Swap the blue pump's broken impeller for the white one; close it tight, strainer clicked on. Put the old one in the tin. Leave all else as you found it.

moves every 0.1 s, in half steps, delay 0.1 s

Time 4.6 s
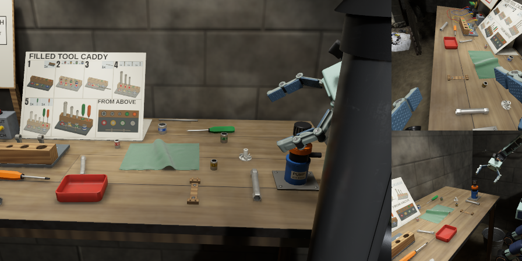C525 R543569410419553524504464593138e568485327

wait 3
Re491500504
hold
hold
Re489500505
hold
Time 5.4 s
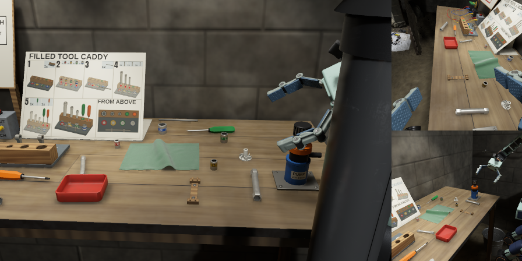C525 R543570410419553524504464593138e566485328

hold
Re489500505
R500498500
Re487500507
hold
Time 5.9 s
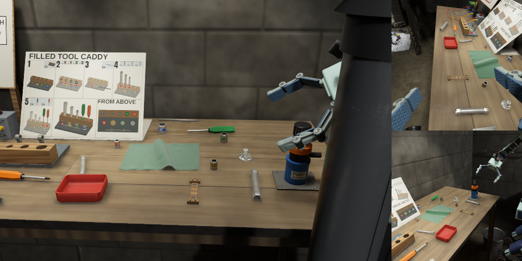C525 R543570410419553524504464593138e564485329

Re487502507
hold
Re484502510
Re480502511
Re478502512
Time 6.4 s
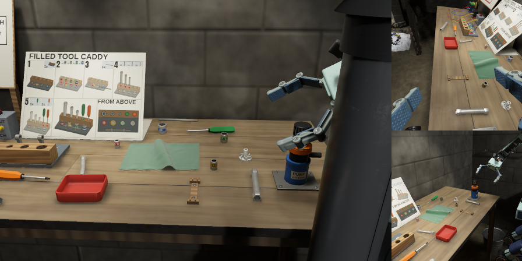C525 R543569410419553524503464593138e560485331

Re478502512
R503498503498502499460e474504513
R509498510488512495460e465506507
R518496522474524488460e450508505
R535494538455542477460e432514507
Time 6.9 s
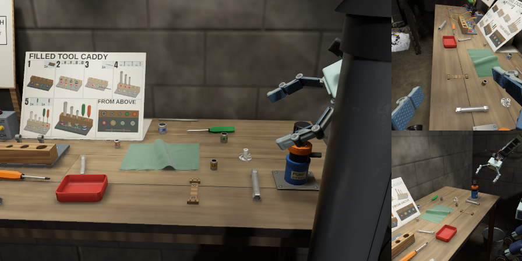C525 R544569411421556525507468594126e553486334

R549492553440558468471e424520518
R553494559437570463500e426526532
R558498563438578460500e423536555
R557504562442584461500e419550579
R557508560449586462500e419566600
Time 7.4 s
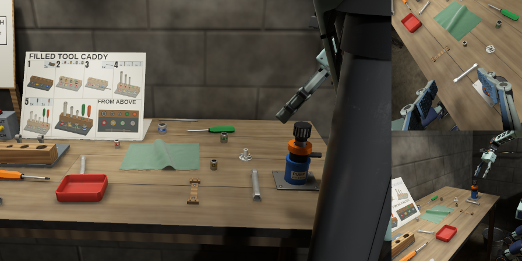C525 R556567425456587522555507583084e534492341

R554512558456584460500e425580610
R549514551463576462500
R534512537476556473500
R522506519487534483500
R508502508496516493500
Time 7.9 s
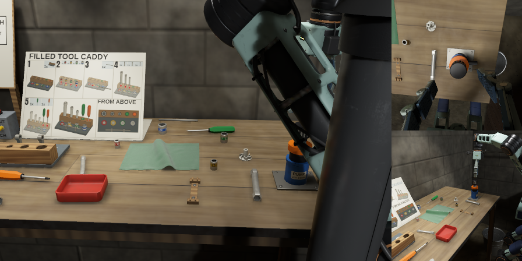C525 R569570439496600502597503523084e518511368

R501500504499504498500
hold
hold
R498504499500504500487
R498508499500510500500
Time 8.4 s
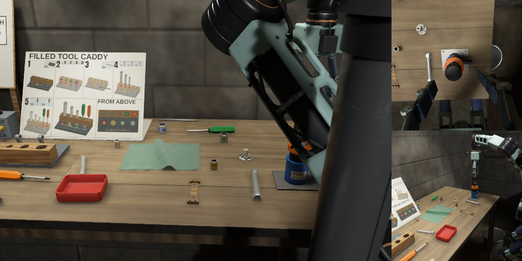C525 R570571440500600500599500517084e518514371

R496518501500520500500
R494524502500528500500
R494528500500532500500
R494530500500534500500
R496532501500536500500
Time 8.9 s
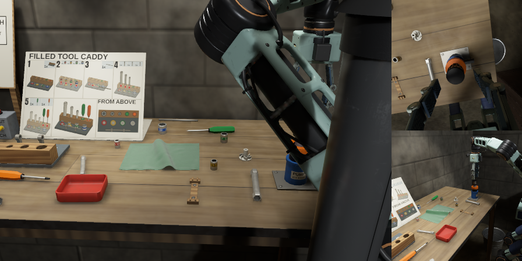C525 R569576440500600500600500496071e515517373

R498532501500536500500
R500530500500536500500
R500530500500534500500
R498532501500534500500
R500530500499534498500
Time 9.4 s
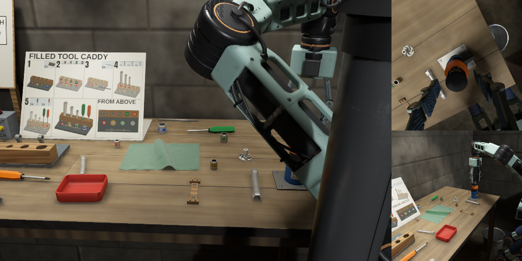C525 R569584440500600500593500464071e510524375

R500530500500536500500
R500530500500536500500
R500530500500534500500e485536514
R500526500500530500500e478564526
R500520500500522500500e480580536
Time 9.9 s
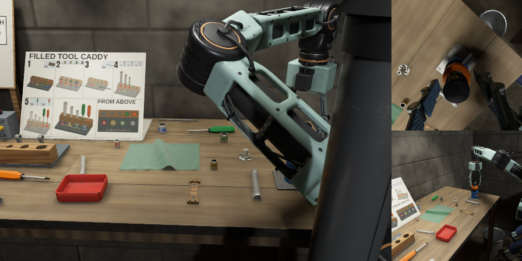C525 R569593440500600500576500435071e507532378

R500512500500514500500e488574532
R500506500e495546520
Re500514506
hold
R500500500500500500460
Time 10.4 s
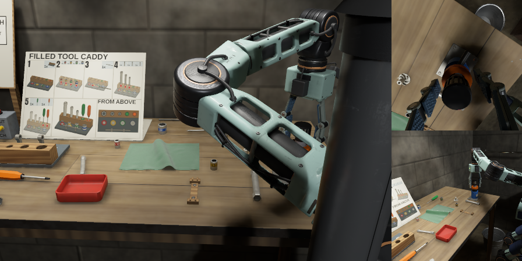C525 R569596440500600500568500426071e504546385

R500500500500500500460
R500500500500500500460
R500500500500500500460
R500500500500500500490
R500500500500500500490
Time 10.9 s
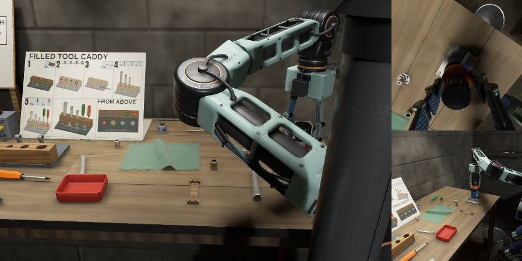C525 R569596440500600500568500426058e504546384

R500500500500492500490e501488496
R500500500500454500500e508452481
R500500500500412500500
R500500500500392500500
R500500500501388502500
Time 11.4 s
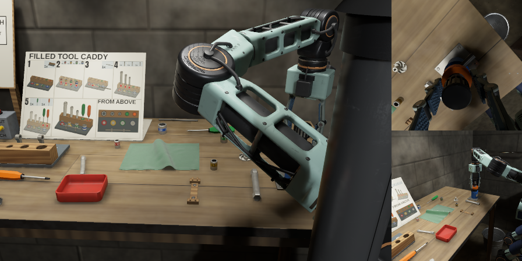C525 R569595440500600500588500453058e505538381

R500500500501390502500e514458482
R500500500501390502500
R500500500501390502500
R500500500501390502500
R500500500501390502500e524456481
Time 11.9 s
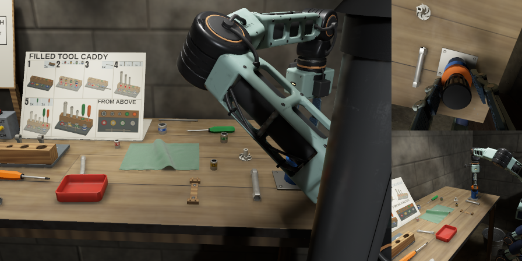C525 R569595440501600500585499553058e509526376

R500500500501388502500
R500500500501390502500
R502502499501390504500
R502502499499390502500
R502502499501390502500
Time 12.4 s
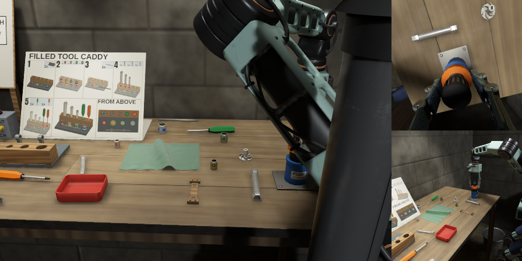C525 R569595440500600500497500600058e517514370

R502500499501390502500e530472488
R502502499501390502500
R502502499501388502500
R502502499501390502500
R502502499501390502500
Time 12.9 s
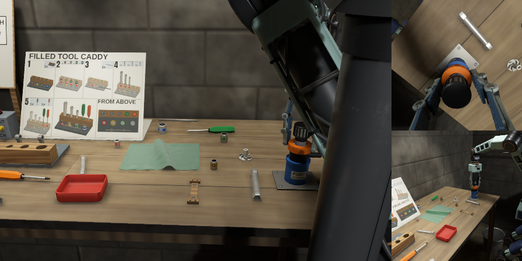C525 R568595440500600500412501548058e526505366

R502502499501388502500
R502502499501388502500
R502500499501390504500
R502500499501390504500
R502500499499388502500
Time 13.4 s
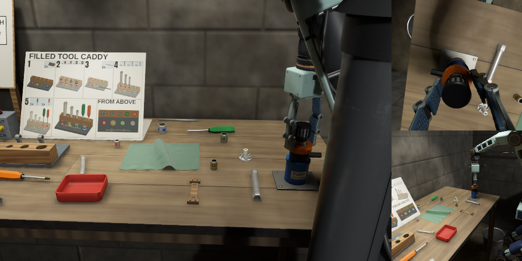C525 R568595440501600500414501449058e537497362

R502500499499390502500
R502500499499390502500e516496500
R502500499499388502500e503500503
R502500499498390501500e499502504
R502500499498390501500e499502504
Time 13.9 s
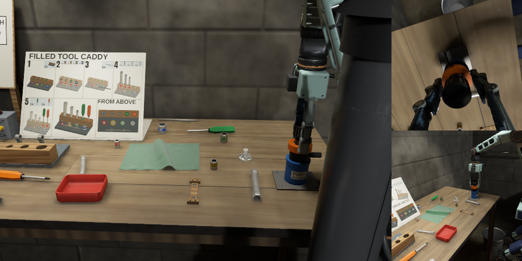C525 R568595440500600501502501400058e544495361

R502500499498394501500
R502500499500414500500
R502500499500440500511
R502500499500468500500
R500500500500490500500
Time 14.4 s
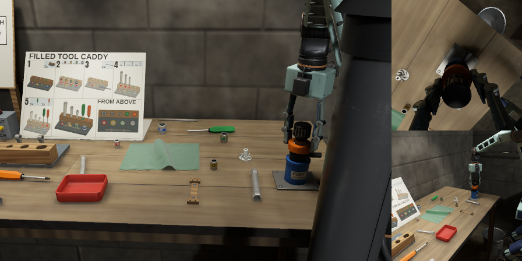C525 R569595440500600500576500435060e546494361

hold
hold
hold
R499500498500546500500
R499502498500592500500
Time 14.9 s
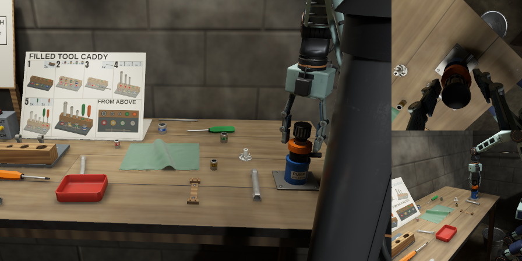C525 R569595440500600500579500439069e547494361

R498502501498610499500e469512508
R501500502498612499500
R501500502500612500500
R499500498500610500500
R500500500499610498500
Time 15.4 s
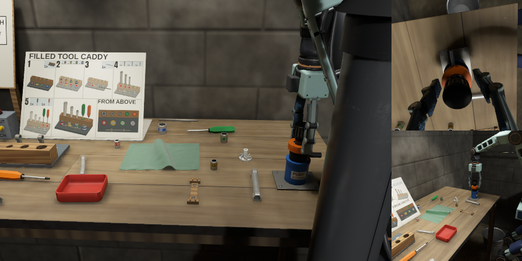C525 R569595440500600500495500400069e538497362

R500502500498612499500
R498502501498610501500
R500500500500610500500
R500500500499610498500
R500502500498610499500
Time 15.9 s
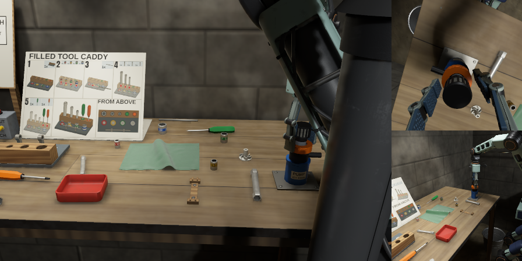C525 R569595440500600500411500454069e526505366

R501502502498610501500
R500500500500610500500
R500500500500610500500
R500502500500610500500
R500502500498610499500e467550523
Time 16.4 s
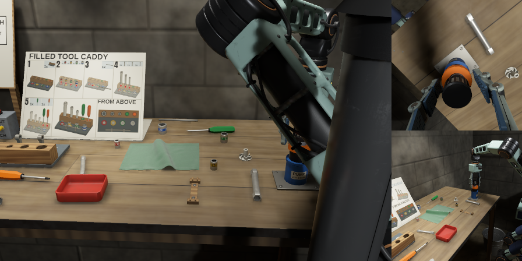C525 R569595440500600500416500554069e515516371

R500500500498610499500
R501500502500610500500
R500500500500612500500e479546522
R500502500498612501500
R500502500498610501500
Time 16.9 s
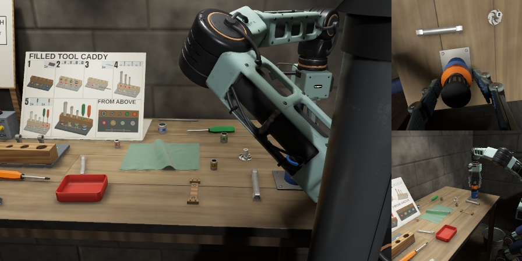C525 R569595440500600500504500600069e508528377

R500500500500610500500
R500500500500610500500e494520508
R500502500498612501500e500502500
R502500499498612501500e500500500
R500500500499610498500e500500500
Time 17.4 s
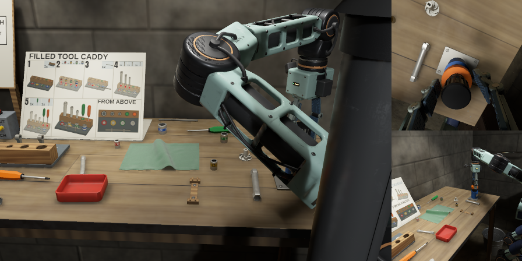C525 R569595440500600500588500547069e506535380

R500500500499612498500e498504501
R500500500498610501500
R500500500498608501500
R500502500499586498500
R500500500500560500500e492544519
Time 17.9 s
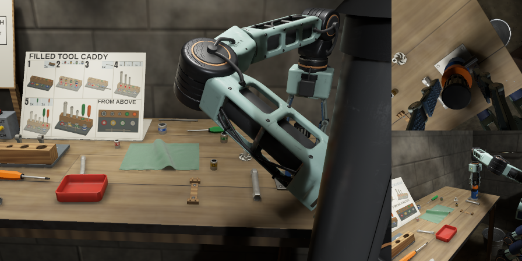C525 R569595440500600500586500448069e505539382

R500500500500532500500e495544520
hold
hold
R500500500501500502460
R500500500500500500460
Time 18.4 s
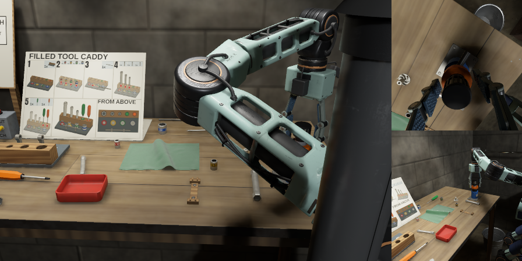C525 R569595440500600500568500426069e504546384

R500500500500500500460
R500500500500498500460
R500500500500498500490
R500500500500500500490
R500500500500494500490
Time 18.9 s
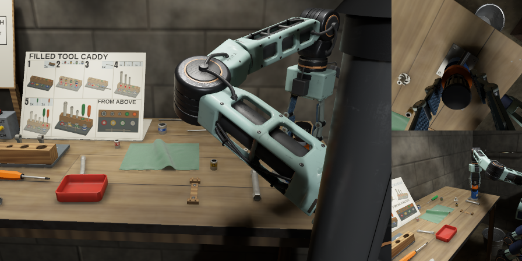C525 R569595440500600500568500427058e504545384

R500500500500454500500e506458482
R500500500500412500500
R500500500500392500500
R500500500501388502500
R500500500501388502500
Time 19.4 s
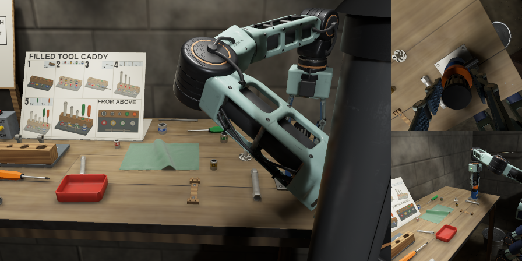C525 R569595440500600500596500472058e505536380

R500500500501390502500e514460482
R500500500501388502500
R500500500501390502500
R502500499501390502500
R502500499501388502500
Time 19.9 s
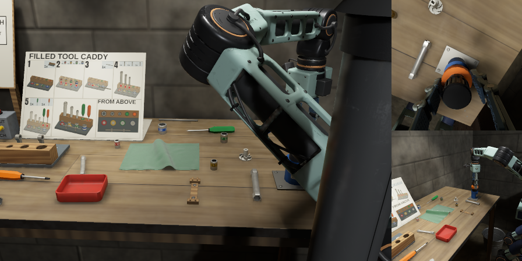C525 R568595440501600500572500569058e510524375

R502500499501390504500e530458482
R502500499501392502500
R502500499501388502500
R502500499501390502500
R502500499501390502500e535466485
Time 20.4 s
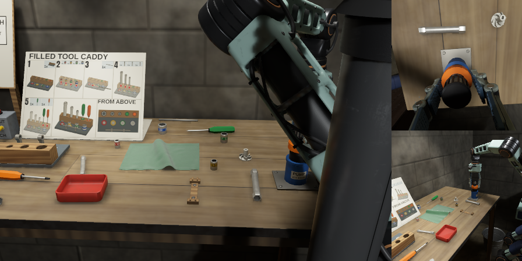C525 R568595440500600500477500597058e518512369

R502500499501390502500
R502502499501388502500
R502502499501390502500
R502502499501390502500
R500502500501390502500
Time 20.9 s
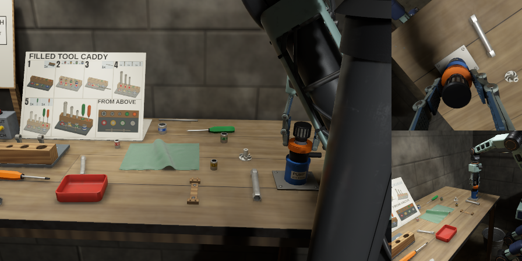C525 R568595440501600500404501529058e529503365

R500502500501390504500
R500502500501388504500
R500502500499390502500
R500502500499390502500
R500500500499388502500
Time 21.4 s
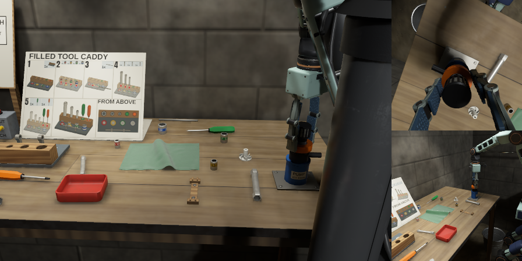C525 R568595440501600500427501432058e540497361

R500500500499388502500e515494502
R500500500499390502500e502500506
R500500500499390502500e499502504
R500500500498388501500e499502504
R500502500498394501500
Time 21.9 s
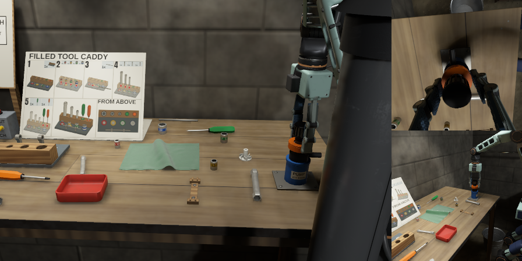C525 R568595440500600501522501402058e544495361

R500502500500414500500
R499502498500438500511
R499502498500468500500
R500500500500490500500
hold
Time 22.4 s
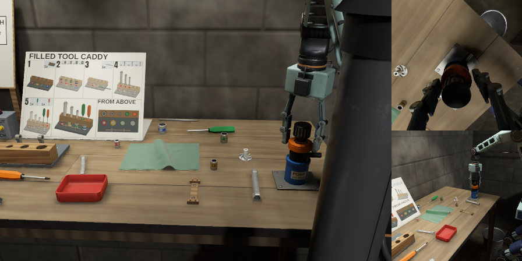C525 R568595440500600500579500438069e546494360

hold
hold
R500500500500546500500
R500500500500592500500
R498500501499610498500e470512506
R500500500498610499500
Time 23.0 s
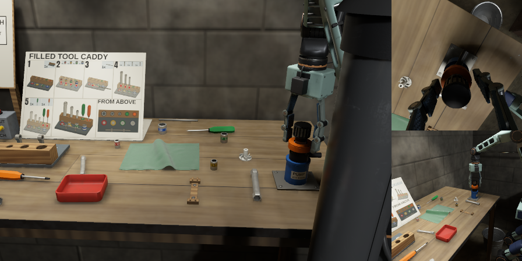C525 R568595440500600500554500416069e543495361

R500500500498612501500
R500500500500612500500
R500500500499612498500
R500500500498608499500
R501502502499610498500
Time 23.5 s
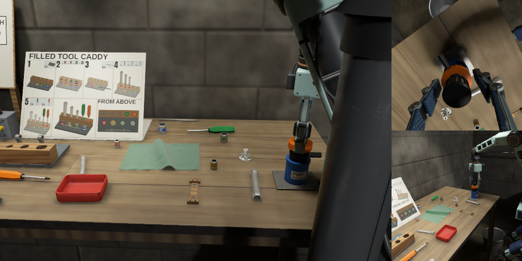C525 R569594440500600500455500411069e533500363

R500502500500610500500
R498500499500610500500
R500500500498610501500
R501500502498610501500
R502500501499610498500
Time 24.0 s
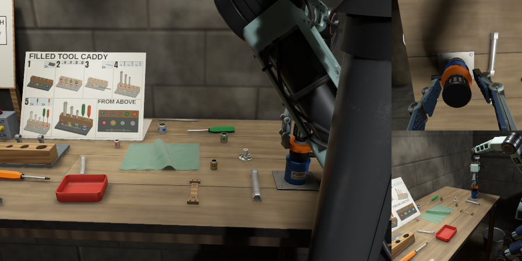C525 R568594440500600500400500494069e521509368

R500500500499610498500
R498502501498610501500
R500500500498612501500
R500500500500610500500e473548522
R500500500500610500500
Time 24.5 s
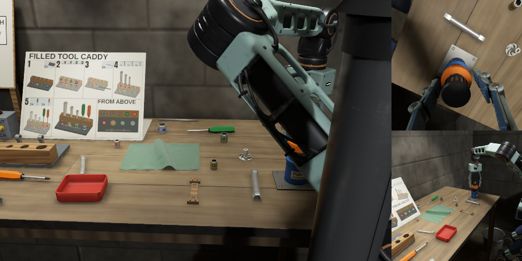C525 R569594440500600500445500583069e512520373

R500502500498610501500
R502500499498610501500e481546523
R500500500500612500500
R500500500499612498500
R500500500498610501500e498514507
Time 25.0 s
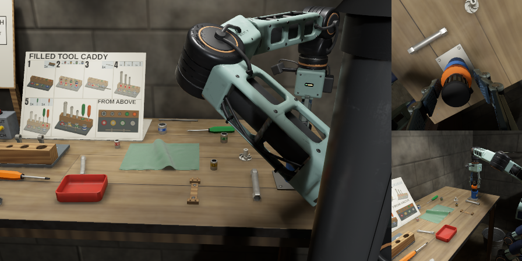C525 R569594440500600500544500590069e506533379

R501500502498610501500e504494499
R500500500498612501500e500498500
R500500500499610498500e498502501
R500500500499612498500e499506502
R500500500500610500500
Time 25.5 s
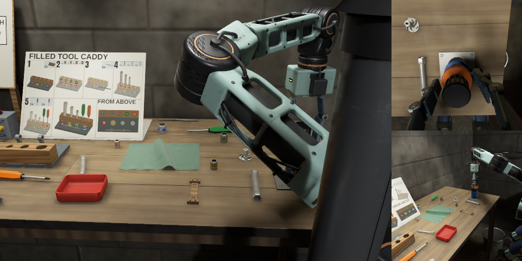C525 R569594440500600500600500507069e506535380

R500500500500606500500
R500500500498586501500
R502500499498560501500e495544522
R500500500500532500500e495548522
hold
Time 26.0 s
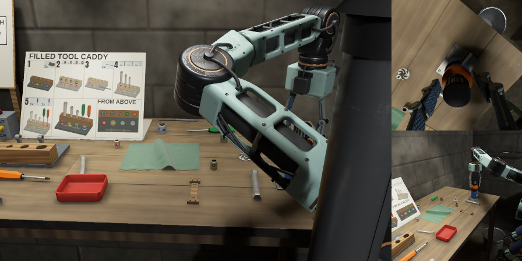C525 R569594440500600500571500430069e505542384

R500500500
R502500501500500500478
hold
R500500500
hold
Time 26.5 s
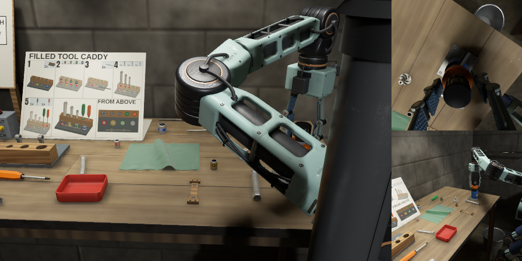C525 R569594440500600500568500426058e504546385

hold
hold
R498500501500492500500
R498500501500454500500e505454480
R498500501501414502500
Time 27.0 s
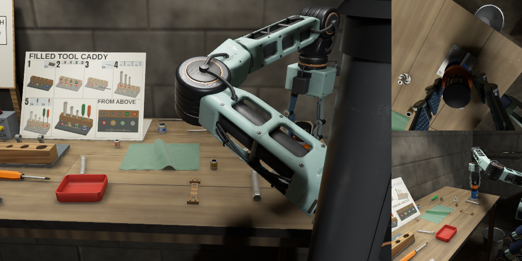C525 R569594440500600500569500428057e504546385

R498502501501396502500
R499500498501392502500
R499502498501394502500e512460482
R499502498501394502500
R501502498501392502500
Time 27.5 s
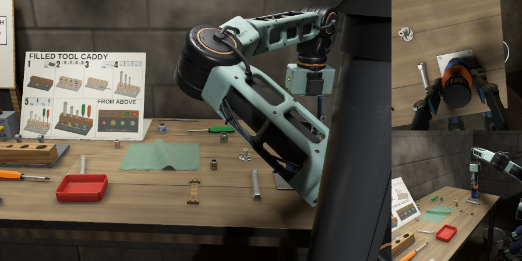C525 R569594440501600500599499510057e507532378

R502502499501392502500
R502502499501394502500e525458483
R504502499501392502500
R504502499501394502500
R504502499500392500500
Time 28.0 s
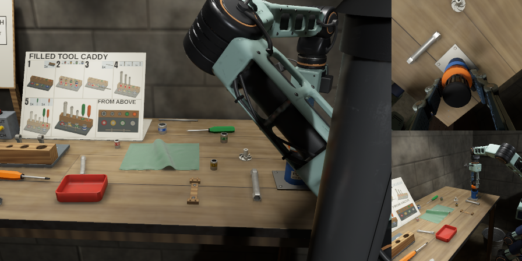C525 R568594440500600501544499590057e512520373

R504502501500394500500
R504502501500394500500
R504502501501392502500e536466487
R505502503501394502500e529476490
R503502503500394500500
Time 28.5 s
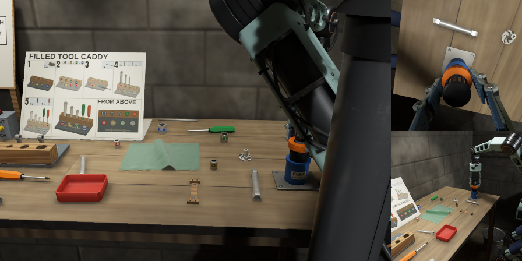C525 R568594440500600500447500585057e522508367

R503502503502394501500
R503502503502394501500
R503502503502392501500
R503502503501392502500
R501502504501394502500
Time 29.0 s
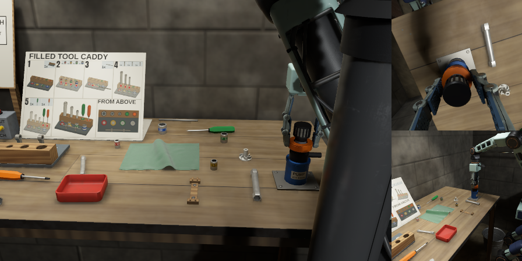C525 R568594440501600500400501501057e532501364

R501502504501392504500
R501502504501392504500
R499502504501394504500e542482495
R499502502499394502500
R499502502499392502500e511498501
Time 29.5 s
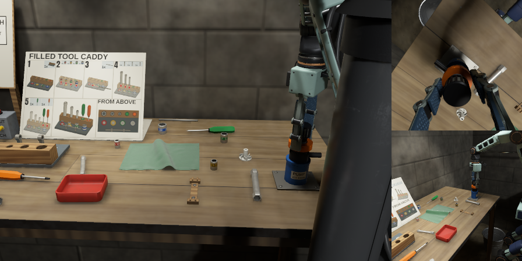C525 R569594440501600500445501416057e542495361

R499502502499394502500e495504505
R499502502499392502500
R498502501499394502500e499502504
R498502501498392501500
R498502499500398500500
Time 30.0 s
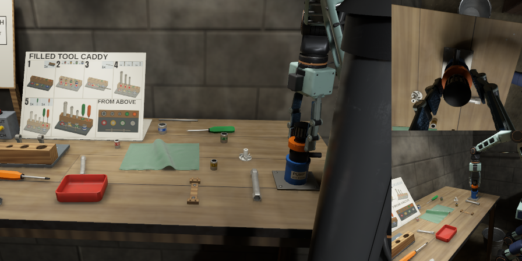C525 R569593440500600500542500409057e544495361

R499502498500422500500
R499502498501450502500
R499498498500474500500
R499496498
R499496498
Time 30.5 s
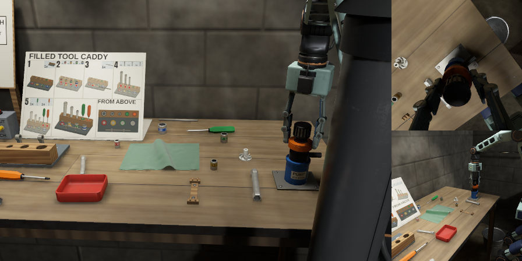C525 R568593440500600500587500451057e547494360

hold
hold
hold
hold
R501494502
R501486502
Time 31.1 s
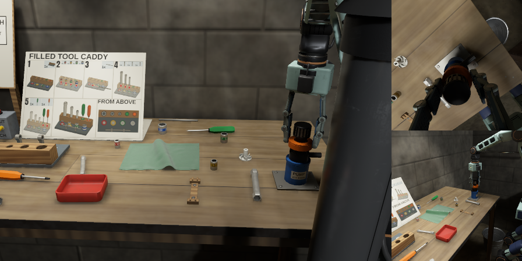C525 R568593440500600500587500451057e547493360

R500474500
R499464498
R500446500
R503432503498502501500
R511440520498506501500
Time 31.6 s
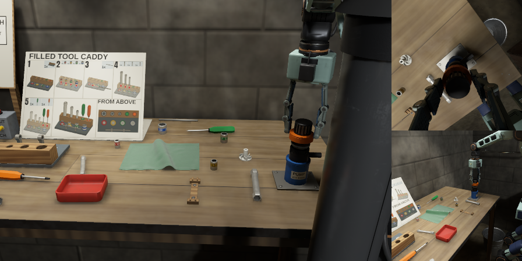C525 R568584440501600501587500451058e549492357

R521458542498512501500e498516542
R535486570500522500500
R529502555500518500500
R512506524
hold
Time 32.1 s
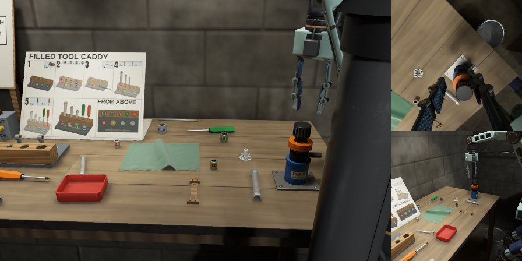C525 R574575452500600499581500441047e548497368

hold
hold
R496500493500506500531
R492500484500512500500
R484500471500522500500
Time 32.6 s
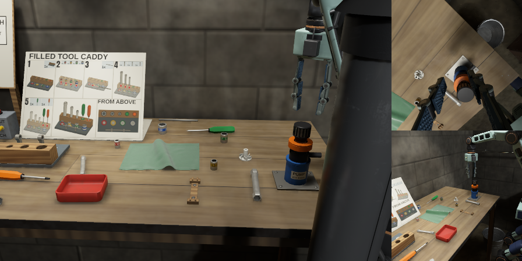C525 R574575451500600500580500439047e548497368

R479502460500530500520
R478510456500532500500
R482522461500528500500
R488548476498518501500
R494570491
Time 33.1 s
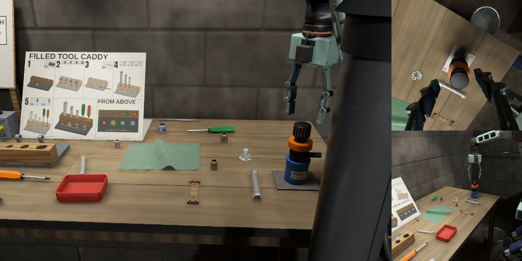C525 R569578442500600501562501422073e547493357

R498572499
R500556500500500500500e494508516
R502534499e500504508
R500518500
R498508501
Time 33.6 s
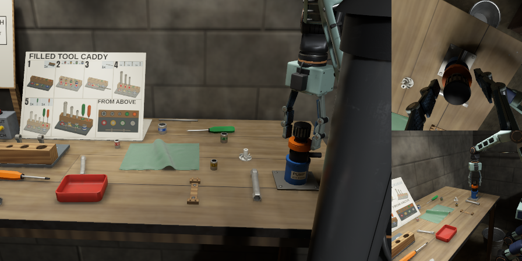C525 R569593440500600500560500420073e544495361

R500502500
hold
R500498500500500500474
R500500500
hold
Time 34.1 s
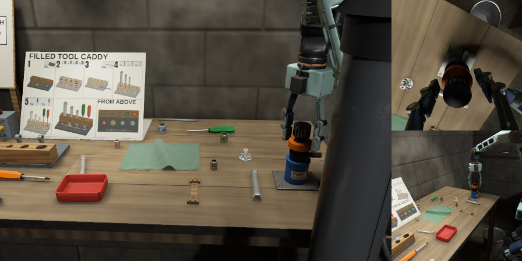C525 R568594440500600500560500420072e544495361

hold
hold
hold
R500500500500498500500
R500500500500486500500
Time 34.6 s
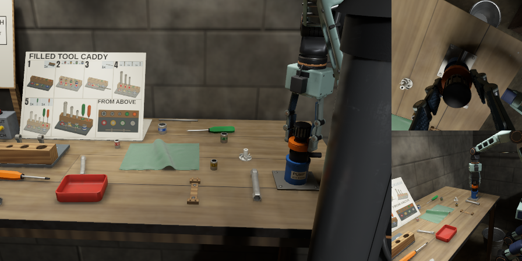C525 R568594440500600500560500420057e544495361

R500498500502470499500
R500498500502462499500
R500498500500460500500
R501494502498464501500
R500490500500474500500
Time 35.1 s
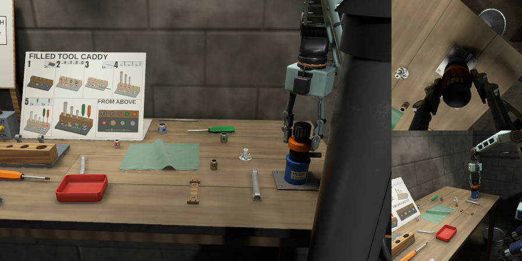C525 R568594440500600500577500437058e545494361

R500488500
hold
R500490500500496500500
hold
hold
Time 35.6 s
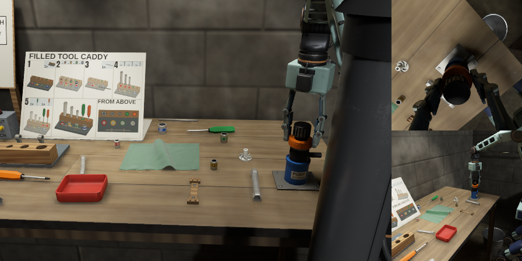C525 R568592441500600500583500444058e546494360

R499496498
R499488498
R500476500
R500464500
R500444500
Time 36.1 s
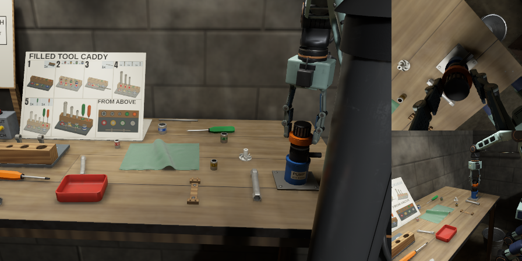C525 R568589440500600500583500444058e547493359

R502430506e517490485
R510444524500506500500
R519466551500514500500
R527490578498522501500
R532508593500526500500e476562606
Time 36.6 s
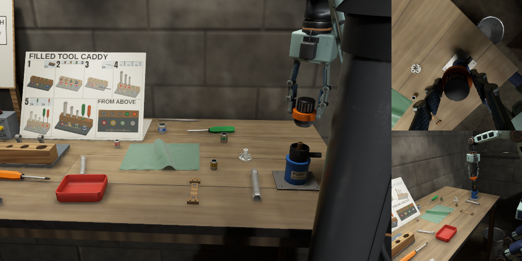C525 R571575448500600500579500438058e548494361

R532524591500524500500e487566601
R529536579502520499500
R521556557502516499500e497552561
R513576534502510501500e484544541
R505594517
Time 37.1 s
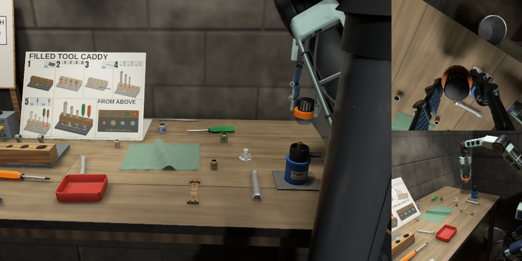C525 R578585468500600499566499425058e545510386

R502600506
R500602500
R499596498
R499576498501500498500
R500550500
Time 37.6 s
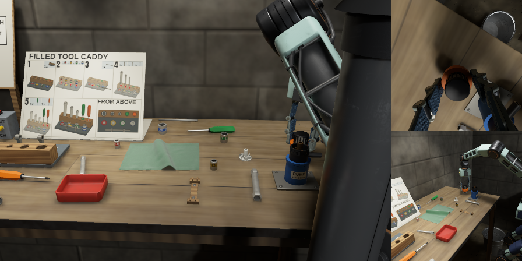C525 R579612469499600499565500424058e541519393

R500534500
R500528500
R500520500
R500512500500500500518
hold
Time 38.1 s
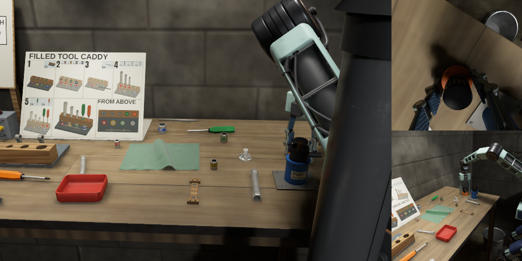C525 R579620469500600500565500424058e540522395

hold
hold
hold
hold
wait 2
R500484500
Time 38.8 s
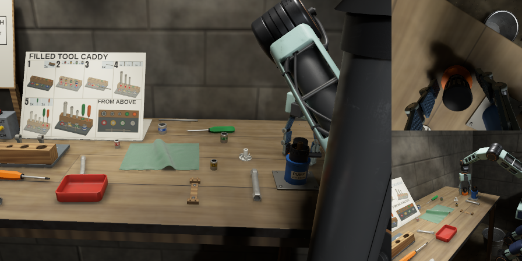C525 R579620469500600500565500424076e540523395

R500464500
R500434500
R498412501
R499396498
R499394496502500499460
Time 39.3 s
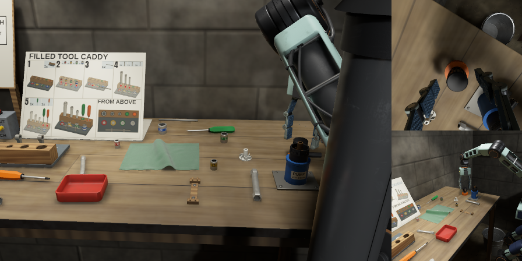C525 R578604469500600500565500424076e541518392

R495410481505498495500
R486430462510494489500e481444426
R475458434520492480500e480416375
R471482412526490473500e500400333
R468500409526488473500e532414337
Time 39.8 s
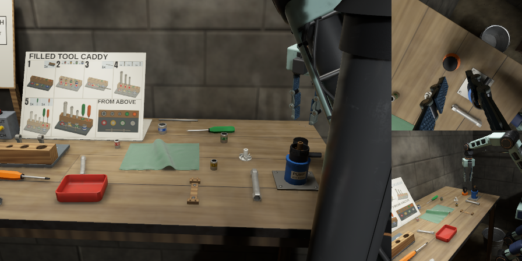C525 R575585458511599512568502427036e538503373

R471508419522488474500e562434358
R477510434517490479500
R481508451512492484500
R486506471508496490500
hold
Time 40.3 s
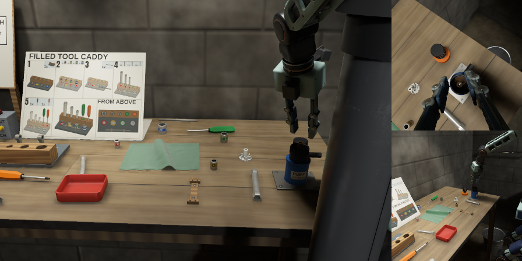C525 R568587440527591532575501434036e552487339

hold
hold
hold
R499504498500498500492
R499512498
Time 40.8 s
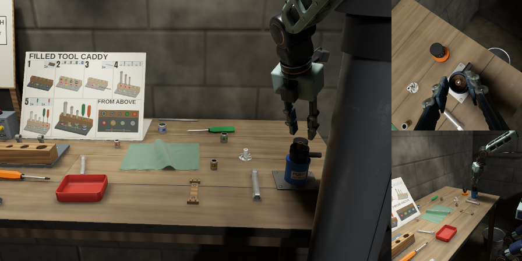C525 R568587440528590532575500434036e554487337

R498520499
R498526499498498501500
R500524500
R500520500
R498514501
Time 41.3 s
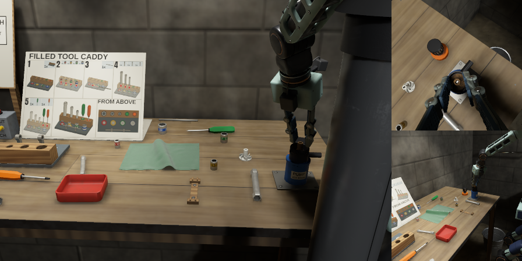C525 R567592439527591532576500435028e550487339

R500508500
R500504500
R500504500500500500472
hold
hold
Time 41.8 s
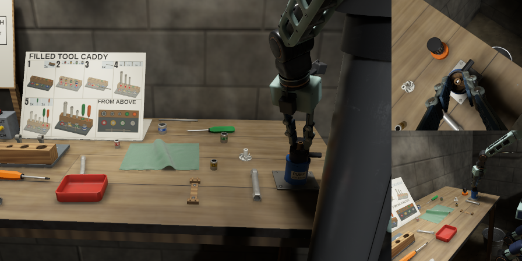C525 R567594440527591533576501435023e548488340

hold
R500500500
hold
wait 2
R500494500
R500488500
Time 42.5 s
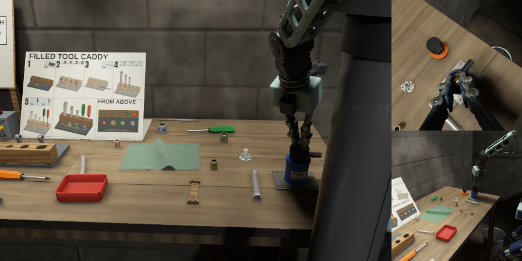C525 R567594439527591532576500435013e548488340

R500478500
R500466500
R488448501499498498500
R472440503499494498500
R440458507500486500500
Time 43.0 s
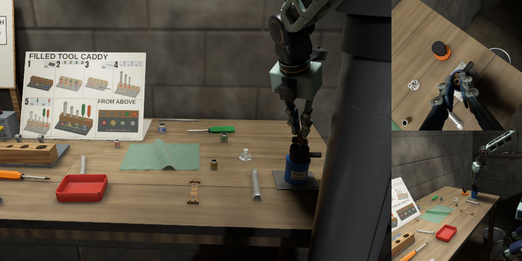C525 R565584440527591533577500436013e555486337

R412484511500480500500
R396500513501476498500
R393502511502476499500
R394502507501476502500
R394502505501476502500e466508503
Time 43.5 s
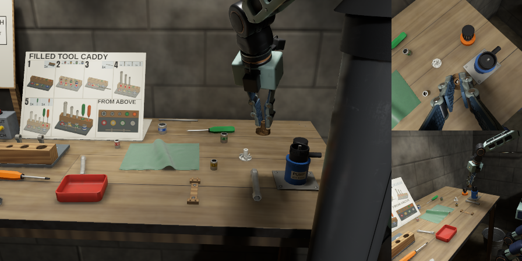C525 R541581442521590538588499452013e548487336

R391504502502474499500e468508502
R392502499502474499500
R392502497501474502500
R391502495501476502500
R395502492502476501500
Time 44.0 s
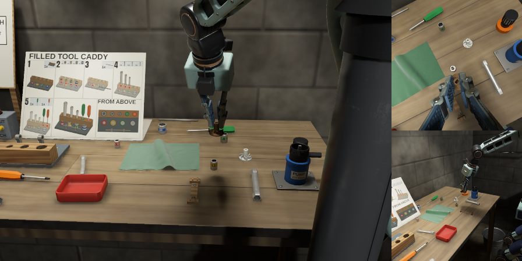C525 R511582442512590542597499474013e538490336

R392502489502474501500
R394502488501474502500
R393502487501476502500
R394502482501476502500
R395502480502476501500e459522494
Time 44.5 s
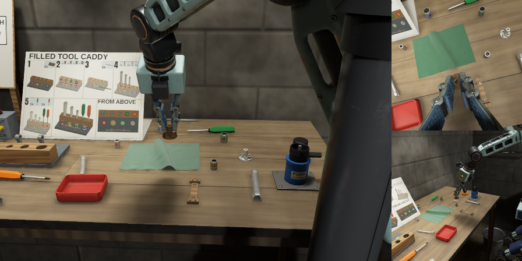C525 R482582439502589545600499497013e527495336

R397502479502476501500e453526487
R394502476501474502500e456526491
R396502473501474502500e465522499
R400504474501476502500
R409514474501480502500e460530496
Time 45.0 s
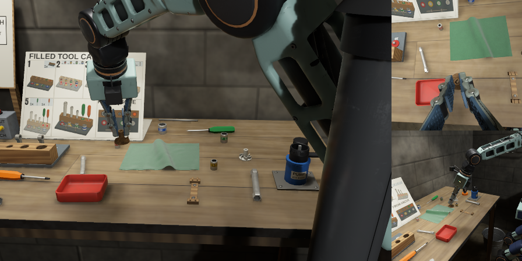C525 R453583432491589545598499520013e515501334

R424528478502484501500e459532492
R444544484502490501500
R464552489
R480544493
R491528496
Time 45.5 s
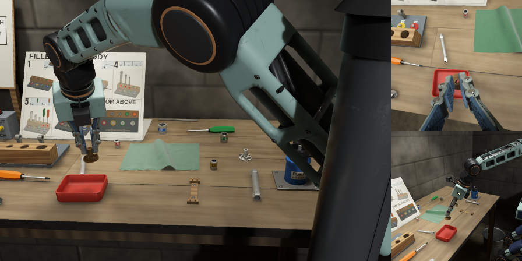C525 R437593427487589544596499529013e505509334

R496514499
hold
hold
hold
R494510500
R485522498
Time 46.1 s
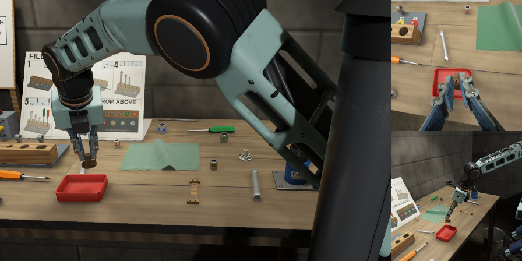C525 R436596427487589544596500529013e504511334

R475542498
R468558498
R477564500
R490560501500498500500
R498542501
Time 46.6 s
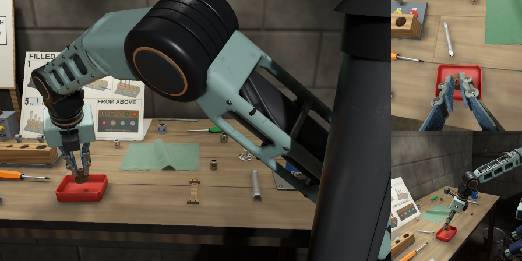C525 R430608426487589544596499529013e497518335

R500524500
R501512498
R499506498500500500527
R500504500
hold
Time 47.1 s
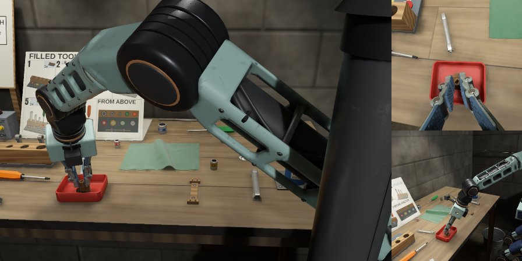C525 R430615426487589544595500530014e496520336

R500500500
hold
hold
hold
hold
R500486500
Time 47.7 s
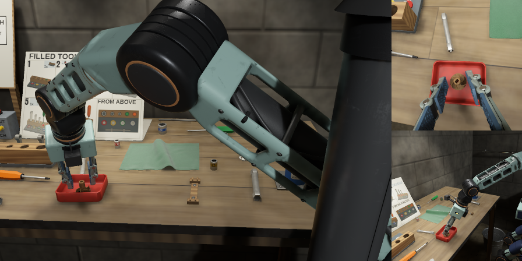C525 R430615426487589544595500530040e495520336

R500466500
R500438500
R502418501500502500506
R516416506500506500500
R530426513500510500500
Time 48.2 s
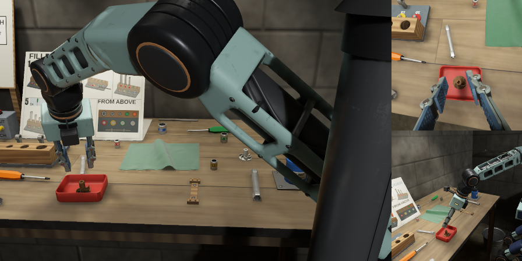C525 R430600427487589544596500529042e499516335

R554450523500516500500
R575472532500524500500
R590490536498528499500
R597498541498532499500
R600500542500532500500
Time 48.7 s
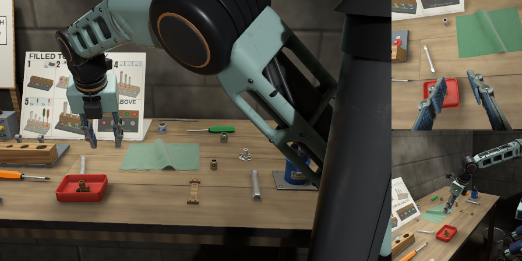C525 R449590434495589545600500510046e505510335

R600500542500532500500
R600500542499532498500
R602500542499532498500
R599500540499532498500
R599500540500534500500
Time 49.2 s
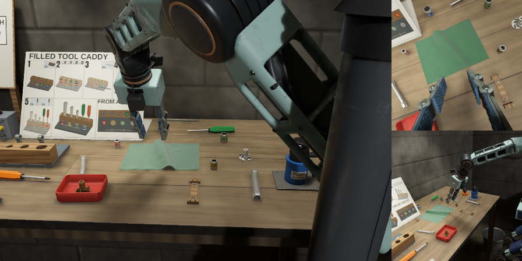C525 R476590446509589544598500480046e508508337

R597502541500532500500
R602500542499532498500
R600500542499532498500
R599500540500532500500
R599500540500532500500
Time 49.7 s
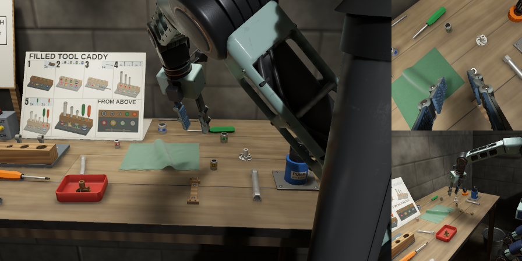C525 R504591457522590539587500451046e508509345

R602500542500532500500
R595502541500532500500
R590506536502528499500
R578520531501522498500
R562536525499516498500
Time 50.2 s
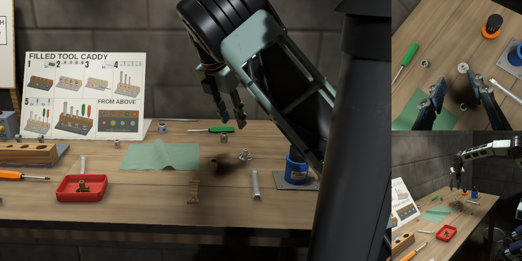C525 R530592468531590532570501429046e510512358

R542552518500510500500
R528560511
R516548506
R509532504
R502514501
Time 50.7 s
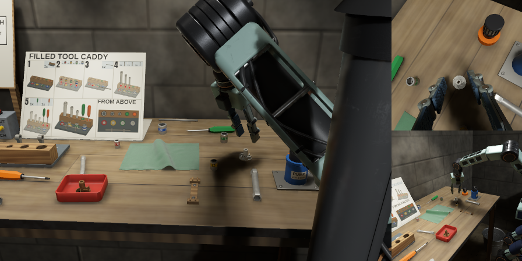C525 R539605472533590529566500425046e510518367

R500504500
hold
hold
R498506501500500500488
R498516501
R498528501
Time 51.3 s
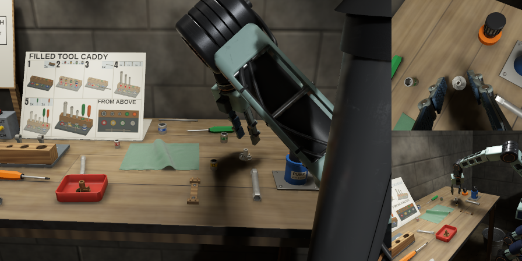C525 R539606472533590529566500425043e509518367

R496536501
R496534501
R498526501
R502516499
R500508500
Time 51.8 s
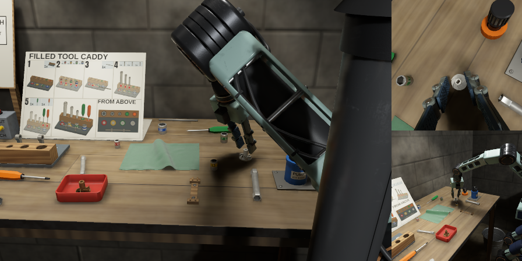C525 R538614472533590529566500425034e507522369

R500504500
hold
R500500500
R500498500500498500466
hold
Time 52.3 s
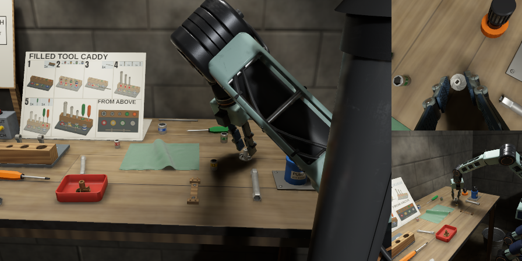C525 R538616472533590529566500425034e507522369

R500500500500500500500
hold
hold
hold
hold
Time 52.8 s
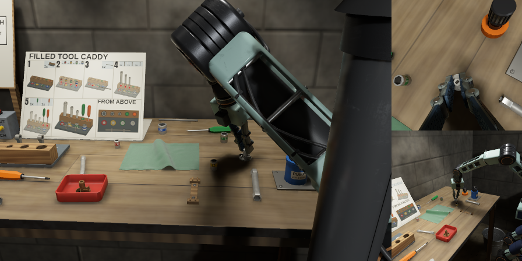C525 R538615472533590530566500425013e507522369

hold
R500486500
R500468500
R500436500
R500414500
R501402498
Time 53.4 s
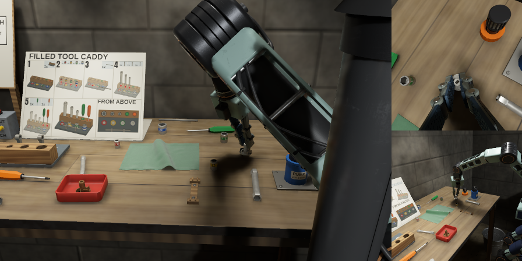C525 R538608472533589530566500425013e509519367

R505402495
R516420483500498500500
R531442467500494500500
R550472448499492498500
R563496432498490499500
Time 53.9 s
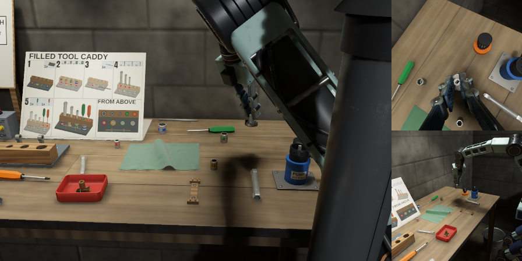C525 R542585468532589531568501427013e515509360

R568510427498490501500
R564512429500490500500
R548510446499492498500
R528506466498496499500
R513502486
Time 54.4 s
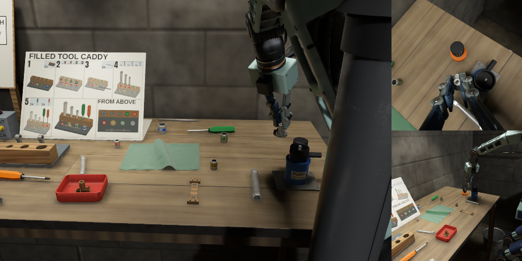C525 R558586450529589534575501433013e528496344

hold
hold
hold
hold
R501500498
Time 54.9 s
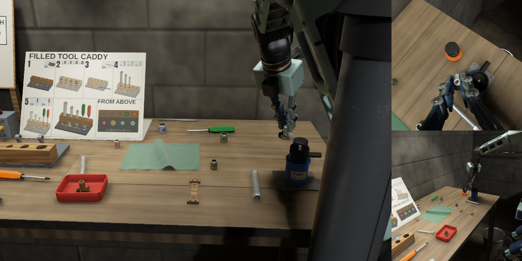C525 R560586449530590533575500434013e529495343

hold
R505500495
R506500492
R508500490
R508500490
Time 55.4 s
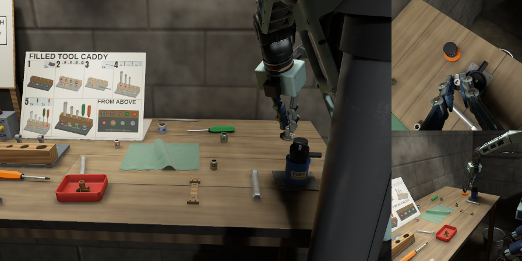C525 R561586447530590533575500434013e530494342

R508500490
R506502490500498500500
R508502492
R508500492
R506500492
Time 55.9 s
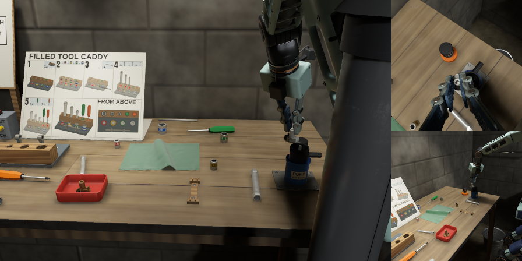C525 R563587445529589534575500434013e532493340

R508500490
R508500490
R506500490
R506500492
R508500492
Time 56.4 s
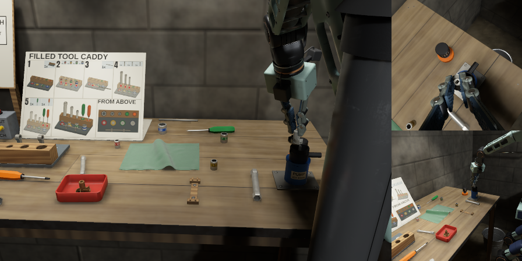C525 R565587442529589534575500434013e534492338

R508502492
R508502492
R504504493
R504506493
R503508497
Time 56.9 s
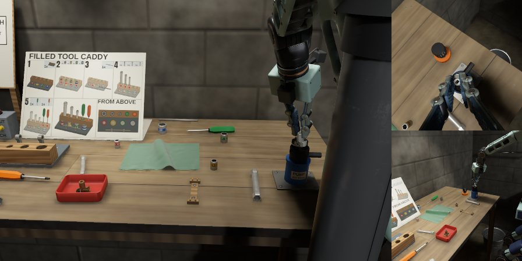C525 R567587440529589534575500434013e535491336

R502510499
R500512500
R499514498
R500518500
R498512501
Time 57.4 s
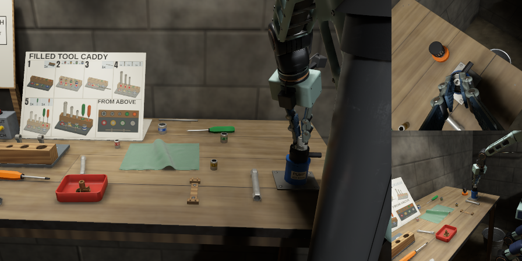C525 R567590440530589534575500434013e535491337

R500510500
R498512501
R498512501
R498512501
R498510501
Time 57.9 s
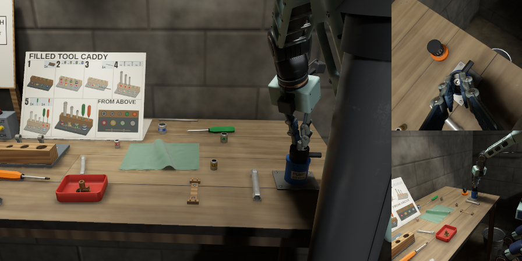C525 R567593440530589534575500434013e534492338

R498508501
R498510501
hold
R501502502
R498502501
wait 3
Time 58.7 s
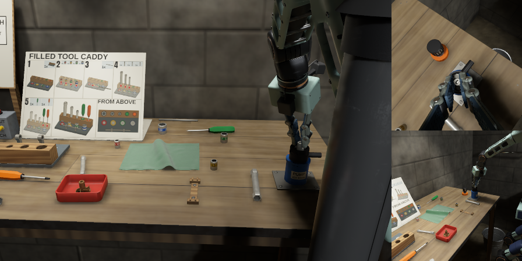C525 R567593440529589534575500434013e534492338

hold
R500500500
hold
hold
hold
hold
R500500500500500500519
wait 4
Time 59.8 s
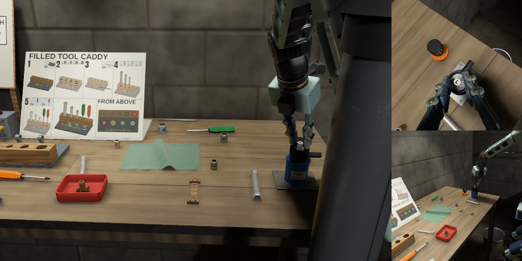C525 R567593440529589534575500434031e534492338

hold
R500496500
R498490501
R499476502
R501462504498500501500
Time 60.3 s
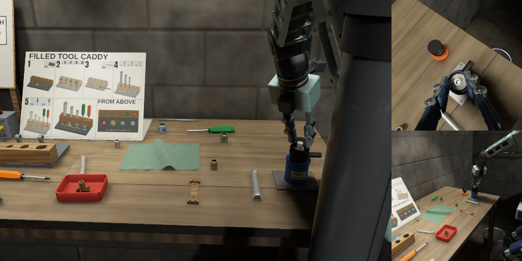C525 R567592440529589534575500434032e534492338

R508462514493502506540e514496513
R515474535488504511540e505506550
R519486549485506514540e493518576
R520492555482508517540e484530597
R522500560480508520533e480546615
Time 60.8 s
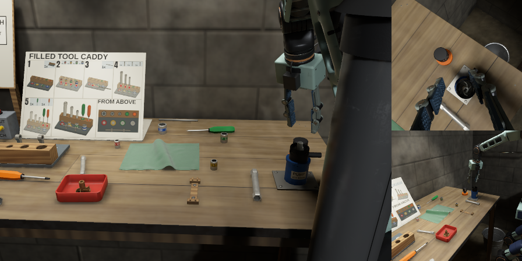C525 R570584448523594524573500432059e536493346

R526508568481508522500e490560629
R527518572479508524500e516568634
R529524571479508524500e539574633
R525524557484506519500e541562603
R515516535491504513500e533540564
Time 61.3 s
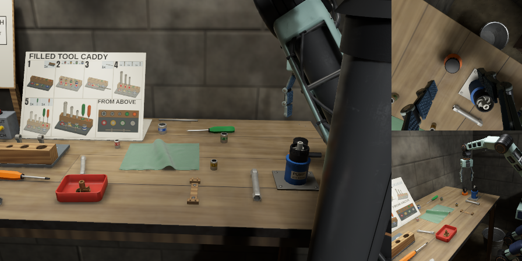C525 R577589466504600502568499426085e537509381

R506506515498504507500
R503502505
hold
hold
hold
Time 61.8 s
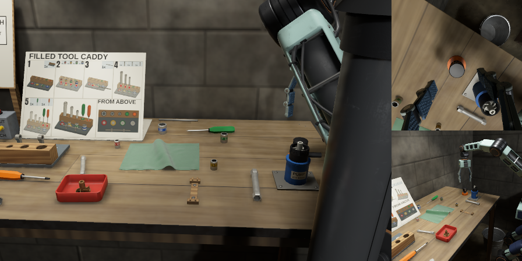C525 R579590469500600500566500425085e542515390

R500514500
R500530500500500500489
R498558501
R501580502
R501592502501500498500
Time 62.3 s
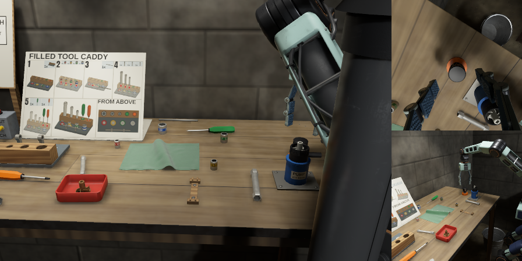C525 R578599469499600500566500425074e541517391

R500590500
R498570499
R502548499
R502530499
R500516500
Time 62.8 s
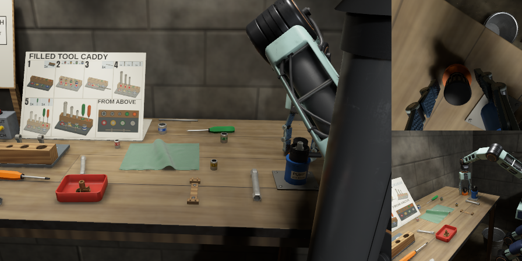C525 R579618469501600500566500425074e538523395

hold
R500502500
R500500500500500500473
hold
hold
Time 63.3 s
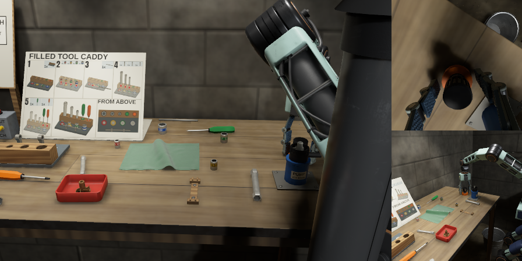C525 R579620469501600500566500425072e538524395

hold
hold
hold
hold
hold
R500484500
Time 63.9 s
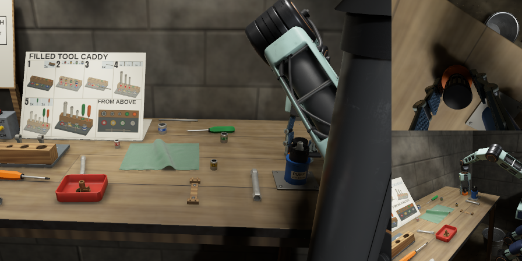C525 R579620469501600500566500425058e538524395

R500464500
R500434500
R500412500
R500396500
R499392498
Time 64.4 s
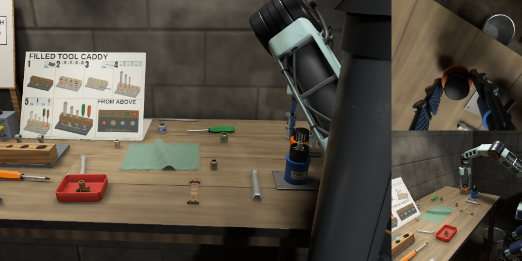C525 R579604469501600501566500425058e538519392

R498398494498496501500
R496410485499492502500
R489434466500486500500
R480456445500478500500
R473478428498470501500
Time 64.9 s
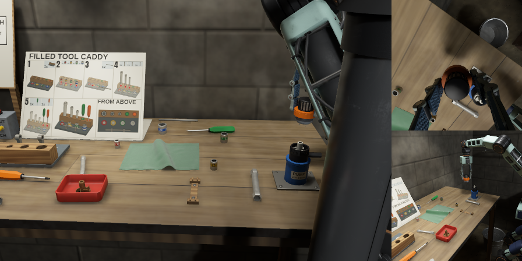C525 R577581464500600501572500431058e541510384

R472492418498464501500e499444418
R470500415498462501500e523438405
R471506419498466501500e547440409
R481520445498476501500e543462441
R490534471498488501500e525484477
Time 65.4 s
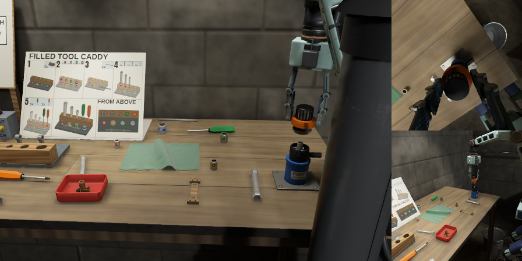C525 R569580442500600501590500457058e544495361

R496542491e511498501
R497542497e506502509
R500534500e503504510
R500526500e502502508
R500522500e503502505
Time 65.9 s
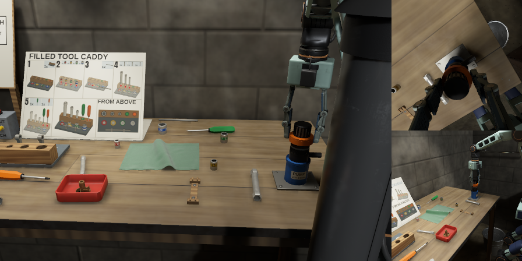C525 R569590440500600500591500459058e548493359

R500520500e503502505
R500514500e501502504
R500508500500498500500e501500504
R500506500
hold
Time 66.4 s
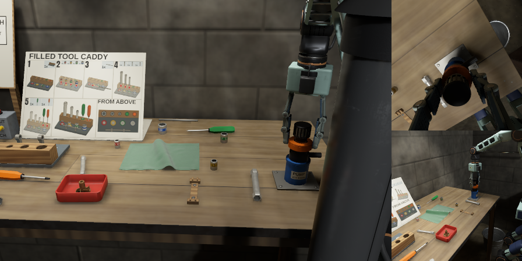C525 R568594440500600500591500459058e548493360

hold
R500506500500546500500
R500506500500592500500
R500506500500610500500e472510505
R500506500500612500500
R500506500499612498500
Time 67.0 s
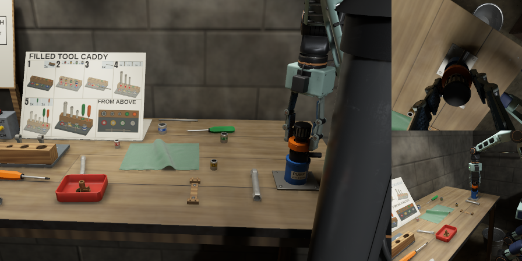C525 R568594440500600500558500419058e545495361

R500506500499612498500e465516509
R499506502498614499500
R499506502498614499500
R499506502498612499500
R499506502498612501500
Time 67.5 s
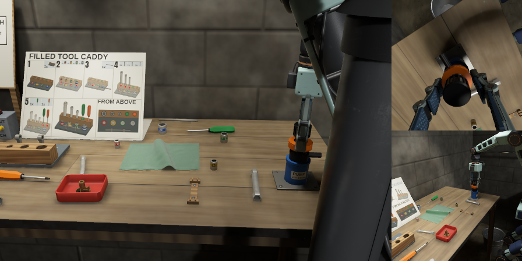C525 R569594440500600501458500409058e535499363

R499506502500612500500
R499506502498612499500
R501506504498614499500
R501506504500612500500
R501506504500612500500
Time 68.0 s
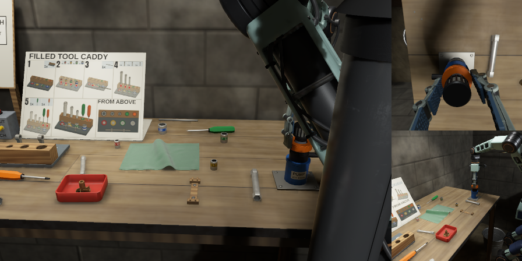C525 R569594440500600500401500490058e522508367

R501506504499614498500
R501504504499612498500
R501504504499612498500
R501504504499612498500e467554525
R501504504498614499500
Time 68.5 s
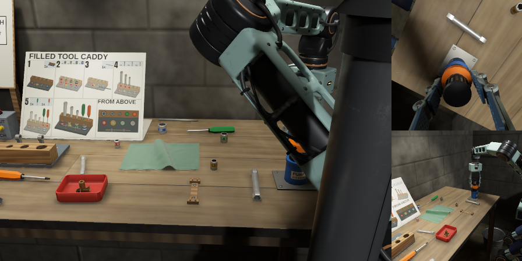C525 R568594440500600500441499580058e513519372

R501504504498614499500
R501504504498612499500e478552526
R501504504498612499500
R501504504496614499500
R501504504496610499500e498522515
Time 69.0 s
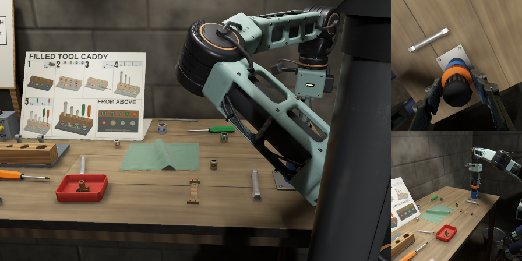C525 R568594440500600501540499591058e507532378

R501504502496612499500e500510508
R502502501498612501500e503500503
R502502501500614500500e502506506
R501502502500614500500e501502504
R501502502498608501500
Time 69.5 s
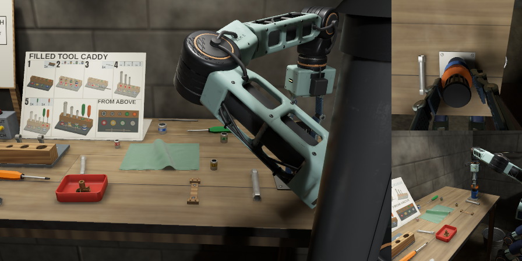C525 R569594440500600500599500512058e506535380

R501502502500588500500
R501502502500560500511
R501502502500534500500
hold
hold
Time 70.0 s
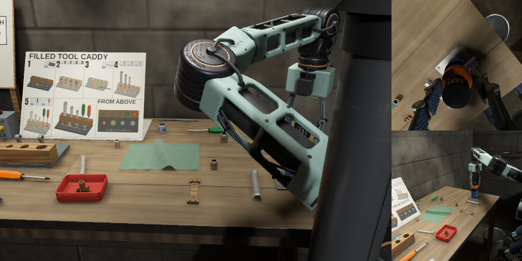C525 R569595440500600500584500446065e505538382

hold
hold
R500500500500454500500
R500500500500408500500e509468485
R499500498500390500500
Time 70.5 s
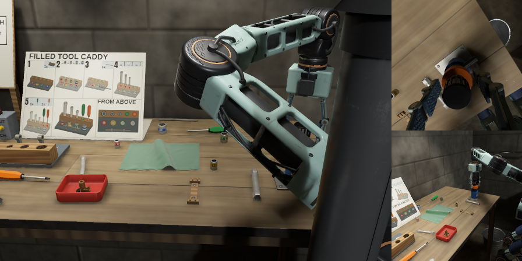C525 R569595440500600500594500466069e506537381

R500500500502390501500
R500500500502388501500e513458480
R500500500500388500500
R498500501500388500500
R500498500502390499500
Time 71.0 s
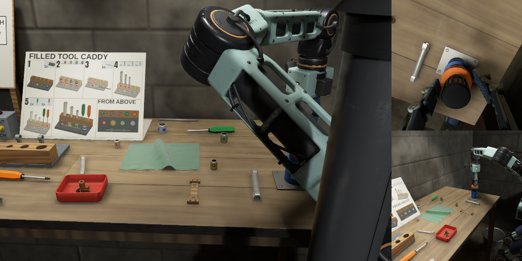C525 R569595440500600499577500564069e509526376

R501498498502390499500
R499500498500390500500e528460480
R500500500501390502500
R501500502501390502500
R502500499502392499500
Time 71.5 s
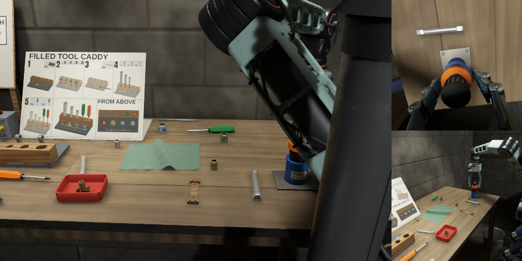C525 R569595440500600500483500599069e517513370

R500500500502388499500
R498498499501388502500
R500498500501390502500
R502500499500390500500
R500500500502390499500
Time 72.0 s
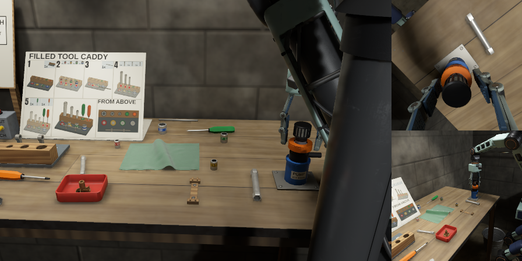C525 R569595440500600500406500535069e529503365

R500500500502390501500
R500500500501392502500
R500500500500390500500
R500500500500390500500
R500498500500390500500
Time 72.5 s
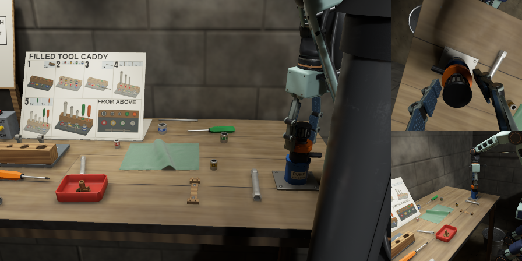C525 R568595440500600500422500437069e540497362

R500498500501388502500e517492495
R500500500501390502500e504498499
R500502500501390502500e496502501
R500500500500388500500
R500500500502388499500e505498497
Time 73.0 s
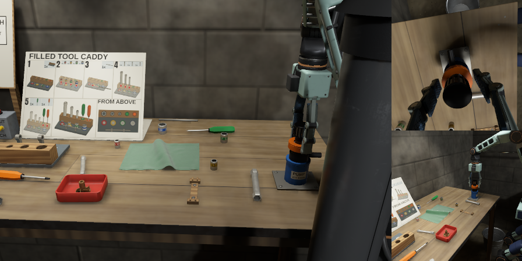C525 R569595440500600500515500401069e543495362

R500500500502390501500
R498500501501394502500
R500498500500414500500
R500500500500440500500
R500500500500468500500
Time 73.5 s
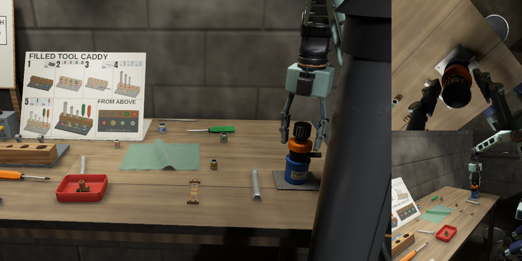C525 R568594440500600500588500452069e547494361

hold
hold
R498500501500500500460
R500502500500500500460
R500502500500500500460
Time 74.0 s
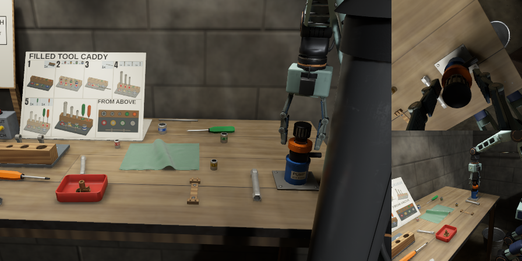C525 R568594440500600500592500460066e548494361

R500500500500502500460
R500500500500500500490
R500500500500500500490
R500500500500508500490
R500500500500546500500e496500501
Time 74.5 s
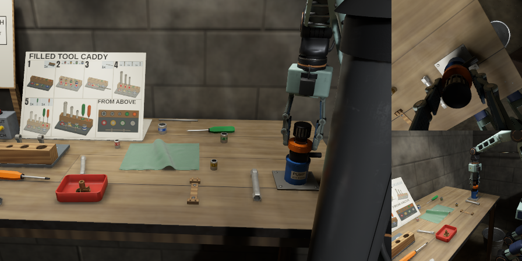C525 R568595440500600500591500459057e548494361

R500500500500588500500
R500500500500608500500
R500500500499610498500e470510506
R498500501499610498500
R498500501498612499500
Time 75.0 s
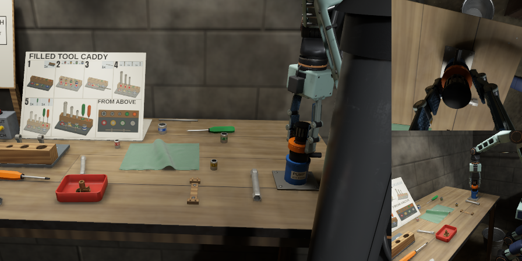C525 R569595440499600501530501404057e543495361

R498500501498612499500
R498500501498610499500
R499500502498610499500
R499500502498612499500
R499500502498610501500
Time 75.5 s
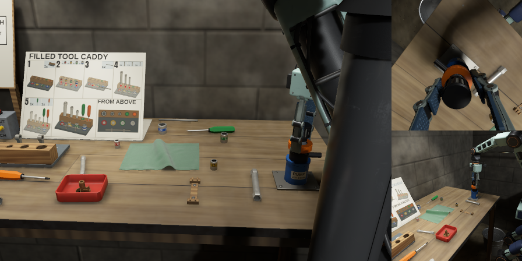C525 R569595440500600501432501426057e531500363

R499500502498610501500
R499500502498612501500
R501500504498612501500
R501500504498612501500
R501500504498610501500
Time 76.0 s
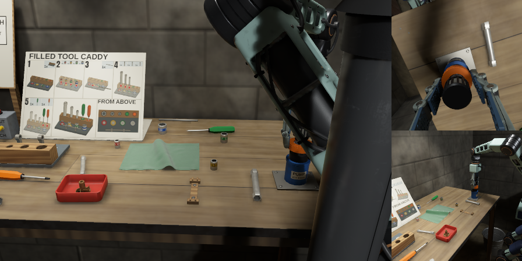C525 R568595440501600501402500522057e519510368

R501500504498610501500
R501500504498610501500
R501500504498612501500
R501500504499612498500e474552525
R501500502498610499500
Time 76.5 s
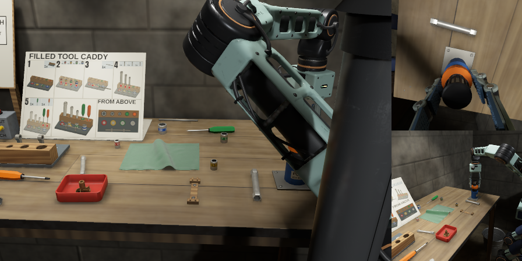C525 R568595440500600500470500595057e511522374

R502500501498610499500
R502500501498610499500e484548525
R502500501498612499500
R502500501496612499500e498522515
R502500501496612501500e504506507
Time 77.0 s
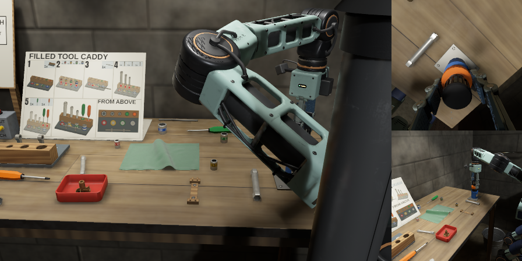C525 R568595440500600501567499575057e505534379

R502498501496610501500e505498505
R502498501496610501500e504502507
R501498502498612501500e505498505
R500498500499608502500
R500498500499586502500
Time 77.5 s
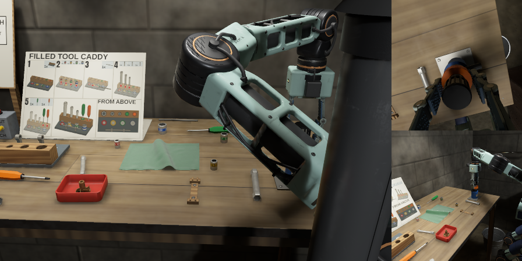C525 R569595440500600500598500480057e505535380

R500498500499560502512
R500498500499532502500
hold
R502502499500502500500
hold
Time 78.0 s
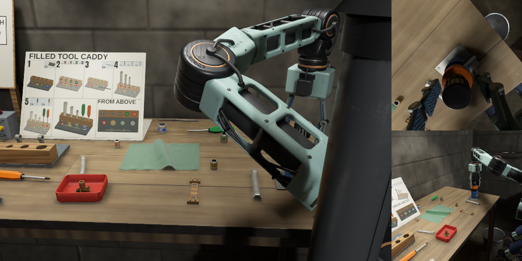C525 R569595440500600500584500445069e505538382

R500500500
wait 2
R500500500500454500500
R500500500500408500500e509468487
R499500498501390502500
R500500500501388502500e512460482
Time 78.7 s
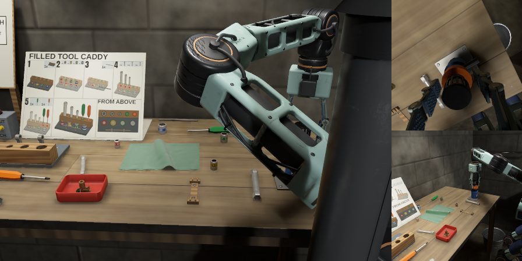C525 R569595440500600500597500475069e506535380

R500500500502388499500
R500500500502390499500
R499500498502388499500
R500500500500388500500e522458480
R498500501500388500500
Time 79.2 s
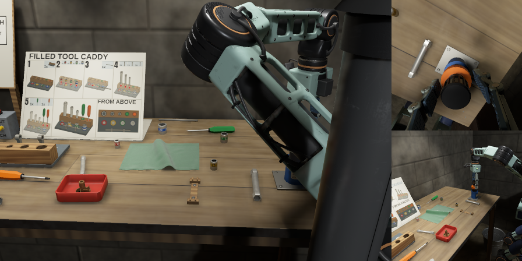C525 R569595440500600500570500571069e511523375

R500500500501390502500
R502498499502390501500
R502498499502390499500
R500500500500388500500
R500500500500390500500
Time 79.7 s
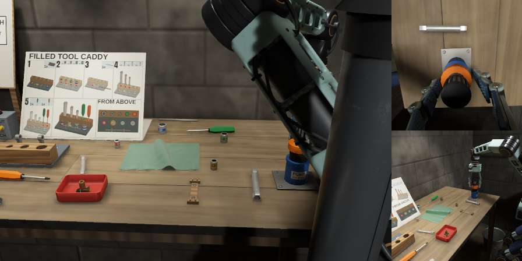C525 R569595440500600500473500596069e519511369

R500500500501388502500
R499500498501390502500
R500500500502390501500
R500498500502390499500
R500498500500390500500
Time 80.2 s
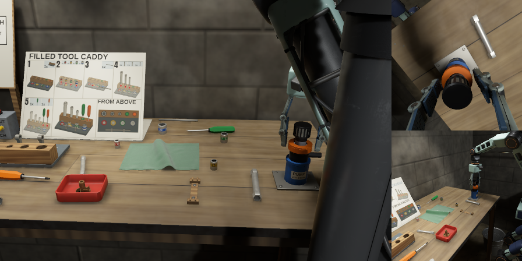C525 R569596440500600500403500525069e531501364

R501500502500390500500
R500500500501390502500
R499500498501390502500
R500500500500390500500
R498500501500390500500e515496496
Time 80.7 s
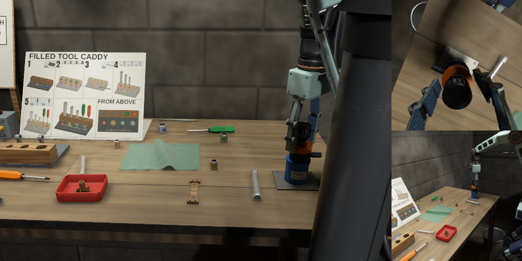C525 R569595440500600500429500429069e541496362

R498500501501390502500e503500497
R500500500501390502500e498502499
R502500499501390502500e496500501
R500500500501390502500
R500500500501388502500
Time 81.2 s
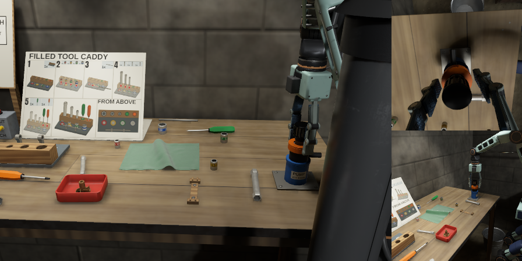C525 R568595440500600500525500403069e543495362

R501500502502392499500
R500500500502414499500
R499500498500440500500
R502500499500468500500
hold
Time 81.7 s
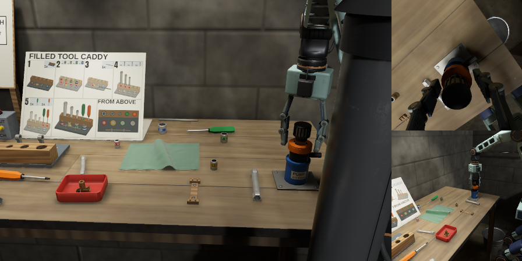C525 R568595440500600500590500456069e548494361

hold
R500500500500502500460
R500500500500502500460
R500500500500500500460
R500500500500500500460
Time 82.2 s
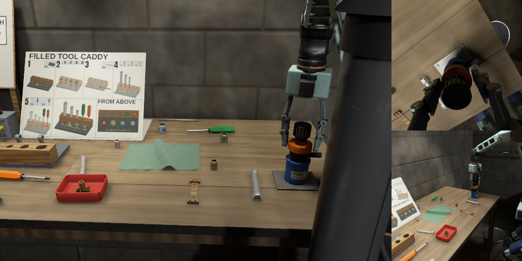C525 R568595440500600500591500460058e548494361

R500500500500500500490
R500500500500500500490
R500500500500508500490
R500500500500544500500
R500500500500584500500e484506502
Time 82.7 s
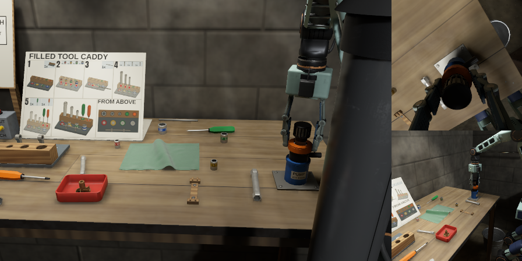C525 R568595440500600500591500458057e548494361

R500500500500602500500
R500500500500606500500
R500500500500606500500
R500500500498606499500e469514508
R500500500498606499500
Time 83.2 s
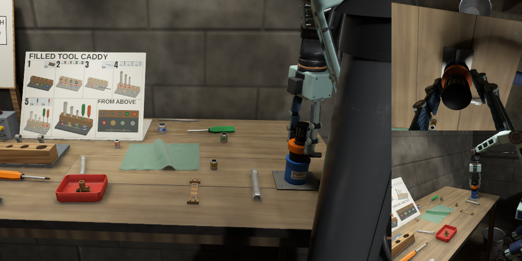C525 R569595440499600501523501403057e541496362

R500500500498606499500
R498500501498606499500
R499500502498606499500
R499500502498606499500
R501500502498606501500
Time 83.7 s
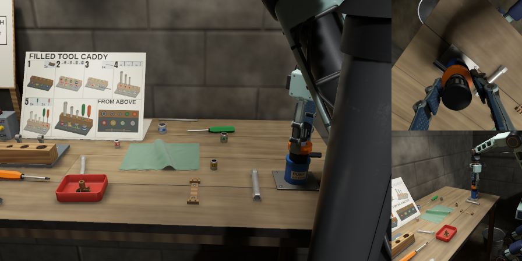C525 R569596440500600501431501428057e530501364

R501500502498606501500
R501500502498606501500
R501500502498606501500
R501500502500606500500
R501500502500606500500
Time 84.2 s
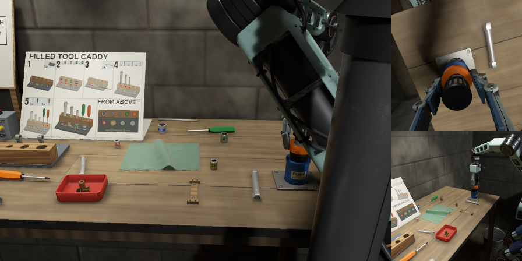C525 R568596440500600500402500518057e519511369

R501500502500606500500
R501500502499606498500
R501500502498606499500e471548524
R501500502498606499500
R501498502498604499500
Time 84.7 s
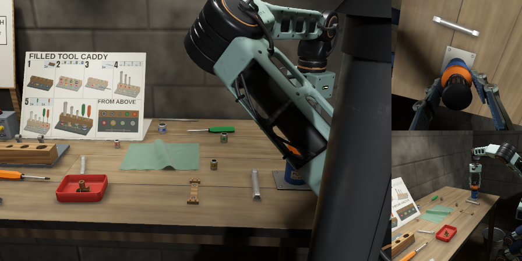C525 R568596440500600500463500593057e511522374

R501498502498604499500e481548523
R501498502498608499500
R501498502498608499500
R501498502496606501500e496526518
R501498502496604501500e501512512
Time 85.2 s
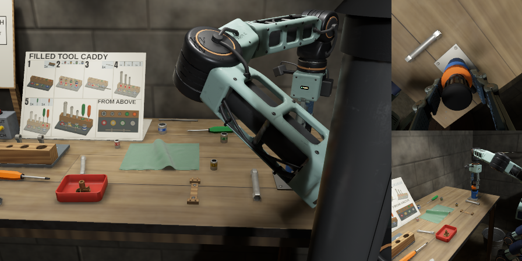C525 R569596440500600501558499582057e505534379

R501498502496606501500e507494502
R501498502498606501500
R501498502499602502500e507492502
R501498502499580502500
R500498500501554502500
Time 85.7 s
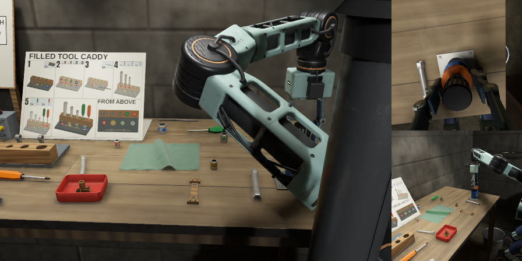C525 R569596440501600500600499497057e505536380

R500498500501542502500
R500498500501540502500
R501498502500542500500
R500498500498544501500
R500498500498544501500
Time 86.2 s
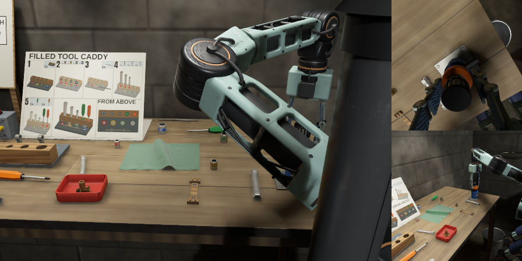C525 R569596440500600500590500456057e505538381

R500500500501542502500
R500500500501530502500
hold
R498500501500508500500
hold
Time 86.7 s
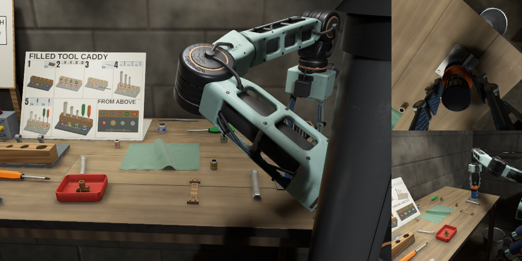C525 R569596440500600500576500435058e505540382

hold
R500500500500500500500
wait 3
R500500500500500500527
hold
hold
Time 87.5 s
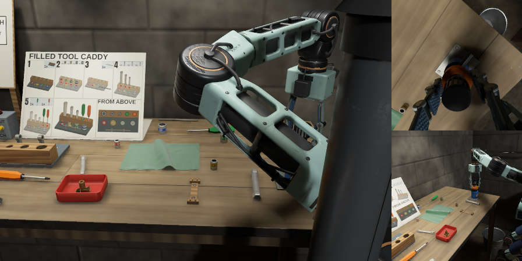C525 R569596440500600500576500435059e505540382

hold
hold
hold
R500500500
R500490500500502500500
R498476501500504500500
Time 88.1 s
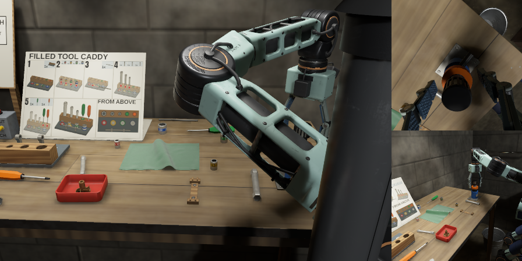C525 R569596440500600500576500435085e505540382

R499450498
R499428498
R501416496502498499500
R500416494506498500500e510466483
R498428484516496500500e493470467
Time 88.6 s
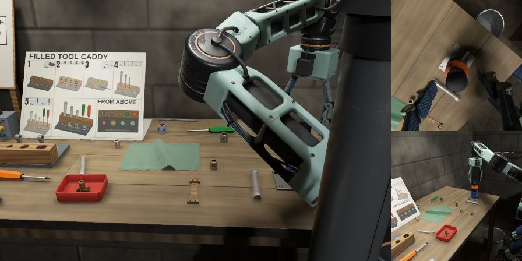C525 R569581440500600501575500434085e507533380

R499444473527492499500e473474445
R497456466534490497500e462480427
R499462463538488496500e459488422
R499466463538488496500e461494423
R499468465536490497500e465500430
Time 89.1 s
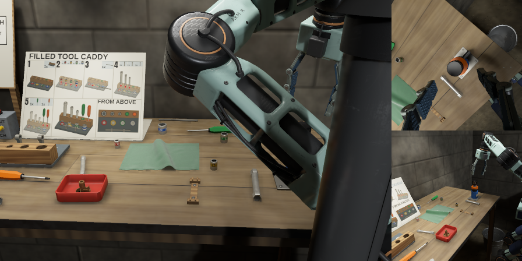C525 R568566433501596527580516442085e501527365

R497476474526492497500
R498484484516496498500
R500494494508498498500
hold
R500500500
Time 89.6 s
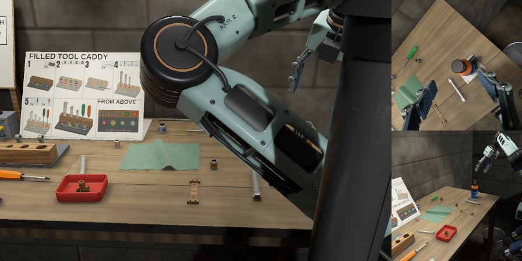C525 R568560426500588548584526452085e495527353

hold
hold
hold
hold
hold
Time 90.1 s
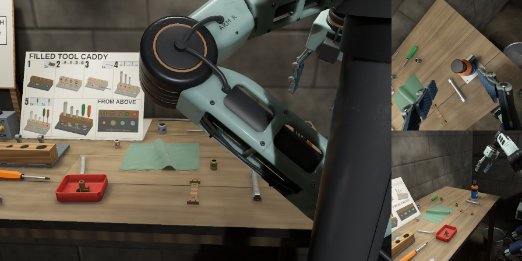C525 R568560426501588548584526452085e495527353

hold
hold
hold
hold
hold
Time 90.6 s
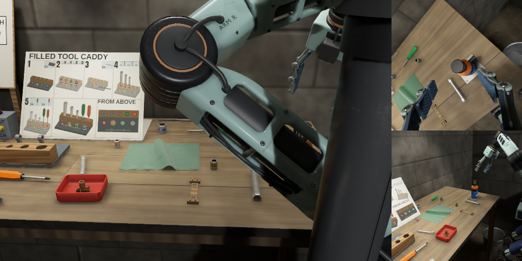C525 R568560426501588548584526452085e495527353

done
